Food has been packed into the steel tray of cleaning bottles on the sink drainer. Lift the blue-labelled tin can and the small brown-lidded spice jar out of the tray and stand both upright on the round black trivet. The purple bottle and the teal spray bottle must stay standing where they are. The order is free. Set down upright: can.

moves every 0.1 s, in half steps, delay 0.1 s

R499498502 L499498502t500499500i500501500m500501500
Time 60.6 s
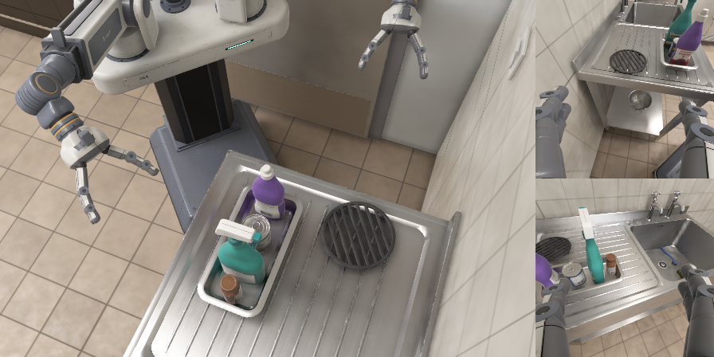C561 R421717364560552439435487425126t500425646i512574647m488574647e386694425 L568739457482553417402502522126t500575645i512426647m488426647e555710514

L489496492503502500500t500491500i500509500m500509500
L472494477507504497500t500488500i500512500m500512500
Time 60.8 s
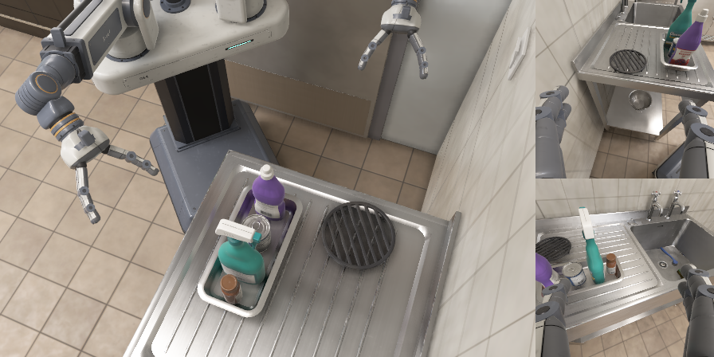C561 R421717364560552439435487425126t500425646i512574647m488574647e386694425 L567739457482553417402502522126t500574646i512427647m488427647e555710514

L452490461512508496500t500489500i500511500m500511500
L437488448515510496500t500492500i500511500m500511500
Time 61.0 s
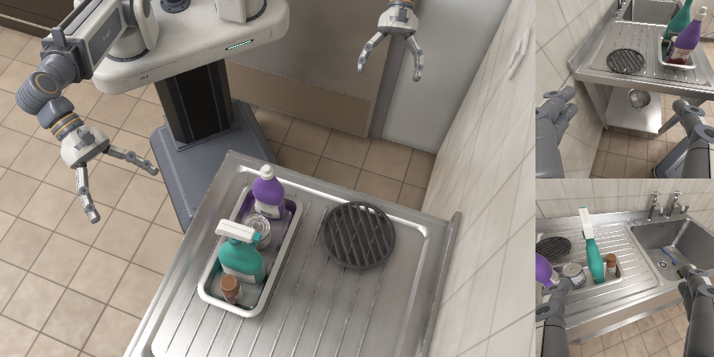C561 R421717364560552439435487425126t500425646i512574647m488574647e386694425 L564739454481556419403502524112t500565646i512436647m488436647e553709512

L426486438518512496500t500493500i500510500m500510500
L418486432519512494500t500494500i500504500m500504500
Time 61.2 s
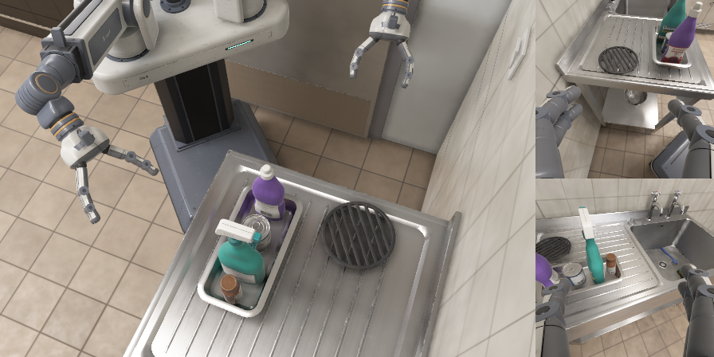C561 R421717364560552439435487425126t500425646i512574647m488574647e386694425 L557738448479561423404502528102t500561646i512442647m488442647e549706506

L416486428520512492500t500494500i500504500m500504500
L416486428520514492500t500501500i500503500m500503500
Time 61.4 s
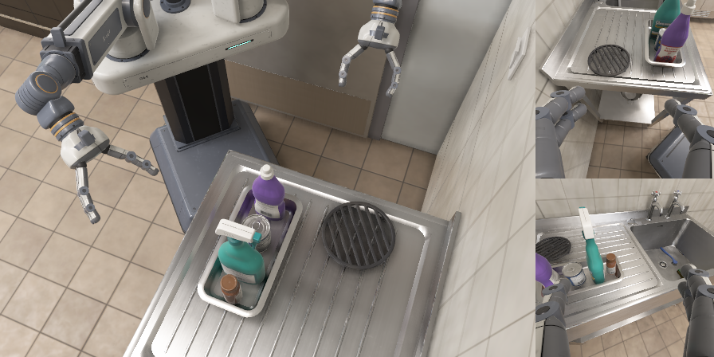C561 R421717364560552439435487425126t500425646i512574647m488574647e386694425 L550737443477565428405502531095t500557646i512445647m488445647e543703498

L416486428520514492500t500492501i500512500m500512500
L415486430521514491500t500498500i500501500m500501500
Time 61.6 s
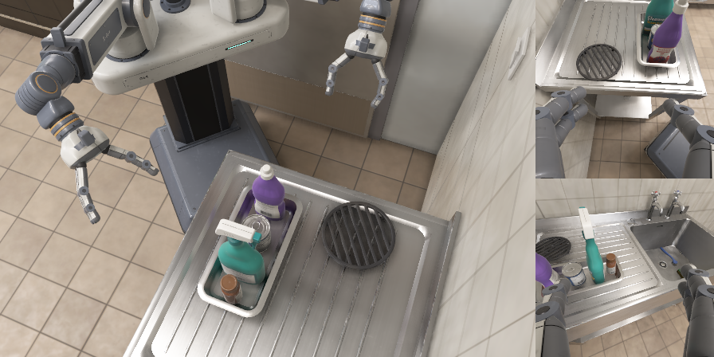C561 R421717364560552439435487425126t500425646i512574647m488574647e386694425 L539736433476573436407502537092t500556646i512447647m488447647e537699489

L413488429520514490500t500492500i500505500m500505500
L415490427520514490500t500501499i500496500m500496500
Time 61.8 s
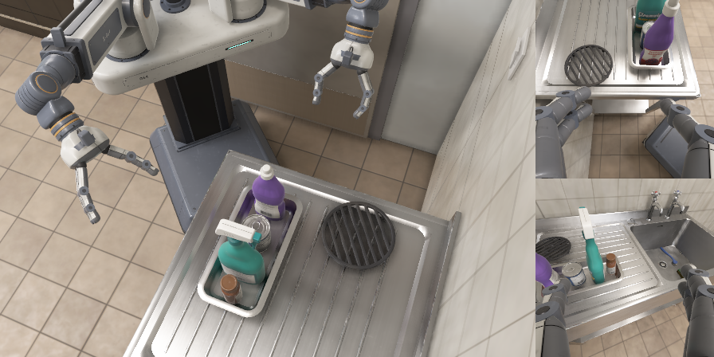C561 R421717364560552439435487425126t500425646i512574647m488574647e386694425 L530734426476579443409502542083t500552646i512451647m488451647e530695480

L417492426520512490500
L417490426520512490500
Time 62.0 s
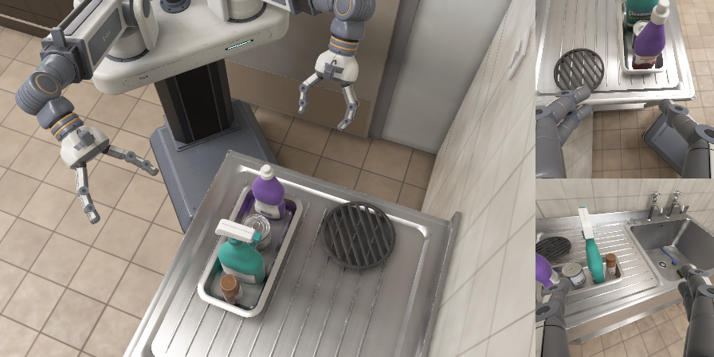C561 R421717364560552439435487425126t500425646i512574647m488574647e386694425 L524734420476582449411503545081t500550646i512452647m488452647e524692470

L417490426518512488500
L419492425516512487500
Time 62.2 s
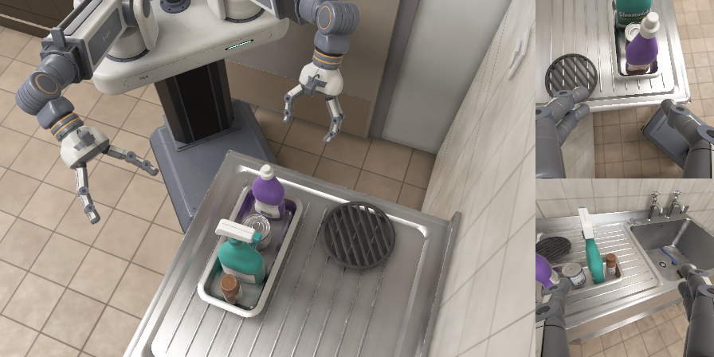C561 R421717364560552439435487425126t500425646i512574647m488574647e386694425 L513733410478588458414503550087t500553646i512449647m488449647e517689459

L419498425516512487500
L420502423518512486500
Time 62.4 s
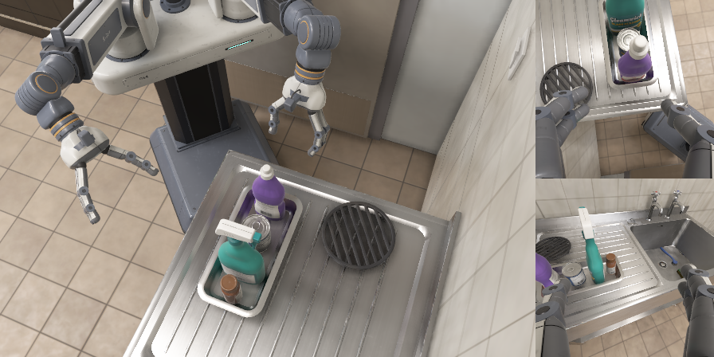C561 R421717364560552439435487425126t500425646i512574647m488574647e386694425 L504733402481591464416504554087t500553646i512449647m488449647e509686448

L424510421517512483500
L430522418516514477500
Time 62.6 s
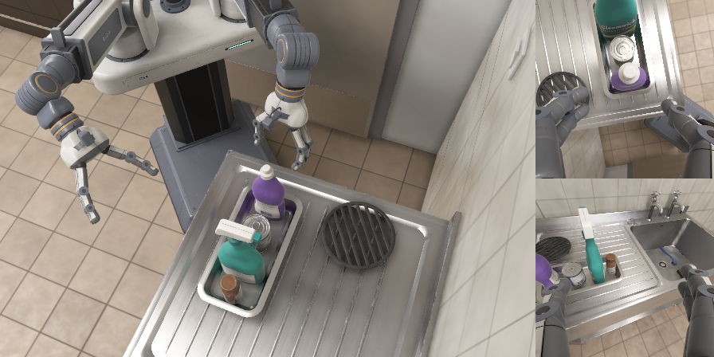C561 R421717364560552439435487425126t500425646i512574647m488574647e386694425 L496734394485595471419505558087t500553646i512449647m488449647e501684437

L441538424513518472500
L454550430509518470500
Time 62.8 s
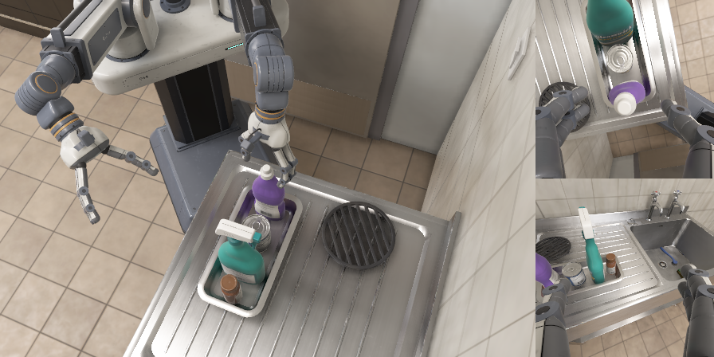C561 R421717364560552439435487425126t500425646i512574647m488574647e386694425 L491736388490597477422507562087t500553646i512449647m488449647e493684425

L467560440506518470500
L477566447504518471500
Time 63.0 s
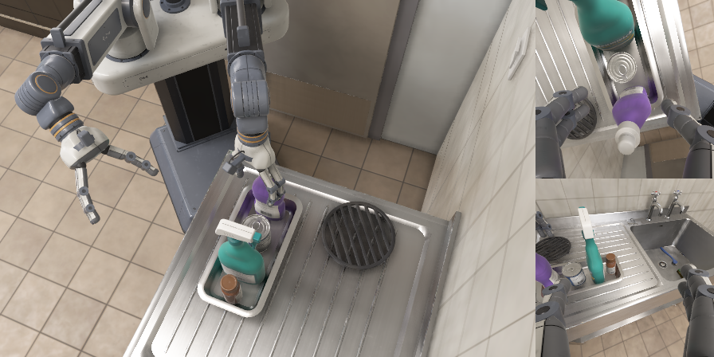C561 R421717364560552439435487425126t500425646i512574647m488574647e386694425 L485743378502598482429514568087t500553646i512449647m488449647e484688416

L487566456503516472500
L491562464500512476500
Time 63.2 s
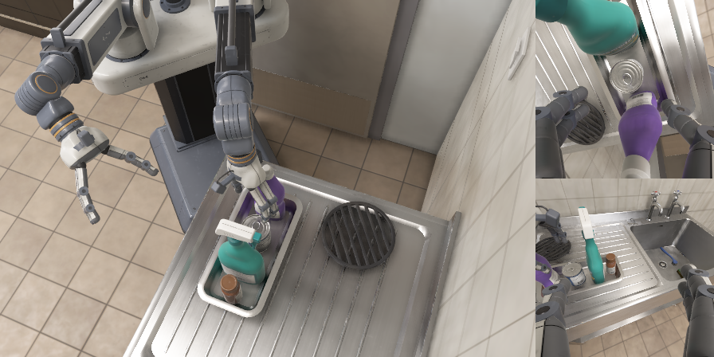C561 R421717364560552439435487425126t500425646i512574647m488574647e386694425 L483750373511598483435520573087t500553646i512449647m488449647e477694409

L495554477497508483500
L496546488497506490500
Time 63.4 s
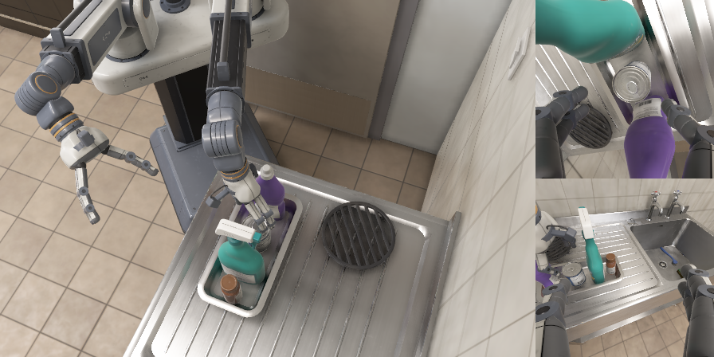C561 R421717364560552439435487425126t500425646i512574647m488574647e386694425 L483757369518597482440525576087t500553646i512449647m488449647e472700405

L500530497
hold
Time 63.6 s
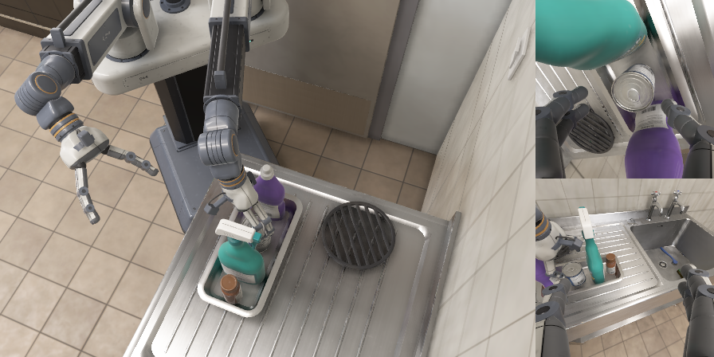C561 R421717364560552439435487425126t500425646i512574647m488574647e386694425 L482762368521596481442527577087t500553646i512449647m488449647e470705404

L500500503
hold
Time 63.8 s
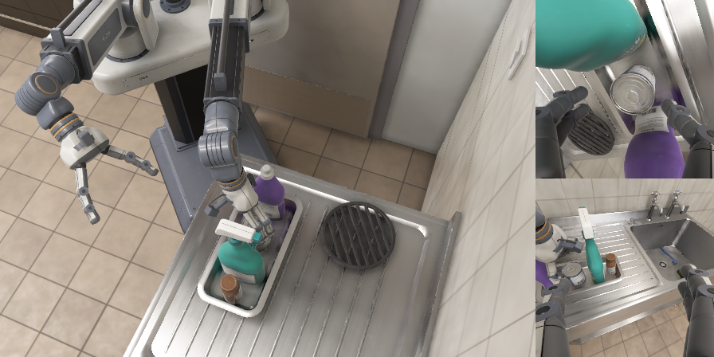C561 R421717364560552439435487425126t500425646i512574647m488574647e386694425 L482763368521596481442528577087t500553646i512449647m488449647e470706404

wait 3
L502494504
hold
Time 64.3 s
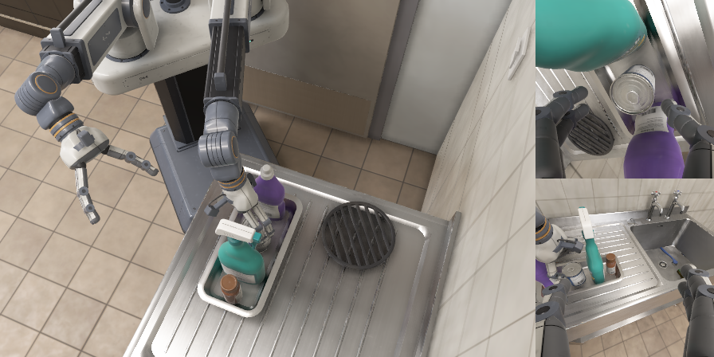C561 R421717364560552439435487425126t500425646i512574647m488574647e386694425 L482763368521596481442527577087t500553646i512449647m488449647e470706404

hold
hold
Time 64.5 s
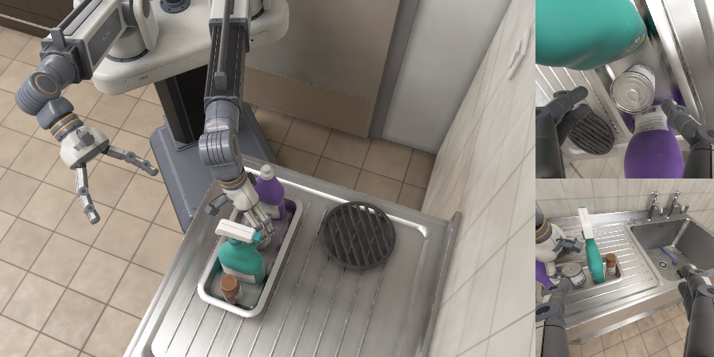C561 R421717364560552439435487425126t500425646i512574647m488574647e386694425 L483762368521596481442527577087t500553646i512449647m488449647e470706404

L500512503
L503530502
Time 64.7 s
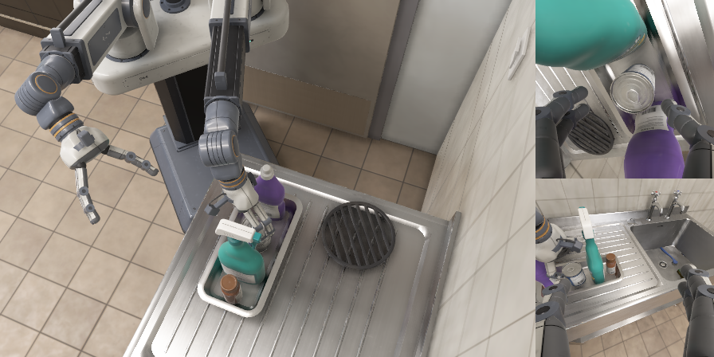C561 R421717364560552439435487425126t500425646i512574647m488574647e386694425 L483762368521596481442528577087t500553646i512449647m488449647e470706404

L505540503
L503540502
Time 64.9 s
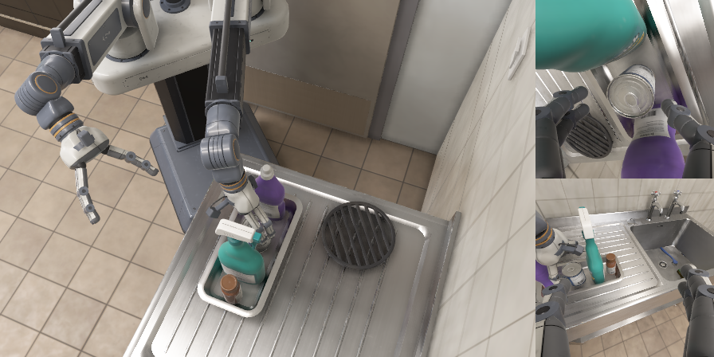C561 R421717364560552439435487425126t500425646i512574647m488574647e386694425 L483767368521596481442527577087t500553646i512449647m488449647e470709405

L502538501
L502532501
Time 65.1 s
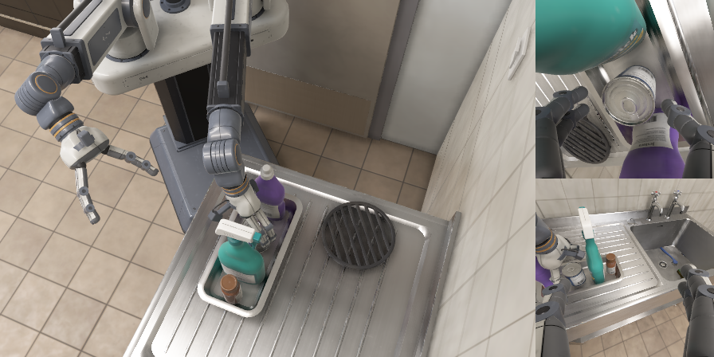C561 R421717364560552439435487425126t500425646i512574647m488574647e386694425 L483771368521596481442527577087t500553646i512449647m488449647e471713405

L500524503
L500514503
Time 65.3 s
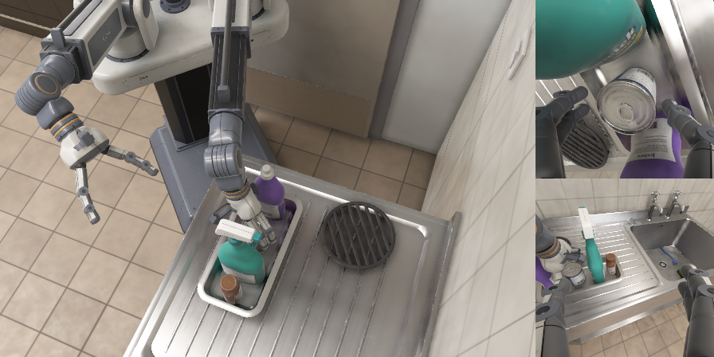C561 R421717364560552439435487425126t500425646i512574647m488574647e386694425 L483775368521596481442527577087t500553646i512449647m488449647e471716405

L499504502
L499500502
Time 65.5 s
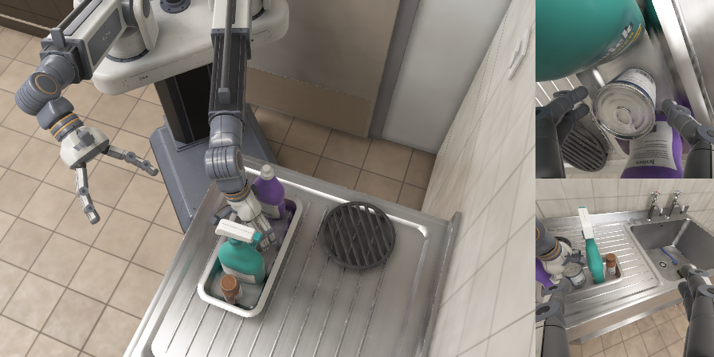C561 R421717364560552439435487425126t500425646i512574647m488574647e386694425 L483776368521596481442527577087t500553646i512449647m488449647e471718405

hold
hold
Lt500494500i500503500m500503500
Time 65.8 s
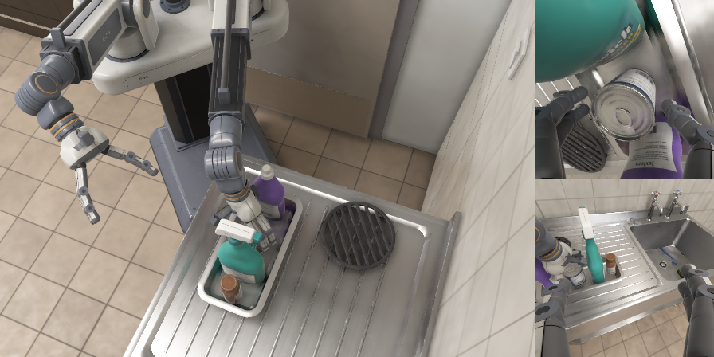C561 R421717364560552439435487425126t500425646i512574647m488574647e386694425 L483776368521596481442527577087t500553646i512449647m488449647e471718405

Lt500486500i500511500m500511500
hold
Lt500492500i500511500m500511500
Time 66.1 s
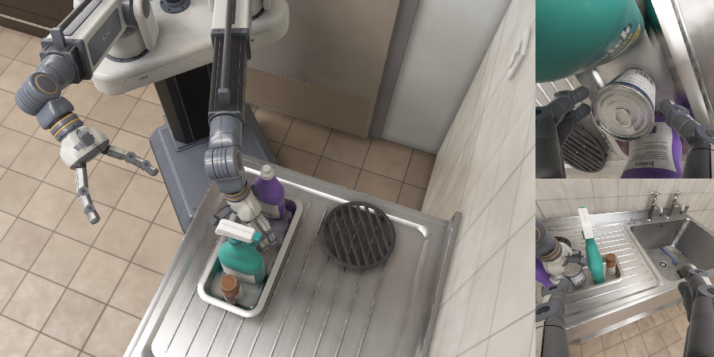C561 R421717364560552439435487425126t500425646i512574647m488574647e386694425 L483776368521596481442527577078t500547646i512452647m488452647e471718405

Lt500508500i500511500m500511500
Lt500498499i500506499m500506499
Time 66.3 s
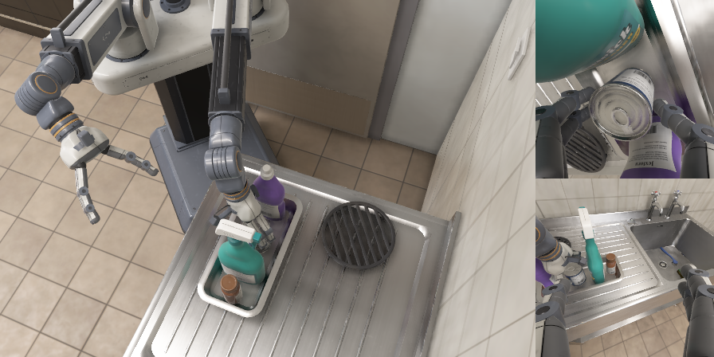C561 R421717364560552439435487425126t500425646i512574647m488574647e386694425 L483776368521596481442527577066t500542646i512459647m488458647e471718405

Lt500484498i500511498m500513498
Lt500470494i500514497m500515497
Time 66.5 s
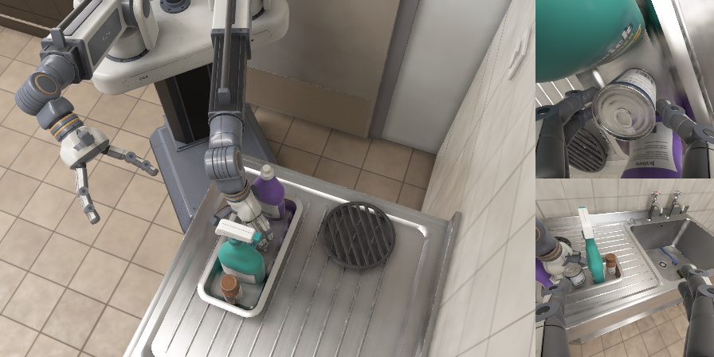C561 R421717364560552439435487425126t500425646i512574647m488574647e386694425 L483776368521596481442527577066t500546646i512463647m488462647e471718405

L500494503
L502482501t500468492i500522495m500523495
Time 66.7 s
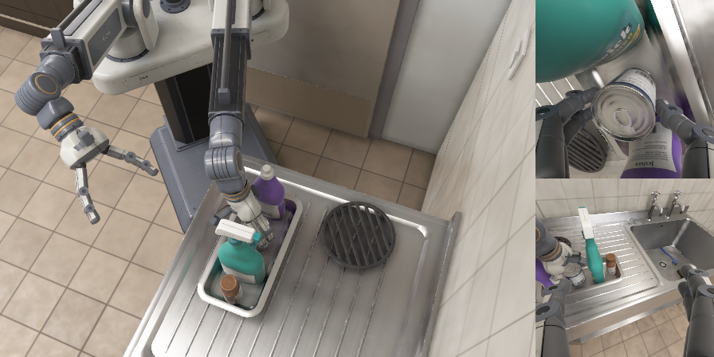C561 R421717364560552439435487425126t500425646i512574647m488574647e386694425 L483776368520596481442527577063t500542645i512463646m488462647e471718405

L502466501m500524495
L500450503
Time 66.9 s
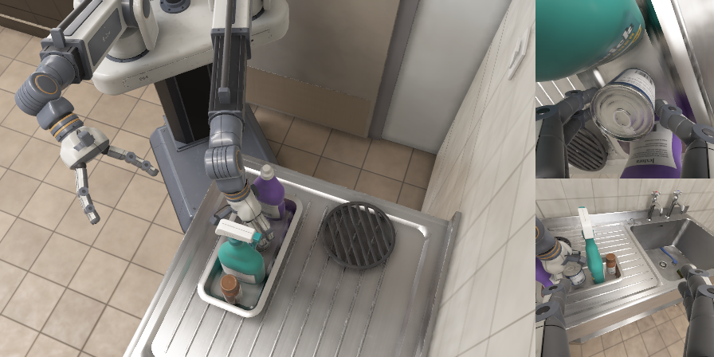C561 R421717364560552439435487425126t500425646i512574647m488574647e386694425 L483775368520596481442527577062t500542645i512463646m488462647e471717405

L499440504
L499444502
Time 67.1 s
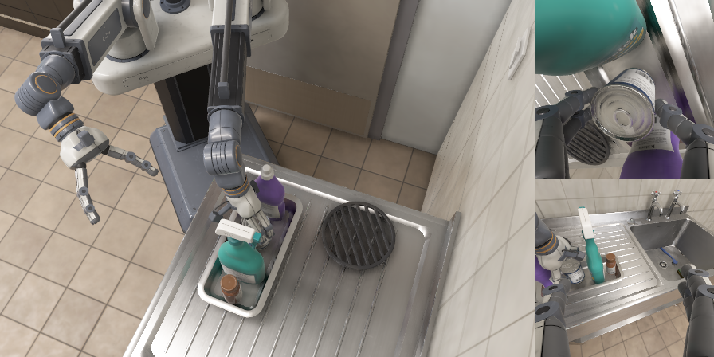C561 R421717364560552439435487425126t500425646i512574647m488574647e386694425 L483770368520596481442527577062t500542645i512463646m488462646e471713405

L499454502
L499472502
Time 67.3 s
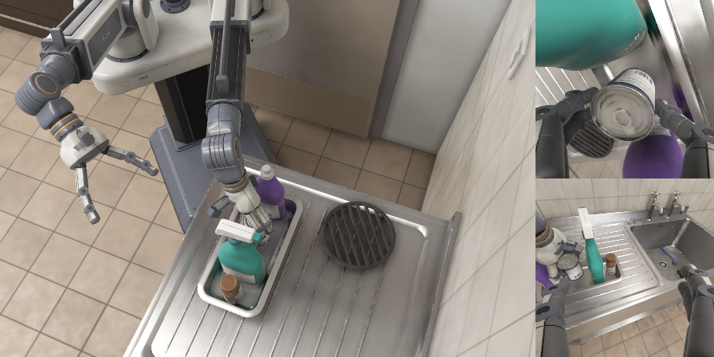C561 R421717364560552439435487425126t500425646i512574647m488574647e386694425 L483764368520596481442527577062t500542645i512463646m488462646e471709405

L500486503
hold
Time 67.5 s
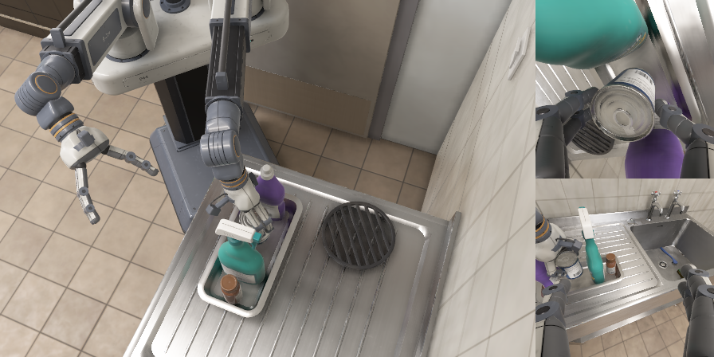C561 R421717364560552439435487425126t500425646i512574647m488574647e386694425 L483762368520596481442527577062t500542645i512463646m488462646e471706405

hold
L497474505500502500500
L497448505500506500500
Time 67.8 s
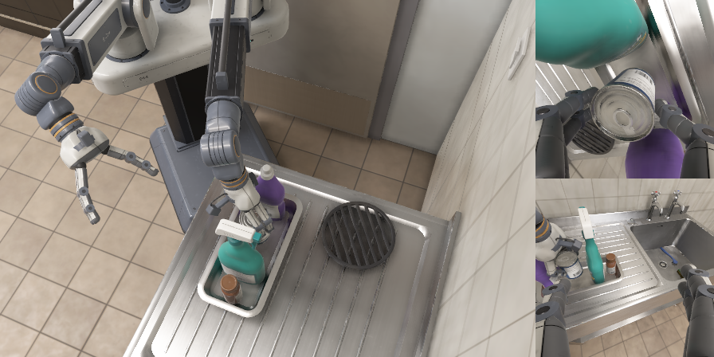C561 R421717364560552439435487425126t500425646i512574647m488574647e386694425 L483762368520596481442527577062t500542645i512463646m488462646e471706404

L499424504500506500500
L507414500500504500500
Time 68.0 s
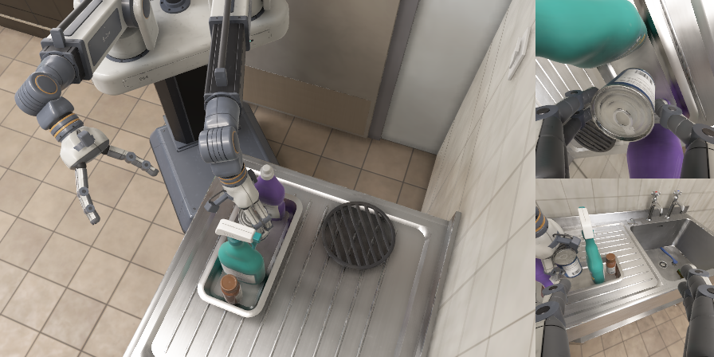C561 R421717364560552439435487425126t500425646i512574647m488574647e386694425 L483758368520596481444527578062t500542645i512463646m488462646e471702405

L524406490500500500500
L542410483500494500500
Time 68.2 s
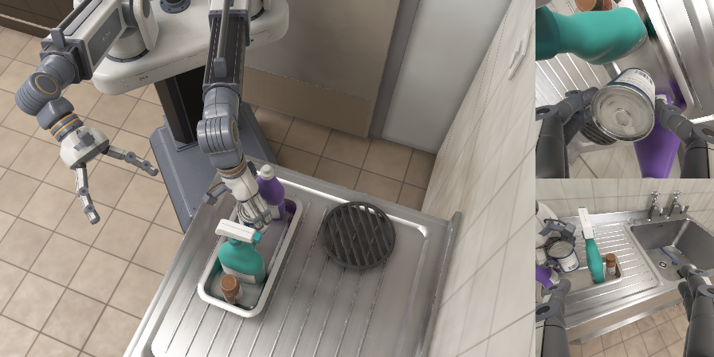C561 R421717364560552439435487425126t500425646i512574647m488574647e386694425 L483749368520596481445527579062t500542645i512463646m488462646e471695405

L568434480498486499500
L593464480498480499500
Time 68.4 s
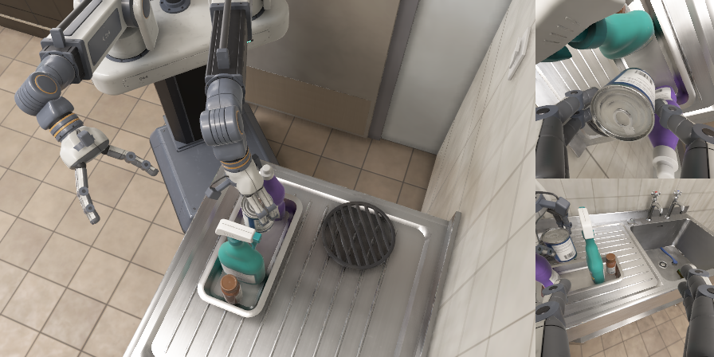C561 R421717364560552439435487425126t500425646i512574647m488574647e386694425 L487740366520596481443527578062t500542645i512463646m488462646e475687402

L605496487500478500500
L606516497500480500500
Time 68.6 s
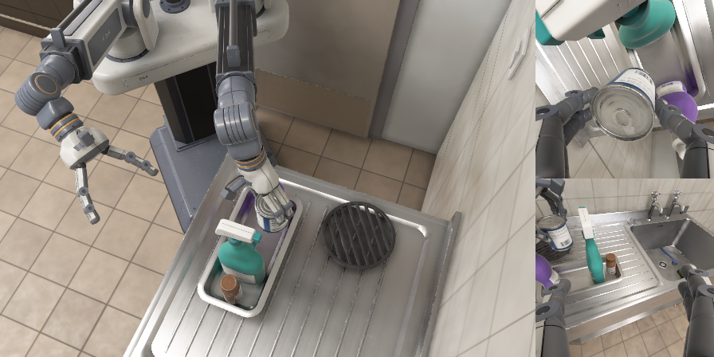C561 R421717364560552439435487425126t500425646i512574647m488574647e386694425 L497736364522596482438528574062t500542645i512463646m488462646e482683399

L601532506500482500500
L598540511498484499500
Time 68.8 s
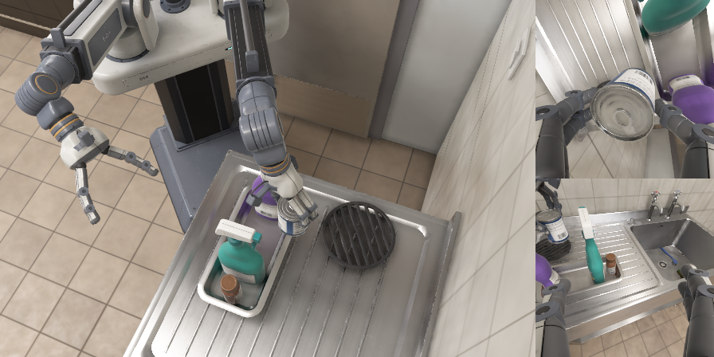C561 R421717364560552439435487425126t500425646i512574647m488574647e386694425 L508738363523596484433527569062t500542645i512463646m488462646e491685397

L596548517500486497500
L593550522501488498500
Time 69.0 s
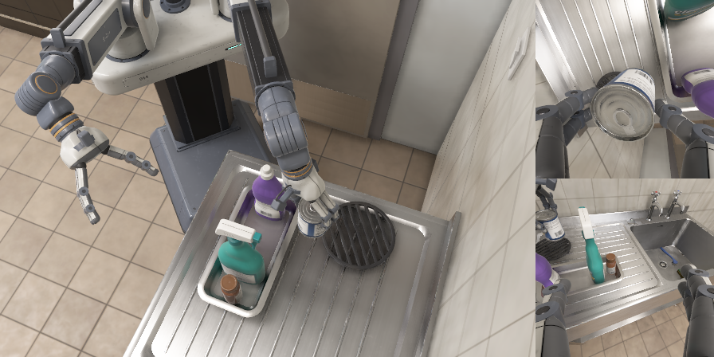C561 R421717364560552439435487425126t500425646i512574647m488574647e386694425 L518743364523596485429527564062t500542645i512463646m488462646e499689397

L589552524500488500500
L589554524498488499500
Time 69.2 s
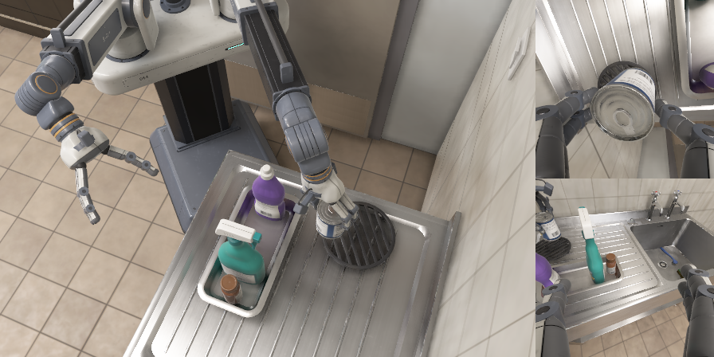C561 R421717364560552439435487425126t500425646i512574647m488574647e386694425 L528749366525596487426527561062t500542645i512463646m488462646e507694397

L584554523498488499500
L577552520500490500500
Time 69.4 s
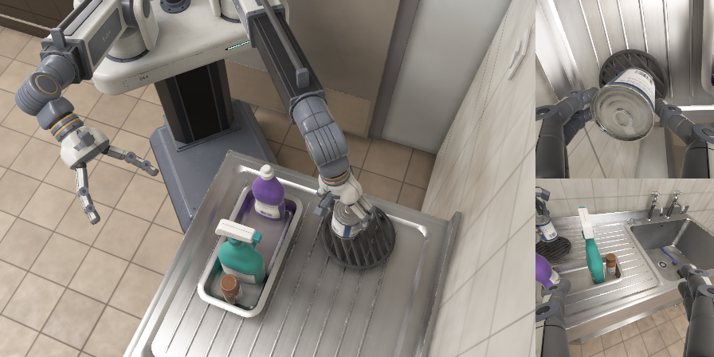C561 R421717364560552439435487425126t500425646i512574647m488574647e386694425 L538755368525596488423527558062t500542645i512463646m488462646e515700399

L562550517500492500500
L547546514500494500500
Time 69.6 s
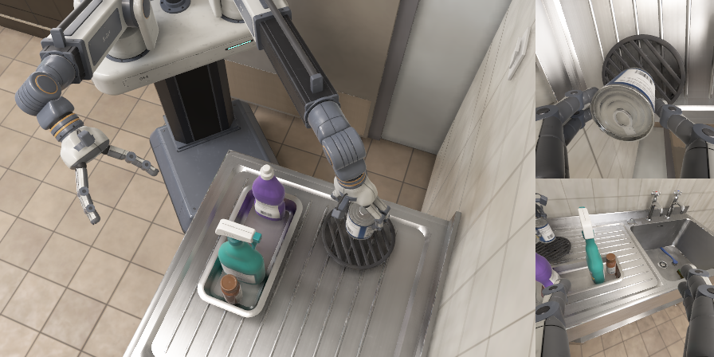C561 R421717364560552439435487425126t500425646i512574647m488574647e386694425 L546761370525596489421527555062t500542645i512463646m488462646e522705400

L527538510
L513532506500498500500
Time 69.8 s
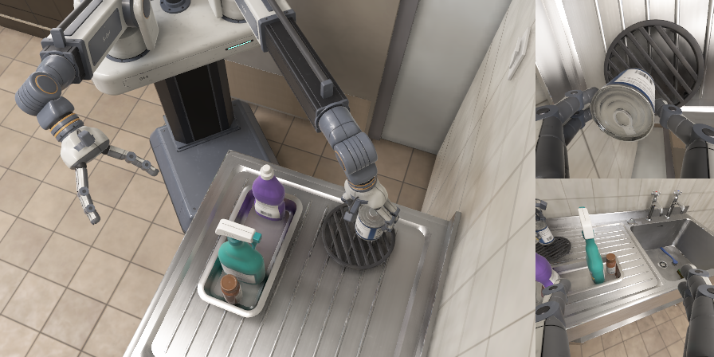C561 R421717364560552439435487425126t500425646i512574647m488574647e386694425 L552767371526596489420527553062t500542645i512463646m488462646e527709401

L502520504
L500510503
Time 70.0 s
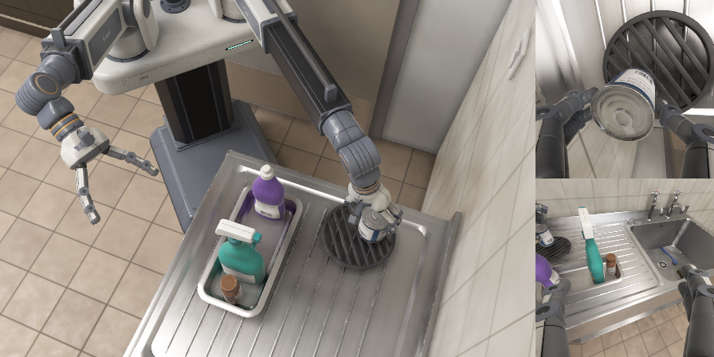C561 R421717364560552439435487425126t500425646i512574647m488574647e386694425 L553770371525596490419527553062t500542645i512463646m488462646e528713401

L498502503
hold
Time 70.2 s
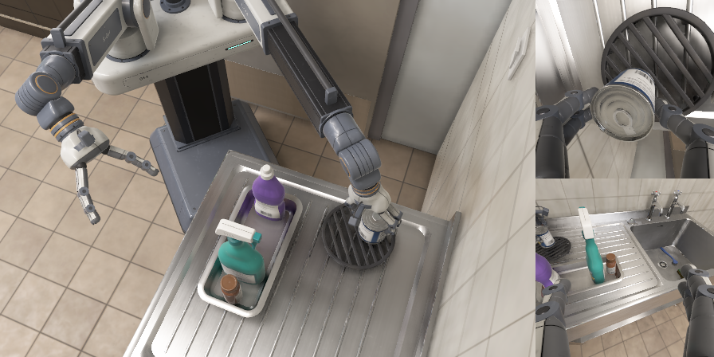C561 R421717364560552439435487425126t500425646i512574647m488574647e386694425 L553772372526596490419527552062t500542645i512463646m488462646e528714401

hold
L499496502
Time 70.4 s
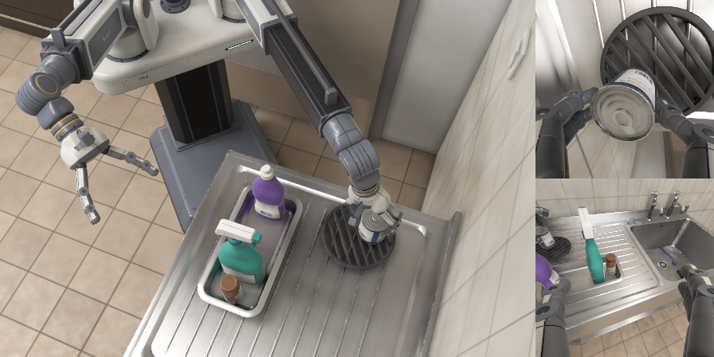C561 R421717364560552439435487425126t500425646i512574647m488574647e386694425 L553773372526596490419527552062t500542645i512463646m488462646e528715401

hold
hold
L499496502
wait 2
R509504494500494503500t500508500i500492500m500492500 L499498502t500484498i500512499m500512499
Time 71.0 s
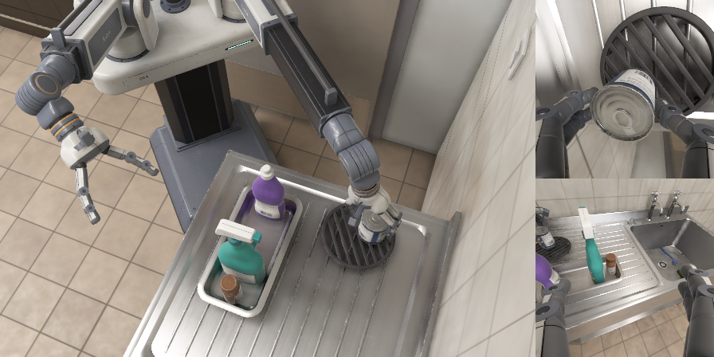C561 R421717364560552439435487425126t500425646i512574647m488574647e386694425 L553773372526596490419527552062t500542645i512463646m488462646e528715401

R520514485503486507500t500512500i500488500m500488500 Lt500501500i500501500m500501500
R529520479503480510500t500511500i500489500m500489500 Lt500502500i500499500m500499500
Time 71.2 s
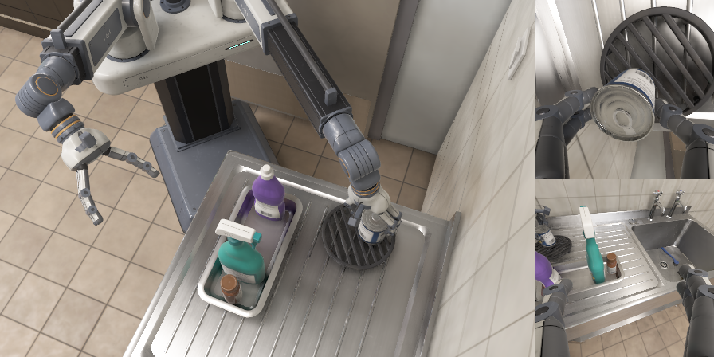C561 R422718363561553441437486423122t500430646i512569647m488569647e387694424 L553773372526596490419527552063t500542645i512463647m488461647e528715401

R532524479502476511500t500509499i500490499m500490499 Lt500503500i500498500m500498500
R533524477502476511500t500507500i500489500m500489500 Lt500503500i500497500m500497500
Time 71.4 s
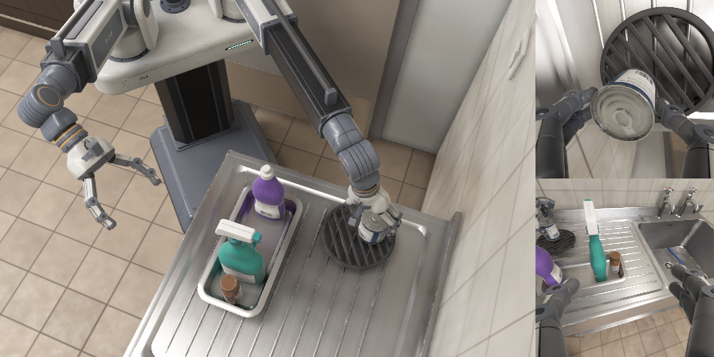C561 R425720361563555445442485420110t500436646i512563647m488563647e388695419 L553773371526596490419527552066t500544645i512462647m488460647e528715401

R533524474502476511500t500506500i500489500m500489500 Lt500507500i500490500m500492500
R535524476501476513500t500506500i500488500m500488500 Lt500510500i500486500m500486500
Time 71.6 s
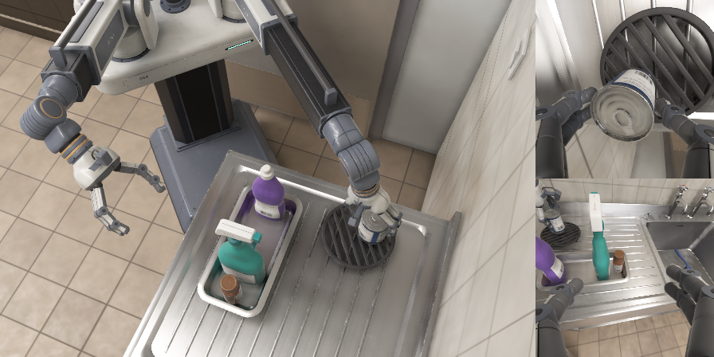C561 R429724358565559452452483414096t500441646i512555647m488555647e390695413 L553773371526596490419527552070t500546645i512460647m488458647e528715401

R535524476499476512500t500507500i500489500m500489500 Lt500507500m500489500
R535524476499476512500t500507500i500489500m500489500 Li500494500m500494500
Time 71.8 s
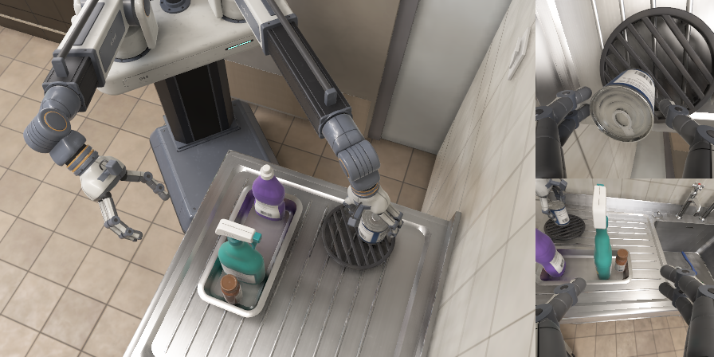C561 R433727355566562458461481410086t500445646i512548647m488548647e392696407 L553773371526596490419527552085t500552645i512451647m488450647e528715401

R535524476499474512500t500508500i500490500m500490500 L500492503
R535524476499474512500t500509500i500495500m500495500 L500474503
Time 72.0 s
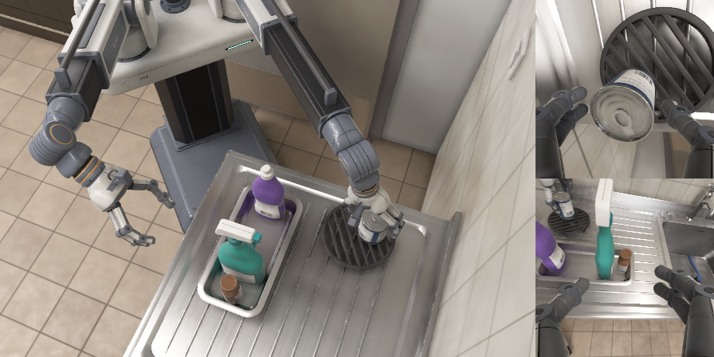C561 R437730353567565464470480407075t500449646i512542647m488542647e395696400 L553773371526596490419527552089t500554645i512447647m488447647e528715401

R535524476497476510500t500509500i500496500m500496500 L501454506
R535524476496476512500t500509500 L504442515495500504500
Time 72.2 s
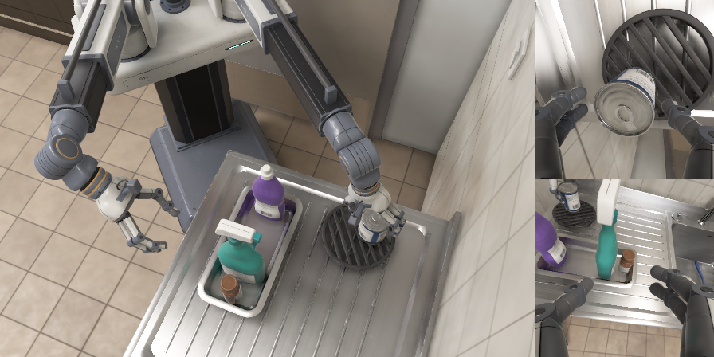C561 R441733350568568471480478404067t500455646i512538647m488538647e397697394 L553770372526596490419527552089t500554645i512447647m488447647e528713401

R535524476496476512500t500501499i500496499m500496499 L510438527489498512500
R537524475496476512500t500509498i500490498m500490498 L516446546483496520500
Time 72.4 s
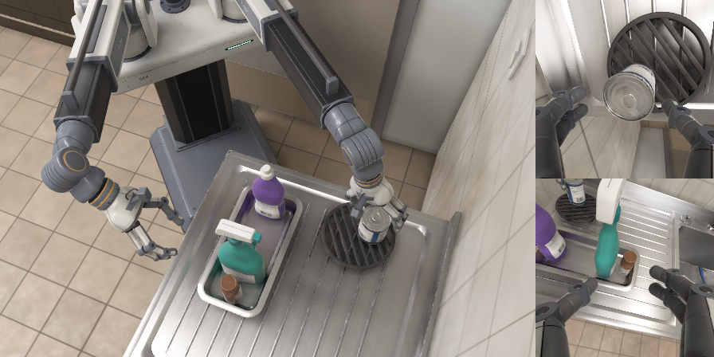C561 R445736347567570476490476403060t500460646i512537647m488537647e401698388 L554764373524596487419527551089t500554645i512447647m488447647e529708402

R536526474495476511500t500503500i500498500m500498500 L523454561477494525500
R537526475495476511500i500503501m500503501 L526462570473494527500
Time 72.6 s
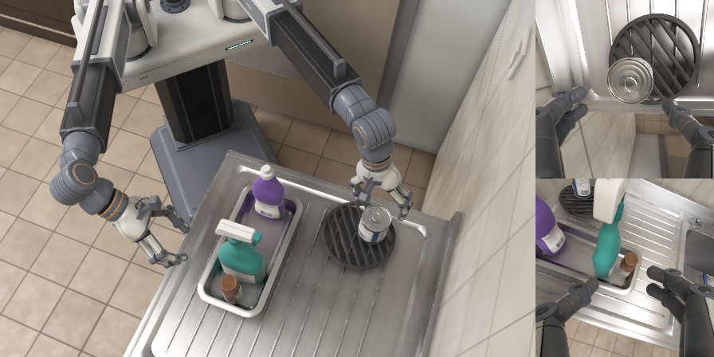C561 R449739344566573481499475403052t500463645i512532646m488532646e404699382 L556759378516597481416523548089t500554645i512447647m488447647e533703409

R536526477496476509500t500499501 L526466570472492529500
R537526475493476510500t500499500 L526470567471492526500
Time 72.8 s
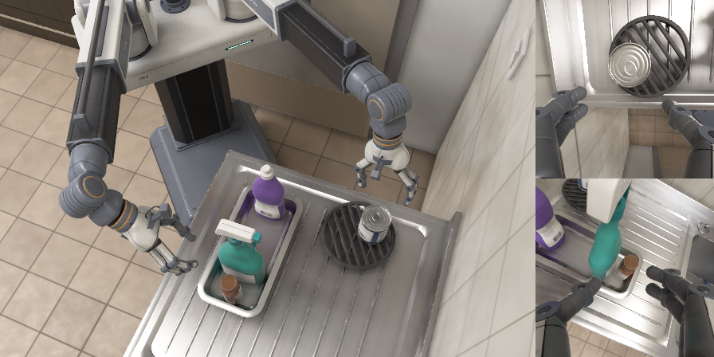C561 R452742342565575485509473404054t500463645i512534647m488534647e408700377 L558755385507596472412519544089t500554645i512447647m488447647e539701420

R534526473493476510500 L526472567470490525500
R535528476491476509500 L525472569470490525500
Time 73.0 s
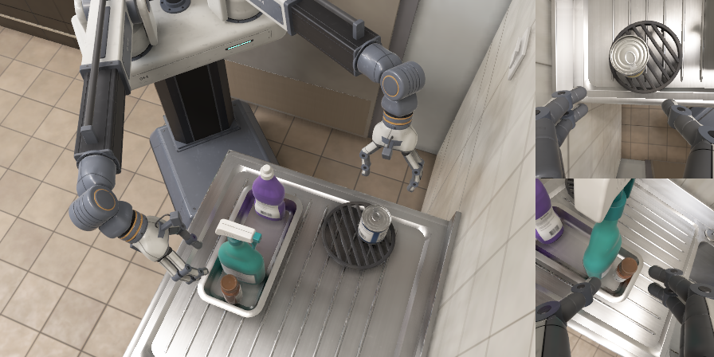C561 R456745339563577489518471406056t500463646i512536647m488536647e413702371 L561752392499592462409515539089t500554645i512447647m488447647e545700432

R536530477491476509500 L526474570470490525500
R535532478493478507500 L525476569469488522500
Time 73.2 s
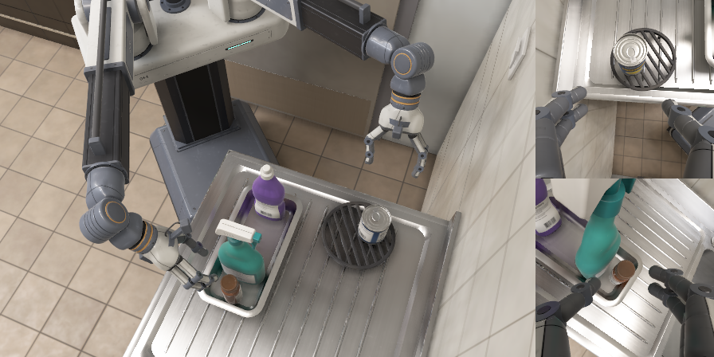C561 R459748336562578492526470408057t500462645i512536647m488536647e417704366 L563750397494589454407512535089t500554645i512447647m488447647e550700443

R531532480493480507500 L522478565471488521500
R521534488495488504500 L520480558473490517500
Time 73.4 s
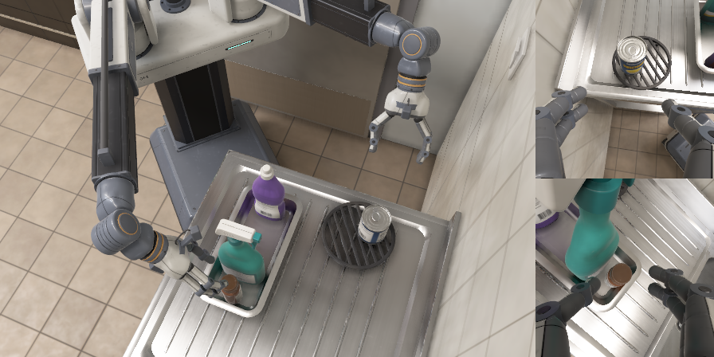C561 R464753333560580496536469412057t500462645i512536647m488536647e421706362 L566747405488581442404507529089t500554645i512447647m488447647e554701455

R511530495496494502500 L518482550477490515500
R504518501 L513484541482492512500
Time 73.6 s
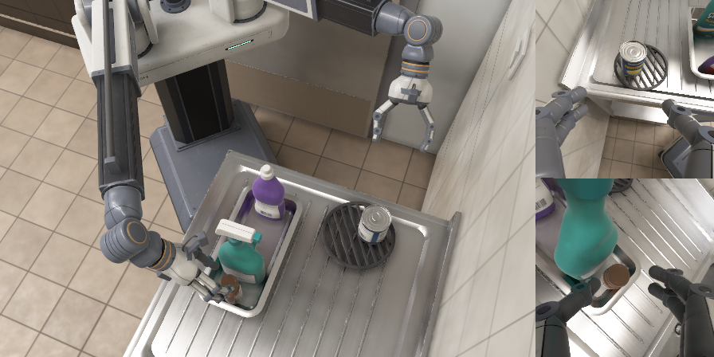C561 R466757332559581497540468414057t500462645i512536647m488536647e424709359 L568745411486574434403503525089t500554645i512447647m488447647e557703464

L510486531484494508500
L504492518
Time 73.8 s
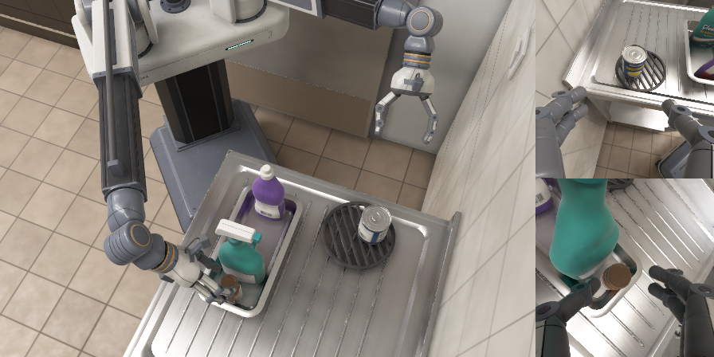C561 R466758332558581497540467415057t500462645i512536647m488536647e425711359 L569744414485569429402501522089t500554645i512447647m488447647e558705471

L501496508
hold
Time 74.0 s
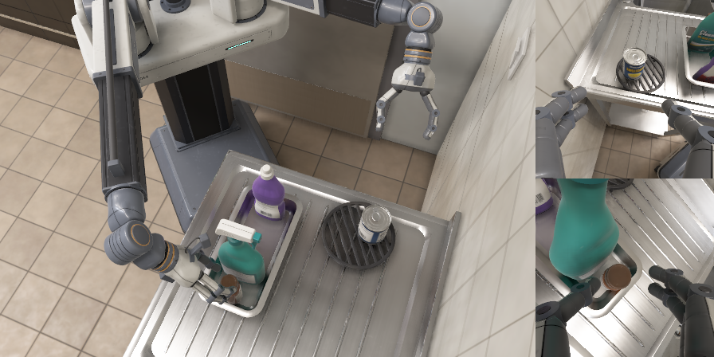C561 R466758332558581496540467415057t500462645i512536647m488536647e425711359 L570743416485567427402500521089t500554645i512447647m488447647e559706474

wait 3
R498496503
R498494503
R498494503
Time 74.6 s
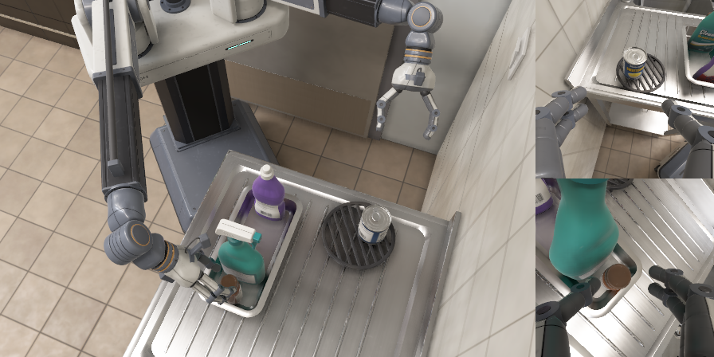C561 R466758332558581496540467415057t500462645i512536647m488536647e425711359 L570743416485567427402500521089t500554645i512447647m488447647e559706474

hold
hold
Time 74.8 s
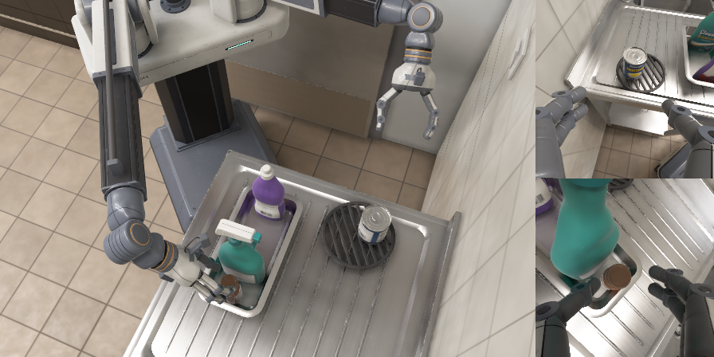C561 R466758332558581496540467415057t500462645i512536647m488536647e425711359 L570743416485567427402500521089t500554645i512447647m488447647e559706474

R500518503
R505540503500498500500
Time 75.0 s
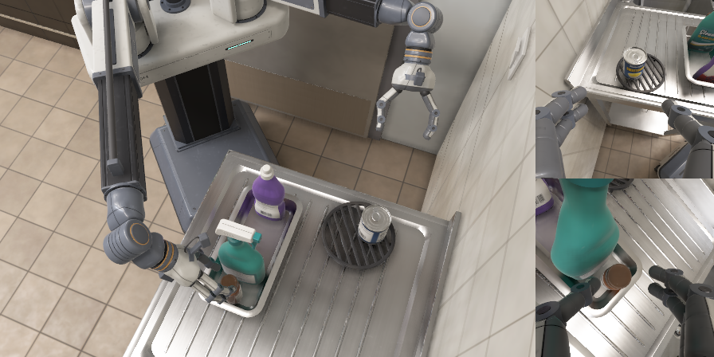C561 R466758332558581496540467415057t500462645i512536647m488536647e425711359 L570743416485567427402500521089t500554645i512447647m488447647e559706474

R507554505502496501500
R505556503
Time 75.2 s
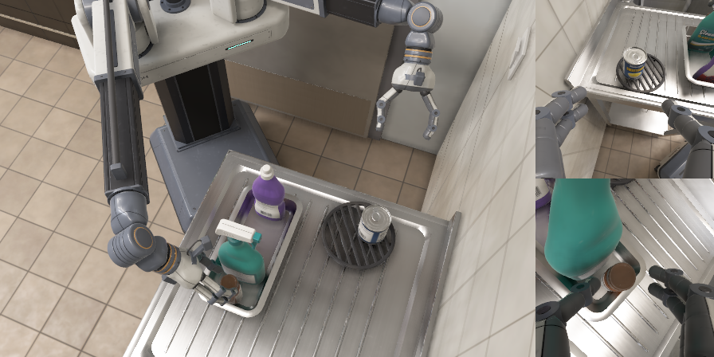C561 R467764332558581497541467415057t500462645i512536647m488536647e425714359 L570743416485567427402500521089t500554645i512447647m488447647e559706474

R505554503500498500500
R505548503500498500500
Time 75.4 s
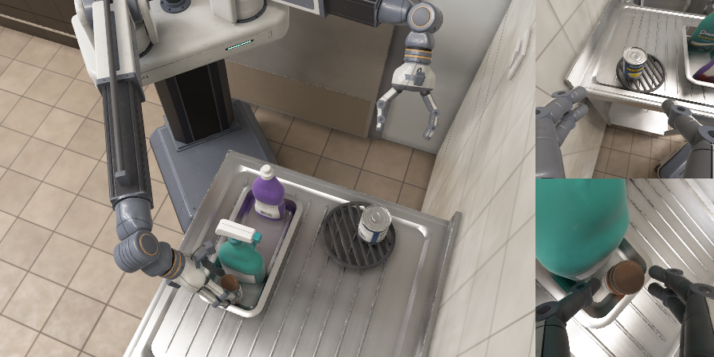C561 R467770333558581498542468415057t500462645i512536647m488536647e426719358 L570743416485567427402500521089t500554645i512447647m488447647e559706474

R503536502500498500500
R500524503500498500500
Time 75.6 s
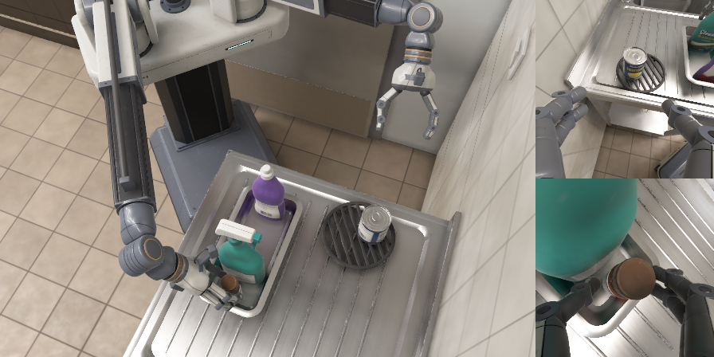C561 R468775333558581499543468415057t500462645i512536647m488536647e427724358 L570743416485567427402500521089t500554645i512447647m488447647e559706474

R500510503
hold
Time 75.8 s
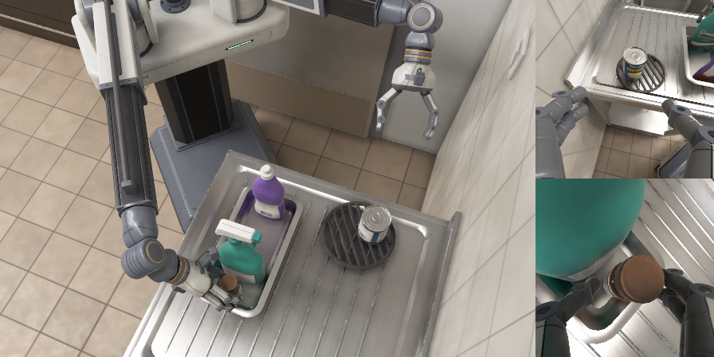C561 R468777333558581499543468416057t500462645i512536647m488536647e427727358 L570743416485567427402500521089t500554645i512447647m488447647e559706474

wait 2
Rt500508500i500491500m500491500
Rt500512500i500488500m500488500
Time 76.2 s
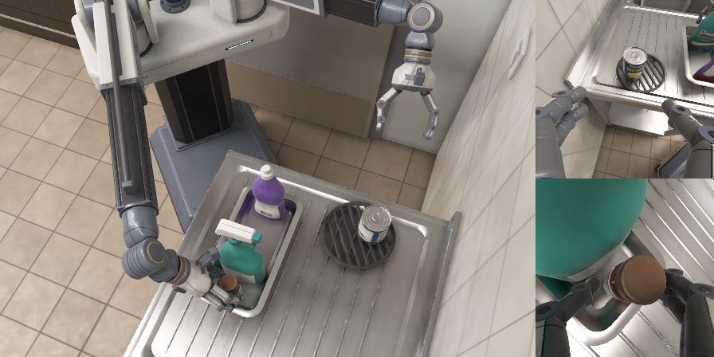C561 R468778333558581499543468416057t500462645i512536647m488536647e427727358 L570743416485567427402500521089t500554645i512447647m488447647e559706474

Rt500512500i500488500m500488500
Rt500505500i500496499m500496499
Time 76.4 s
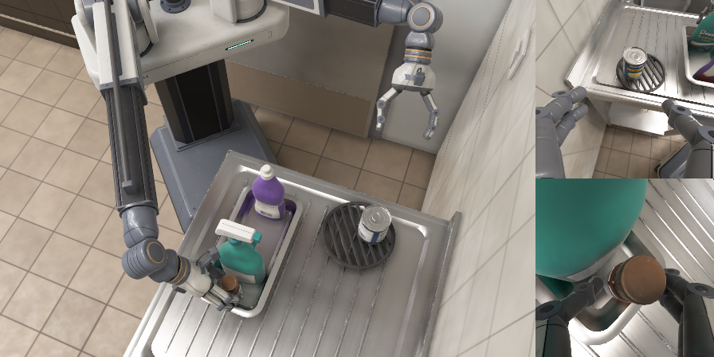C561 R468778333558581499543468416045t500468645i512530647m488530647e427727358 L570743416485567427402500521089t500554645i512447647m488447647e559706474

Rt500503499i500496499m500499499
Rt500508497i500493497m500496498
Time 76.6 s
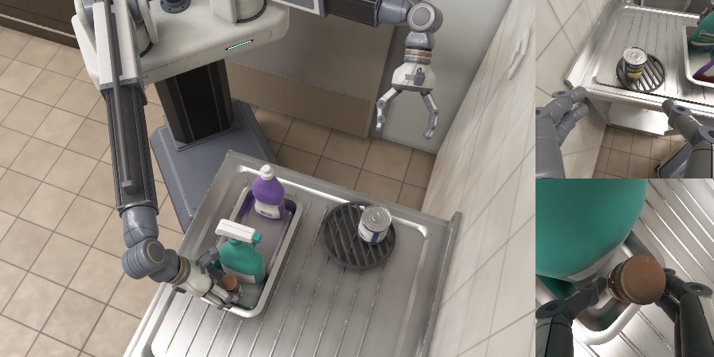C561 R468778333558581499543468416040t500471646i512529648m488526647e427727358 L570743416485567427402500521089t500554645i512447647m488447647e559706474

Rt500512496i500490497m500493498
R499496502
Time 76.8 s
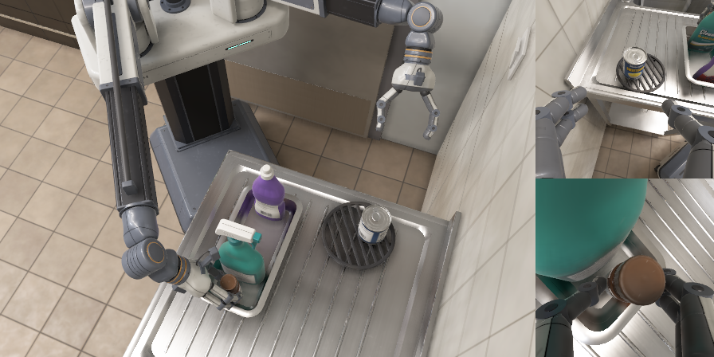C561 R468778333558581499543468416040t500471646i512529647m488526646e427727358 L570743416485567427402500521089t500554645i512447647m488447647e559706474

R499488502i500490498m500493498
R499474502t500509498i500491498m500494499
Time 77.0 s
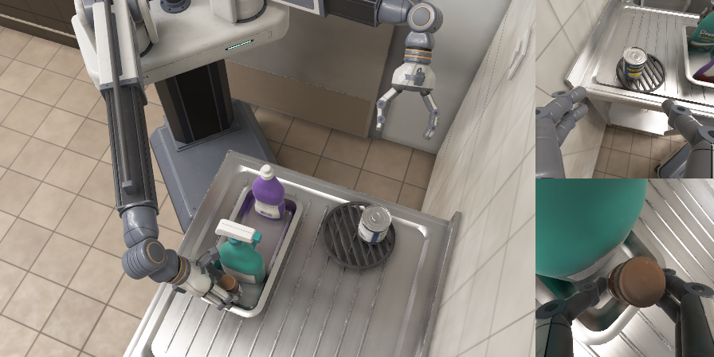C561 R468778333558581499543468416038t500472645i512528646m488525646e427727358 L570743416485567427402500521089t500554645i512447647m488447647e559706474

R499458502
R499446502m500495499
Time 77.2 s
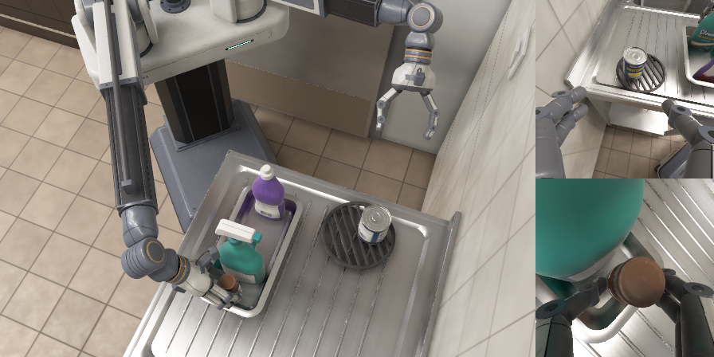C561 R468777333558581499543468416038t500472645i512528646m488525646e427726358 L570743416485567427402500521089t500554645i512447647m488447647e559706474

R498444503m500494499
R499448502t500511497i500490498
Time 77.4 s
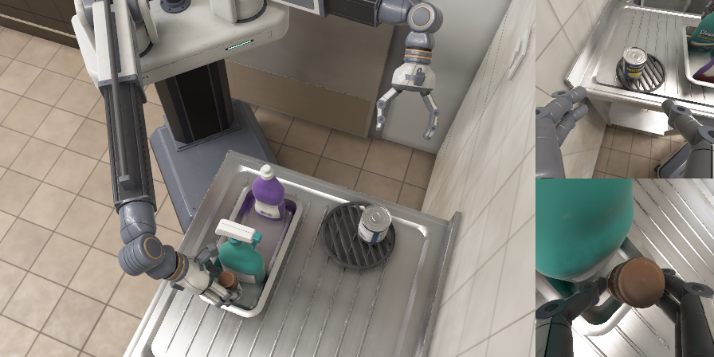C561 R469772333558581499543468416038t500472645i512528646m488525646e427721358 L570743416485567427402500521089t500554645i512447647m488447647e559706474

R499462502t500513497i500489498m500492499
Rt500513496m500492498
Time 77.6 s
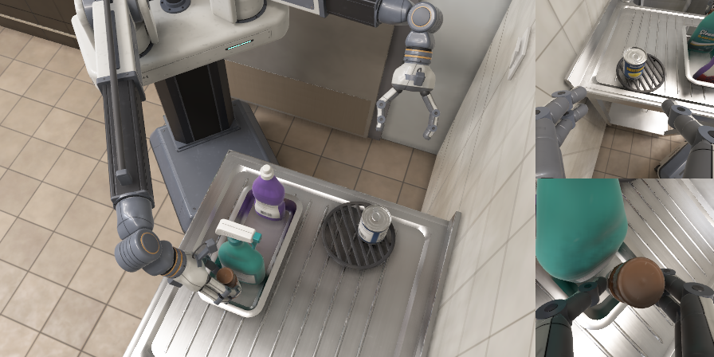C561 R468765333558581499543468416038t500472645i512527646m488525646e427717358 L570743416485567427402500521089t500554645i512447647m488447647e559706474

Rt500514496
Ri500489497
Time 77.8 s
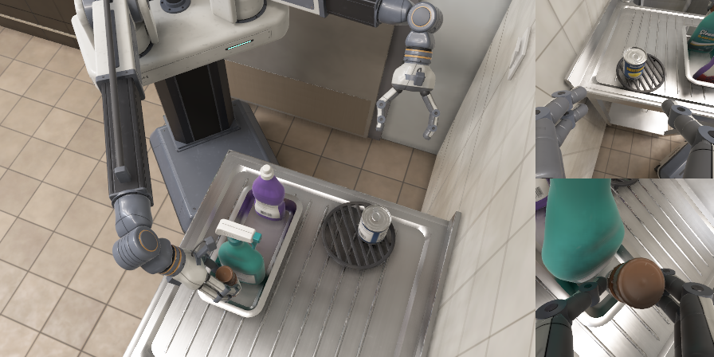C561 R468763333558581499543468416037t500472645i512527647m488525646e427715358 L570743416485567427402500521089t500554645i512447647m488447647e559706474

hold
R489488505500502500500
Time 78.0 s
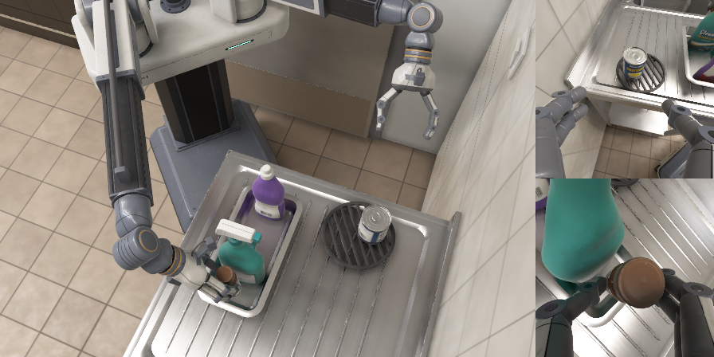C561 R469763333558581499543468416037t500472645i512527647m488525646e427715358 L570743416485567427402500521089t500554645i512447647m488447647e559706474

R473476510500506500500
R460462518502510501500
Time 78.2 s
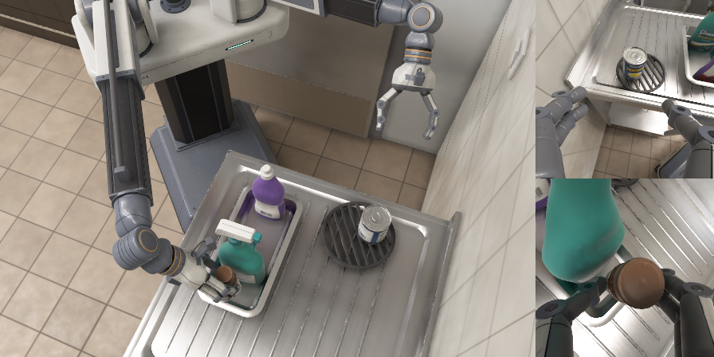C561 R468763333558581499543468416037t500472645i512527646m488525646e426715358 L570743416485567427402500521089t500554645i512447647m488447647e559706474

R454454524502512501500
R449444530502516501500
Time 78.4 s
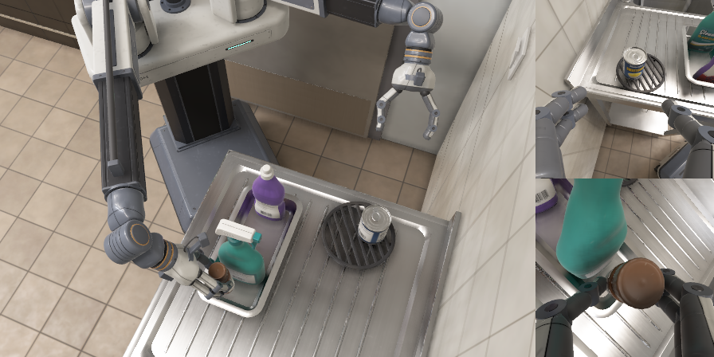C561 R464760335558582497540469414037t500472645i512527646m488525646e423712361 L570743416485567427402500521089t500554645i512447647m488447647e559706474

R442436540503518502500
R443426553504520501500
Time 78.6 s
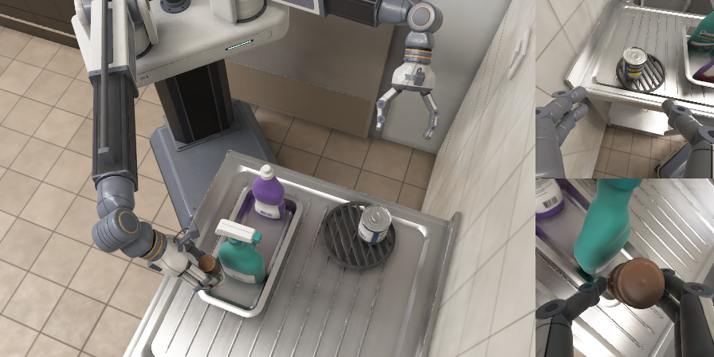C561 R459754337557582495535469412037t500472645i512527646m488525646e419707365 L570743416485567427402500521089t500554645i512447647m488447647e559706474

R450424563504522501500
R465424573502524501500
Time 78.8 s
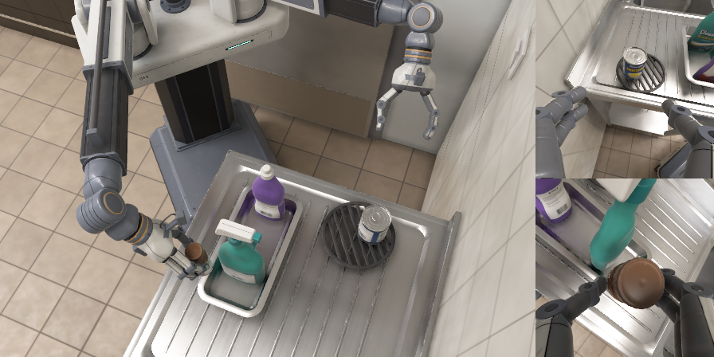C561 R454749341556582492531471409037t500472645i512527646m488525646e414701372 L570743416485567427402500521089t500554645i512447647m488447647e559706474

R486424581502522501500
R510430586502522501500
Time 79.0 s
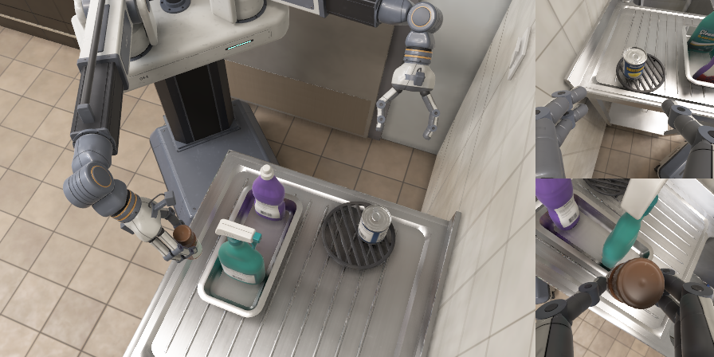C561 R449739349555582487521472406037t500472645i512527646m488525646e411695382 L570743416485567427402500521089t500554645i512447647m488447647e559706474

R533436585504522501500
R556446577504522501500
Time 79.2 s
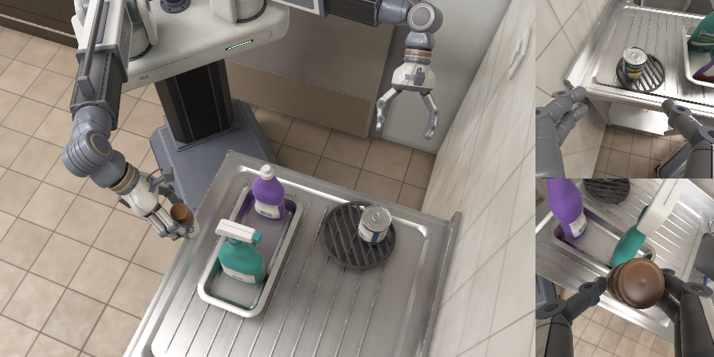C561 R449732358554583483513472405037t500472645i512527646m488525646e412689392 L570743416485567427402500521089t500554645i512447647m488447647e559706474

R578458563503520500500
R594472545502518501500
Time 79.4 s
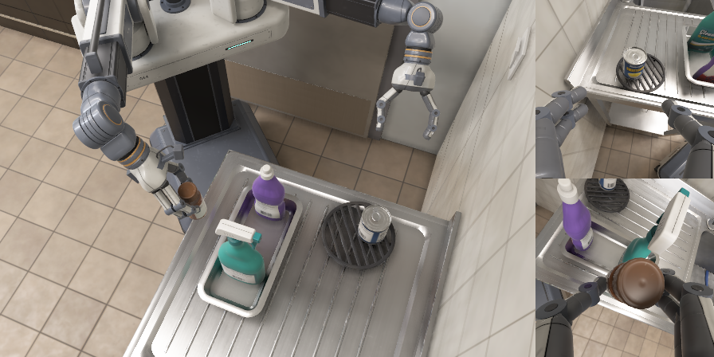C561 R455726366552583480505474404037t500472645i512527646m488525646e417684402 L570743416485567427402500521089t500554645i512447647m488447647e559706474

R603484524502518501500
R607496505503516500500
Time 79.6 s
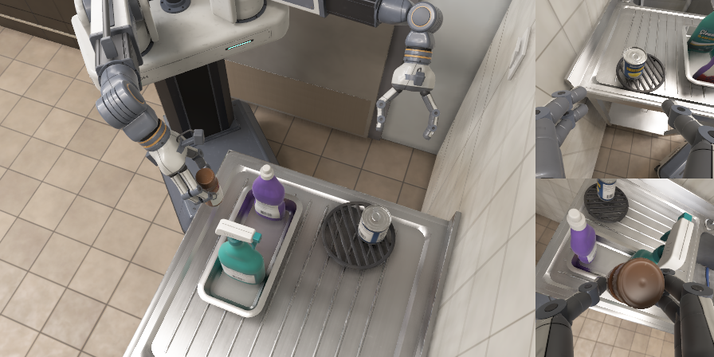C561 R465724371550584477499474403037t500472645i512527646m488525646e426682407 L570743416485567427402500521089t500554645i512447647m488447647e559706474

R608508493501514498500
R604522488501514498500
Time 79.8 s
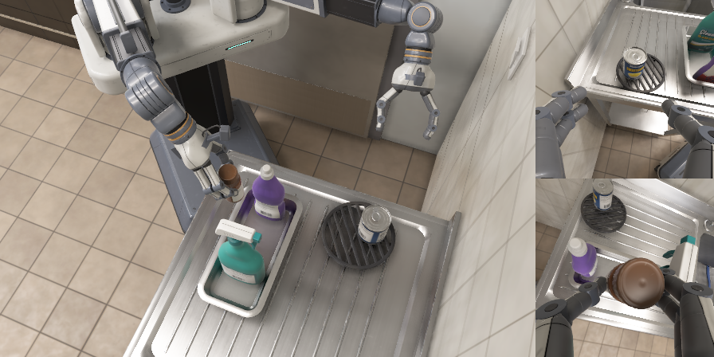C561 R476723372548584475492475403037t500472645i512527646m488525646e436682409 L570743416485567427402500521089t500554645i512447647m488447647e559706474

R601534489501512498500
R597544488501512498500
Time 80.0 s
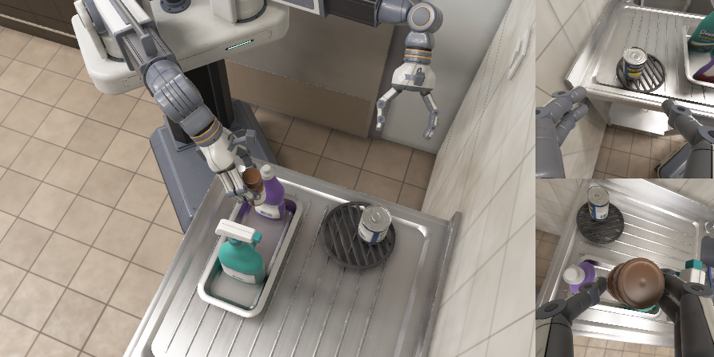C561 R485725371547584473489475404037t500472645i512527646m488525646e447683408 L570743416485567427402500521089t500554645i512447647m488447647e559706474

R591552489500512500500
R585562494500510500500
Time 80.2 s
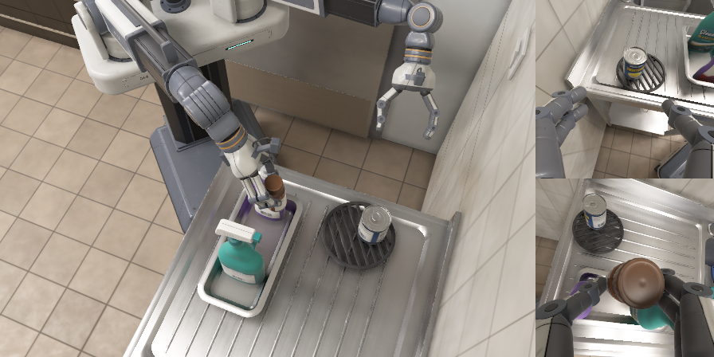C561 R498730369546584471483477404037t500472645i512527646m488525646e456687406 L570743416485567427402500521089t500554645i512447647m488447647e559706474

R582568499501508498500
R576574503501508498500
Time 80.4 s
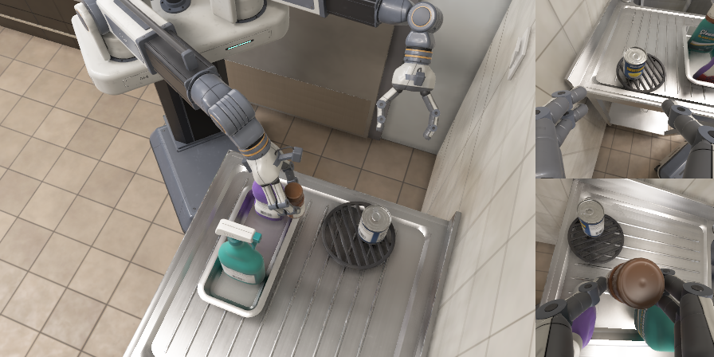C561 R508737368545584470480477405037t500472645i512527646m488525646e465692406 L570743416485567427402500521089t500554645i512447647m488447647e559706474

R573578505500508500500
R567580506500508500500
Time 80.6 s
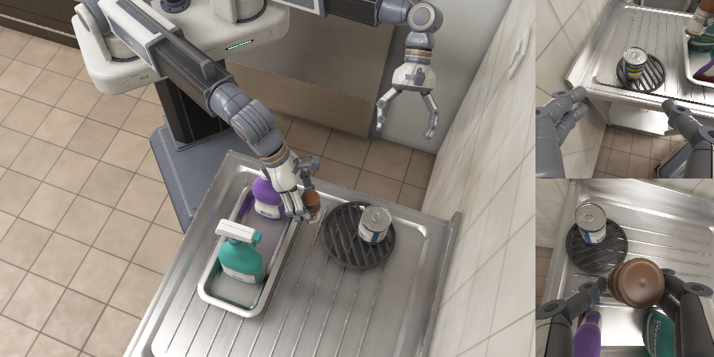C561 R516745368544584469477478405037t500472645i512527646m488525646e473698406 L570743416485567427402500521089t500554645i512447647m488447647e559706474

R561578507501506498500
R551572507501506498500
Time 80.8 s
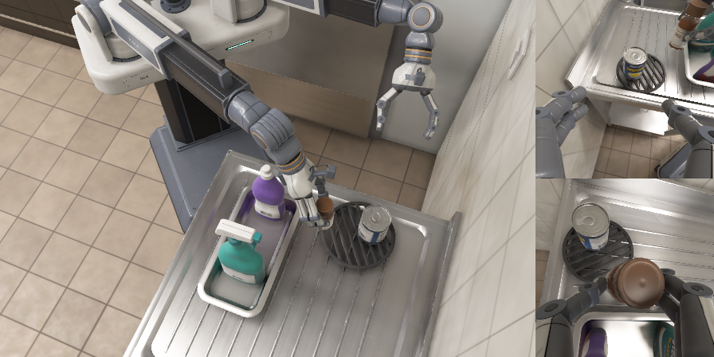C561 R522752368543585468475478406037t500472645i512527646m488525646e480706406 L570743416485567427402500521089t500554645i512447647m488447647e559706474

R539564508
R525554506500502500500
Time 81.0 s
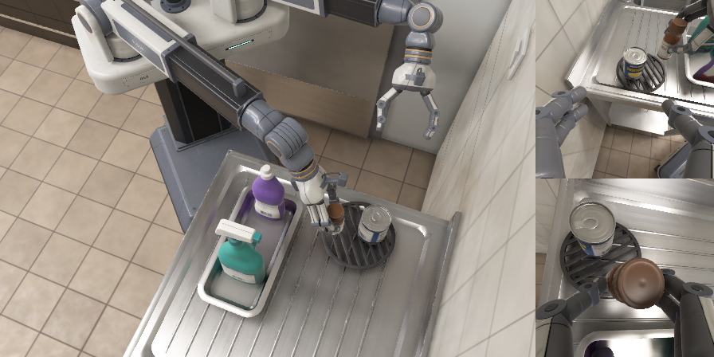C561 R530762369542585468472478406037t500472645i512527646m488525646e486713406 L570743416485567427402500521089t500554645i512447647m488447647e559706474

R514542505
R506528502
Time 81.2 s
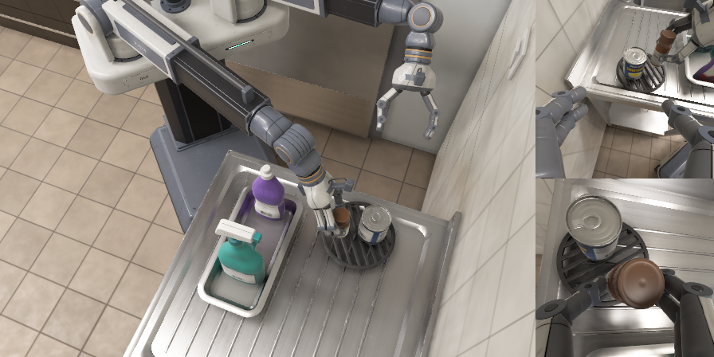C561 R533769369542585468471479407037t500472645i512527646m488525646e489718407 L570743416485567427402500521089t500554645i512447647m488447647e559706474

R499518502
R497508500
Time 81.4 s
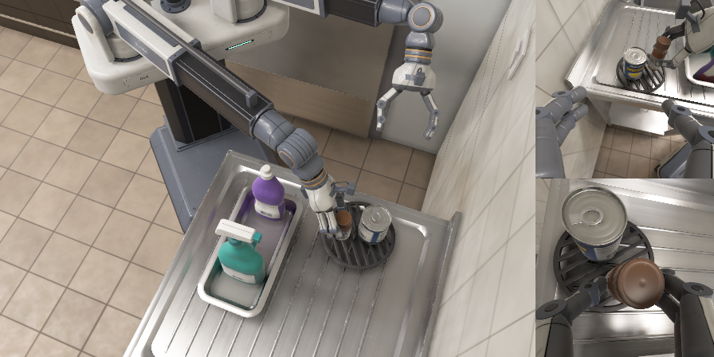C561 R534772369542585468471479407037t500472645i512527646m488525646e490721407 L570743416485567427402500521089t500554645i512447647m488447647e559706474

hold
hold
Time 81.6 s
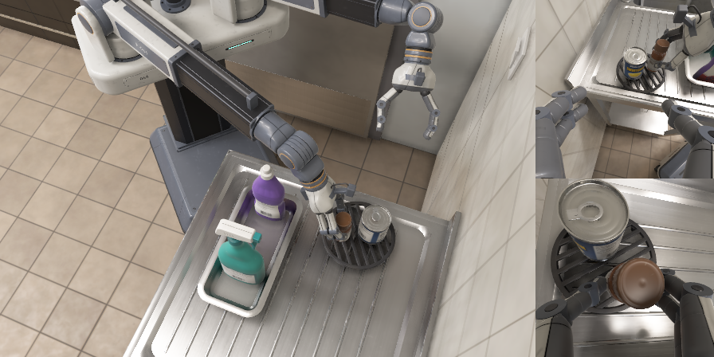C561 R534774369542585467471478407037t500472645i512527646m488525646e490722407 L570743416485567427402500521089t500554645i512447647m488447647e559706474

Rt500507498i500495499m500496499
Rt500500501i500500501m500499500
Rt500498500i500501500m500501500
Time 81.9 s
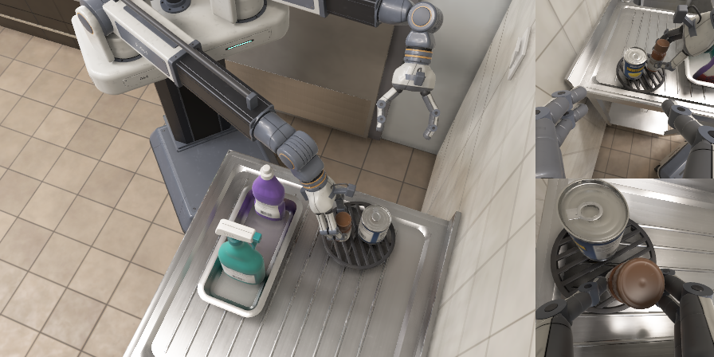C561 R534774369542585467471478407037t500472645i512527646m488525646e490722407 L570743416485567427402500521089t500554645i512447647m488447647e559706474

Rt500497500i500502500m500503500
Rt500497499i500504499m500504500
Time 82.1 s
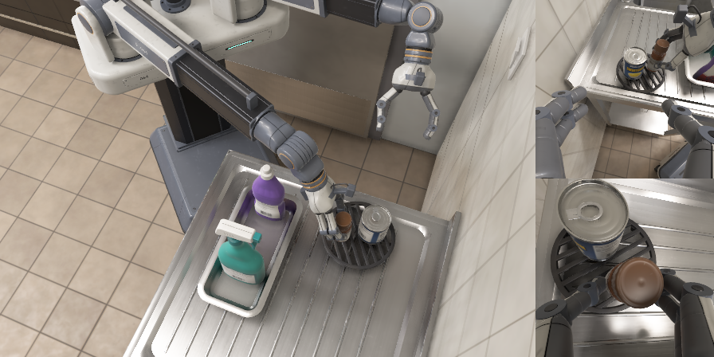C561 R534774369542585467471478407040t500470646i512528647m488525646e490722407 L570743416485567427402500521089t500554645i512447647m488447647e559706474

Rt500493500i500508500m500510500
Rt500490500i500511500m500513500
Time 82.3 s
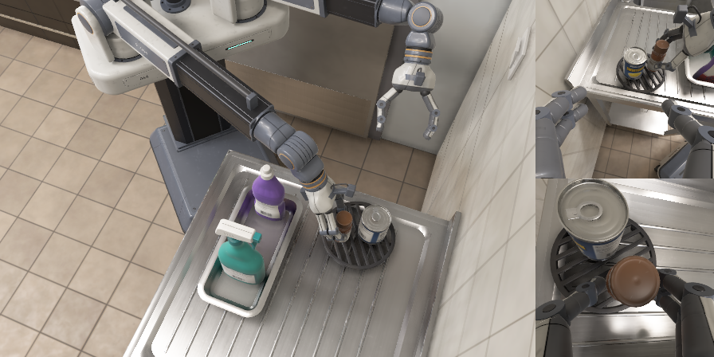C561 R534774369542585467471479407043t500468645i512529647m488527646e490722407 L570743416485567427402500521089t500554645i512447647m488447647e559706474

Ri500509500m500511500
Ri500506500m500507500
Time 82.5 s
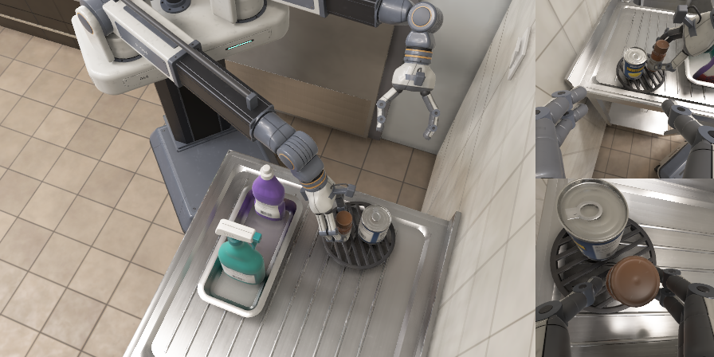C561 R534774369542585467471479407054t500463646i512535647m488534647e490722407 L570743416485567427402500521089t500554645i512447647m488447647e559706474

hold
Rt500499500
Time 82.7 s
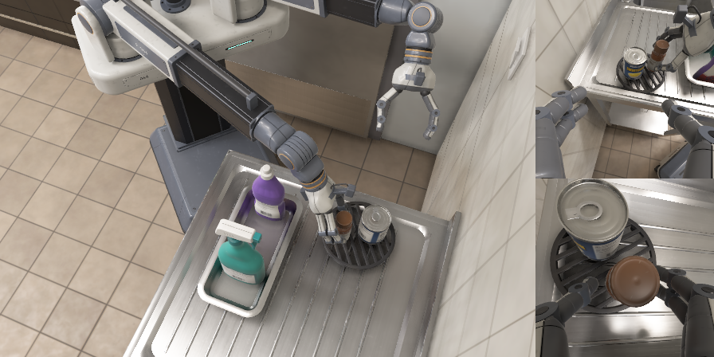C561 R534774369542585467471479407062t500459645i512539647m488539646e490722407 L570743416485567427402500521089t500554645i512447647m488447647e559706474

hold
R495488504
R489472505
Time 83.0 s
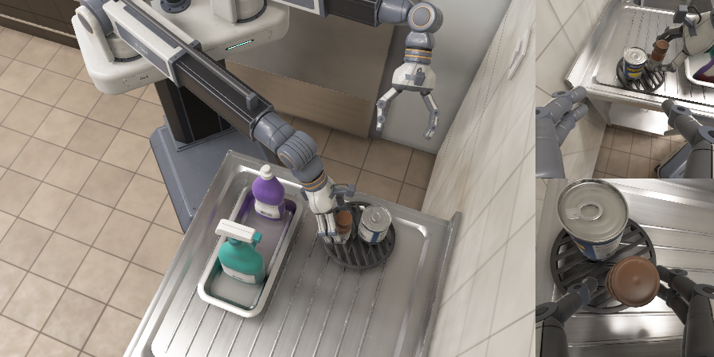C561 R534774369542585467471479407065t500458645i512541647m488540646e490722407 L570743416485567427402500521089t500554645i512447647m488447647e559706474

R485456504498502499500
R482450504500502497500
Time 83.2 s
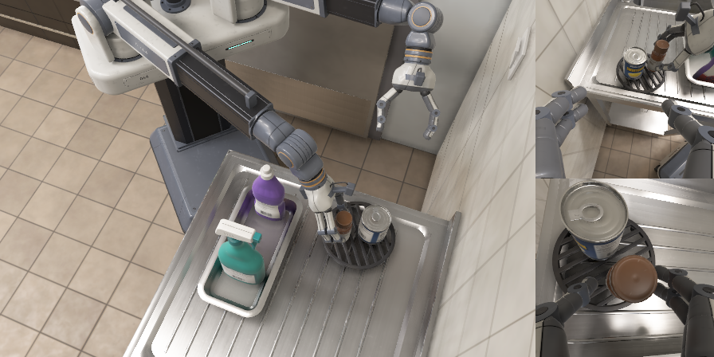C561 R533772370542585467471479407065t500458645i512541647m488540646e489721407 L570743416485567427402500521089t500554645i512447647m488447647e559706474

R475450504503506495500
R469446502507512490500
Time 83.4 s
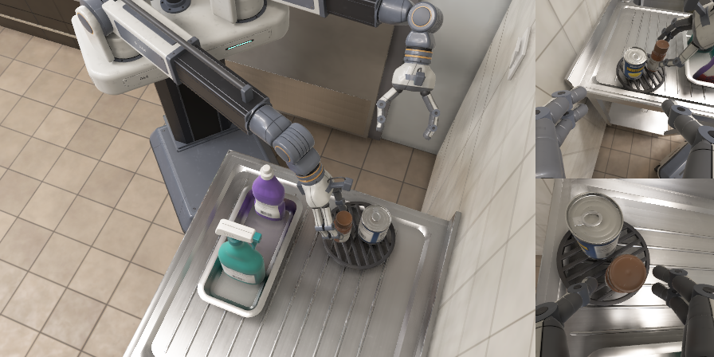C561 R531767370542584467470478407065t500458645i512541647m488540646e487717408 L570743416485567427402500521089t500554645i512447647m488447647e559706474

R470444504507516483500
R480446508505520476500
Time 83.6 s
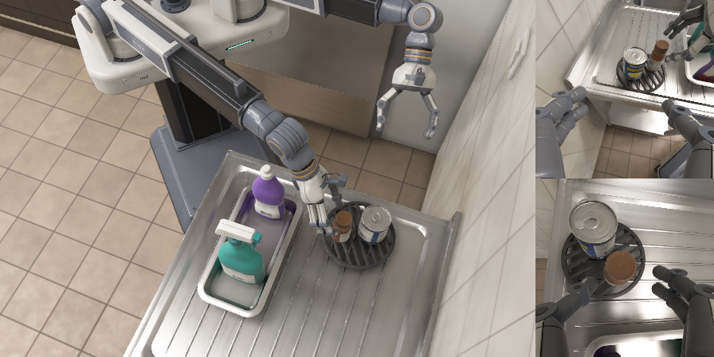C561 R528761370544584467466482408065t500458645i512541647m488540646e484713408 L570743416485567427402500521089t500554645i512447647m488447647e559706474

R492450511501522474500
R505454513498522472500
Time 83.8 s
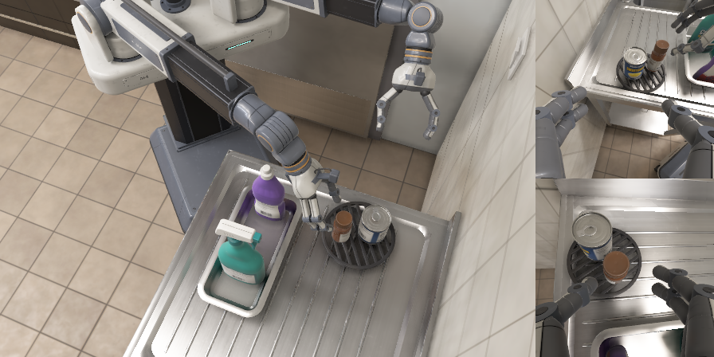C561 R526756371548581465458487410065t500458645i512541647m488540646e479709410 L570743416485567427402500521089t500554645i512447647m488447647e559706474

R508458513495522472500
R506464512494520474500
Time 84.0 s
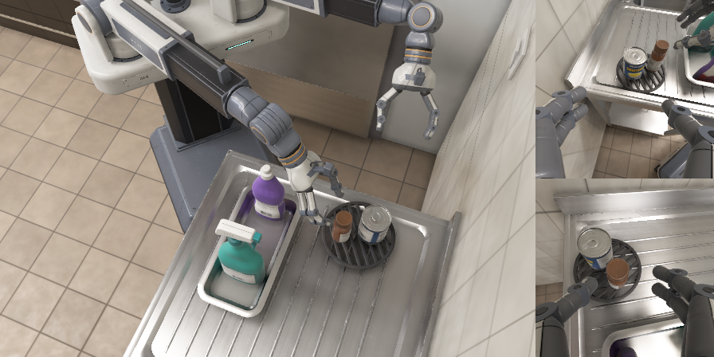C561 R527751372553575461450491414065t500458645i512541647m488540646e477708414 L570743416485567427402500521089t500554645i512447647m488447647e559706474

R504468508493518475500
R504472508493514478500
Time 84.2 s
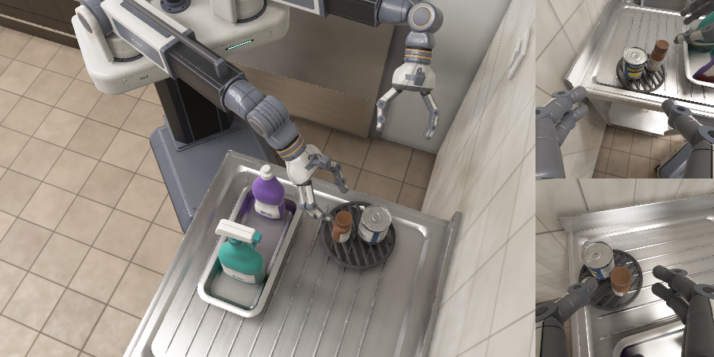C561 R528748373556571457444494417065t500458645i512541647m488540646e475708418 L570743416485567427402500521089t500554645i512447647m488447647e559706474

R504476508493512483500
R503480507493510485500
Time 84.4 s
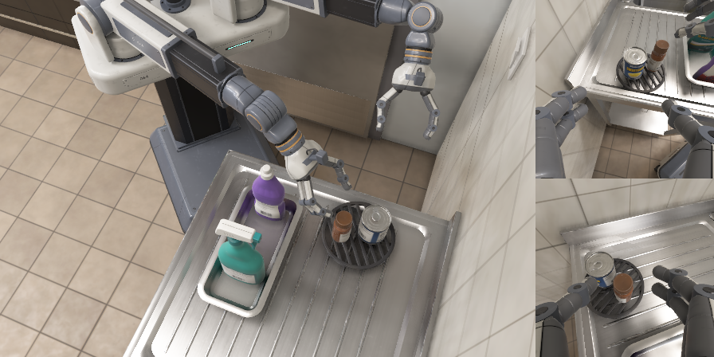C561 R528744373560564451438497422065t500458645i512541647m488540646e474709421 L570743416485567427402500521089t500554645i512447647m488447647e559706474

R501486506495508489500
hold
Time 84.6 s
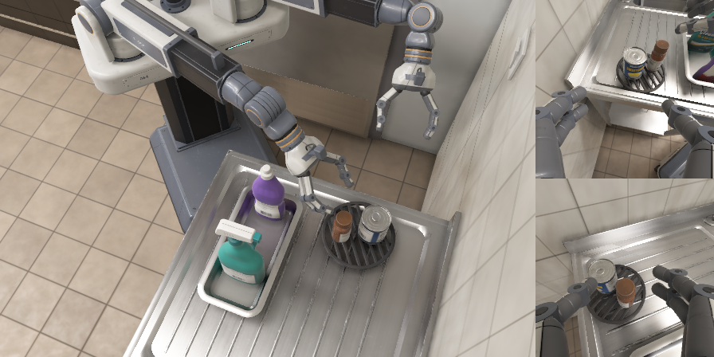C561 R529742374561559447435499424065t500458645i512541647m488540646e474709424 L570743416485567427402500521089t500554645i512447647m488447647e559706474

R499496502
hold
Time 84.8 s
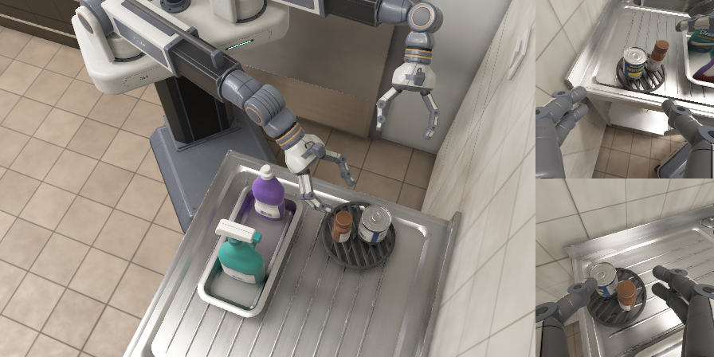C561 R529741374561557445433500425065t500458645i512541647m488540646e474710425 L570743416485567427402500521089t500554645i512447647m488447647e559706474

hold
hold
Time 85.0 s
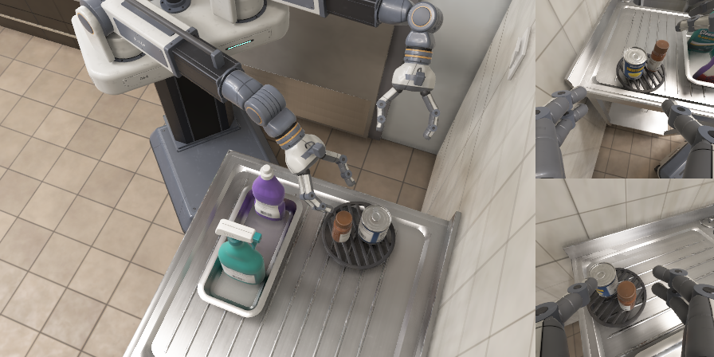C561 R529741374561557445434500425065t500458645i512541647m488540646e474710425 L570743416485567427402500521089t500554645i512447647m488447647e559706474

hold
hold
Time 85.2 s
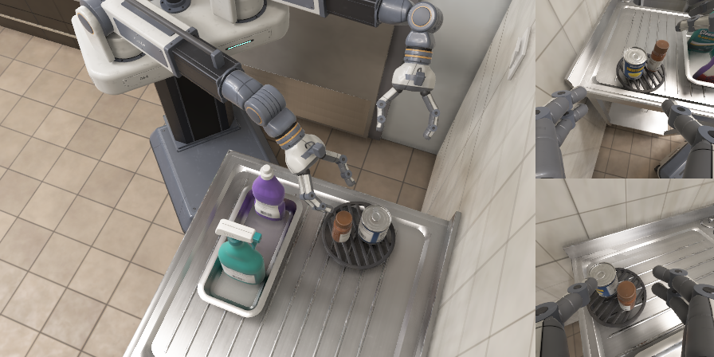C561 R529741374561557445434500425065t500458645i512541647m488540646e474710425 L570743416485567427402500521089t500554645i512447647m488447647e559706474

hold
hold
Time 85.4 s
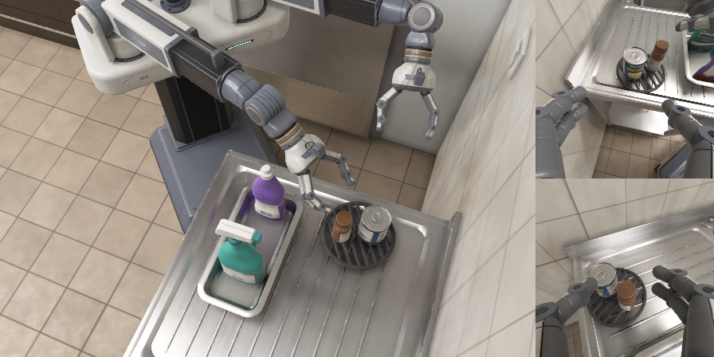C561 R529741374561557445434500425065t500458645i512541647m488540646e474710425 L570743416485567427402500521089t500554645i512447647m488447647e559706474

hold
hold
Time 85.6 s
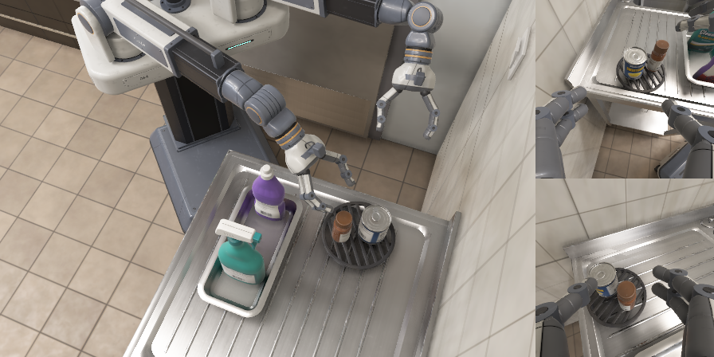C561 R529741374561557445434500425065t500458645i512541647m488540646e474710425 L570743416485567427402500521089t500554645i512447647m488447647e559706474

done
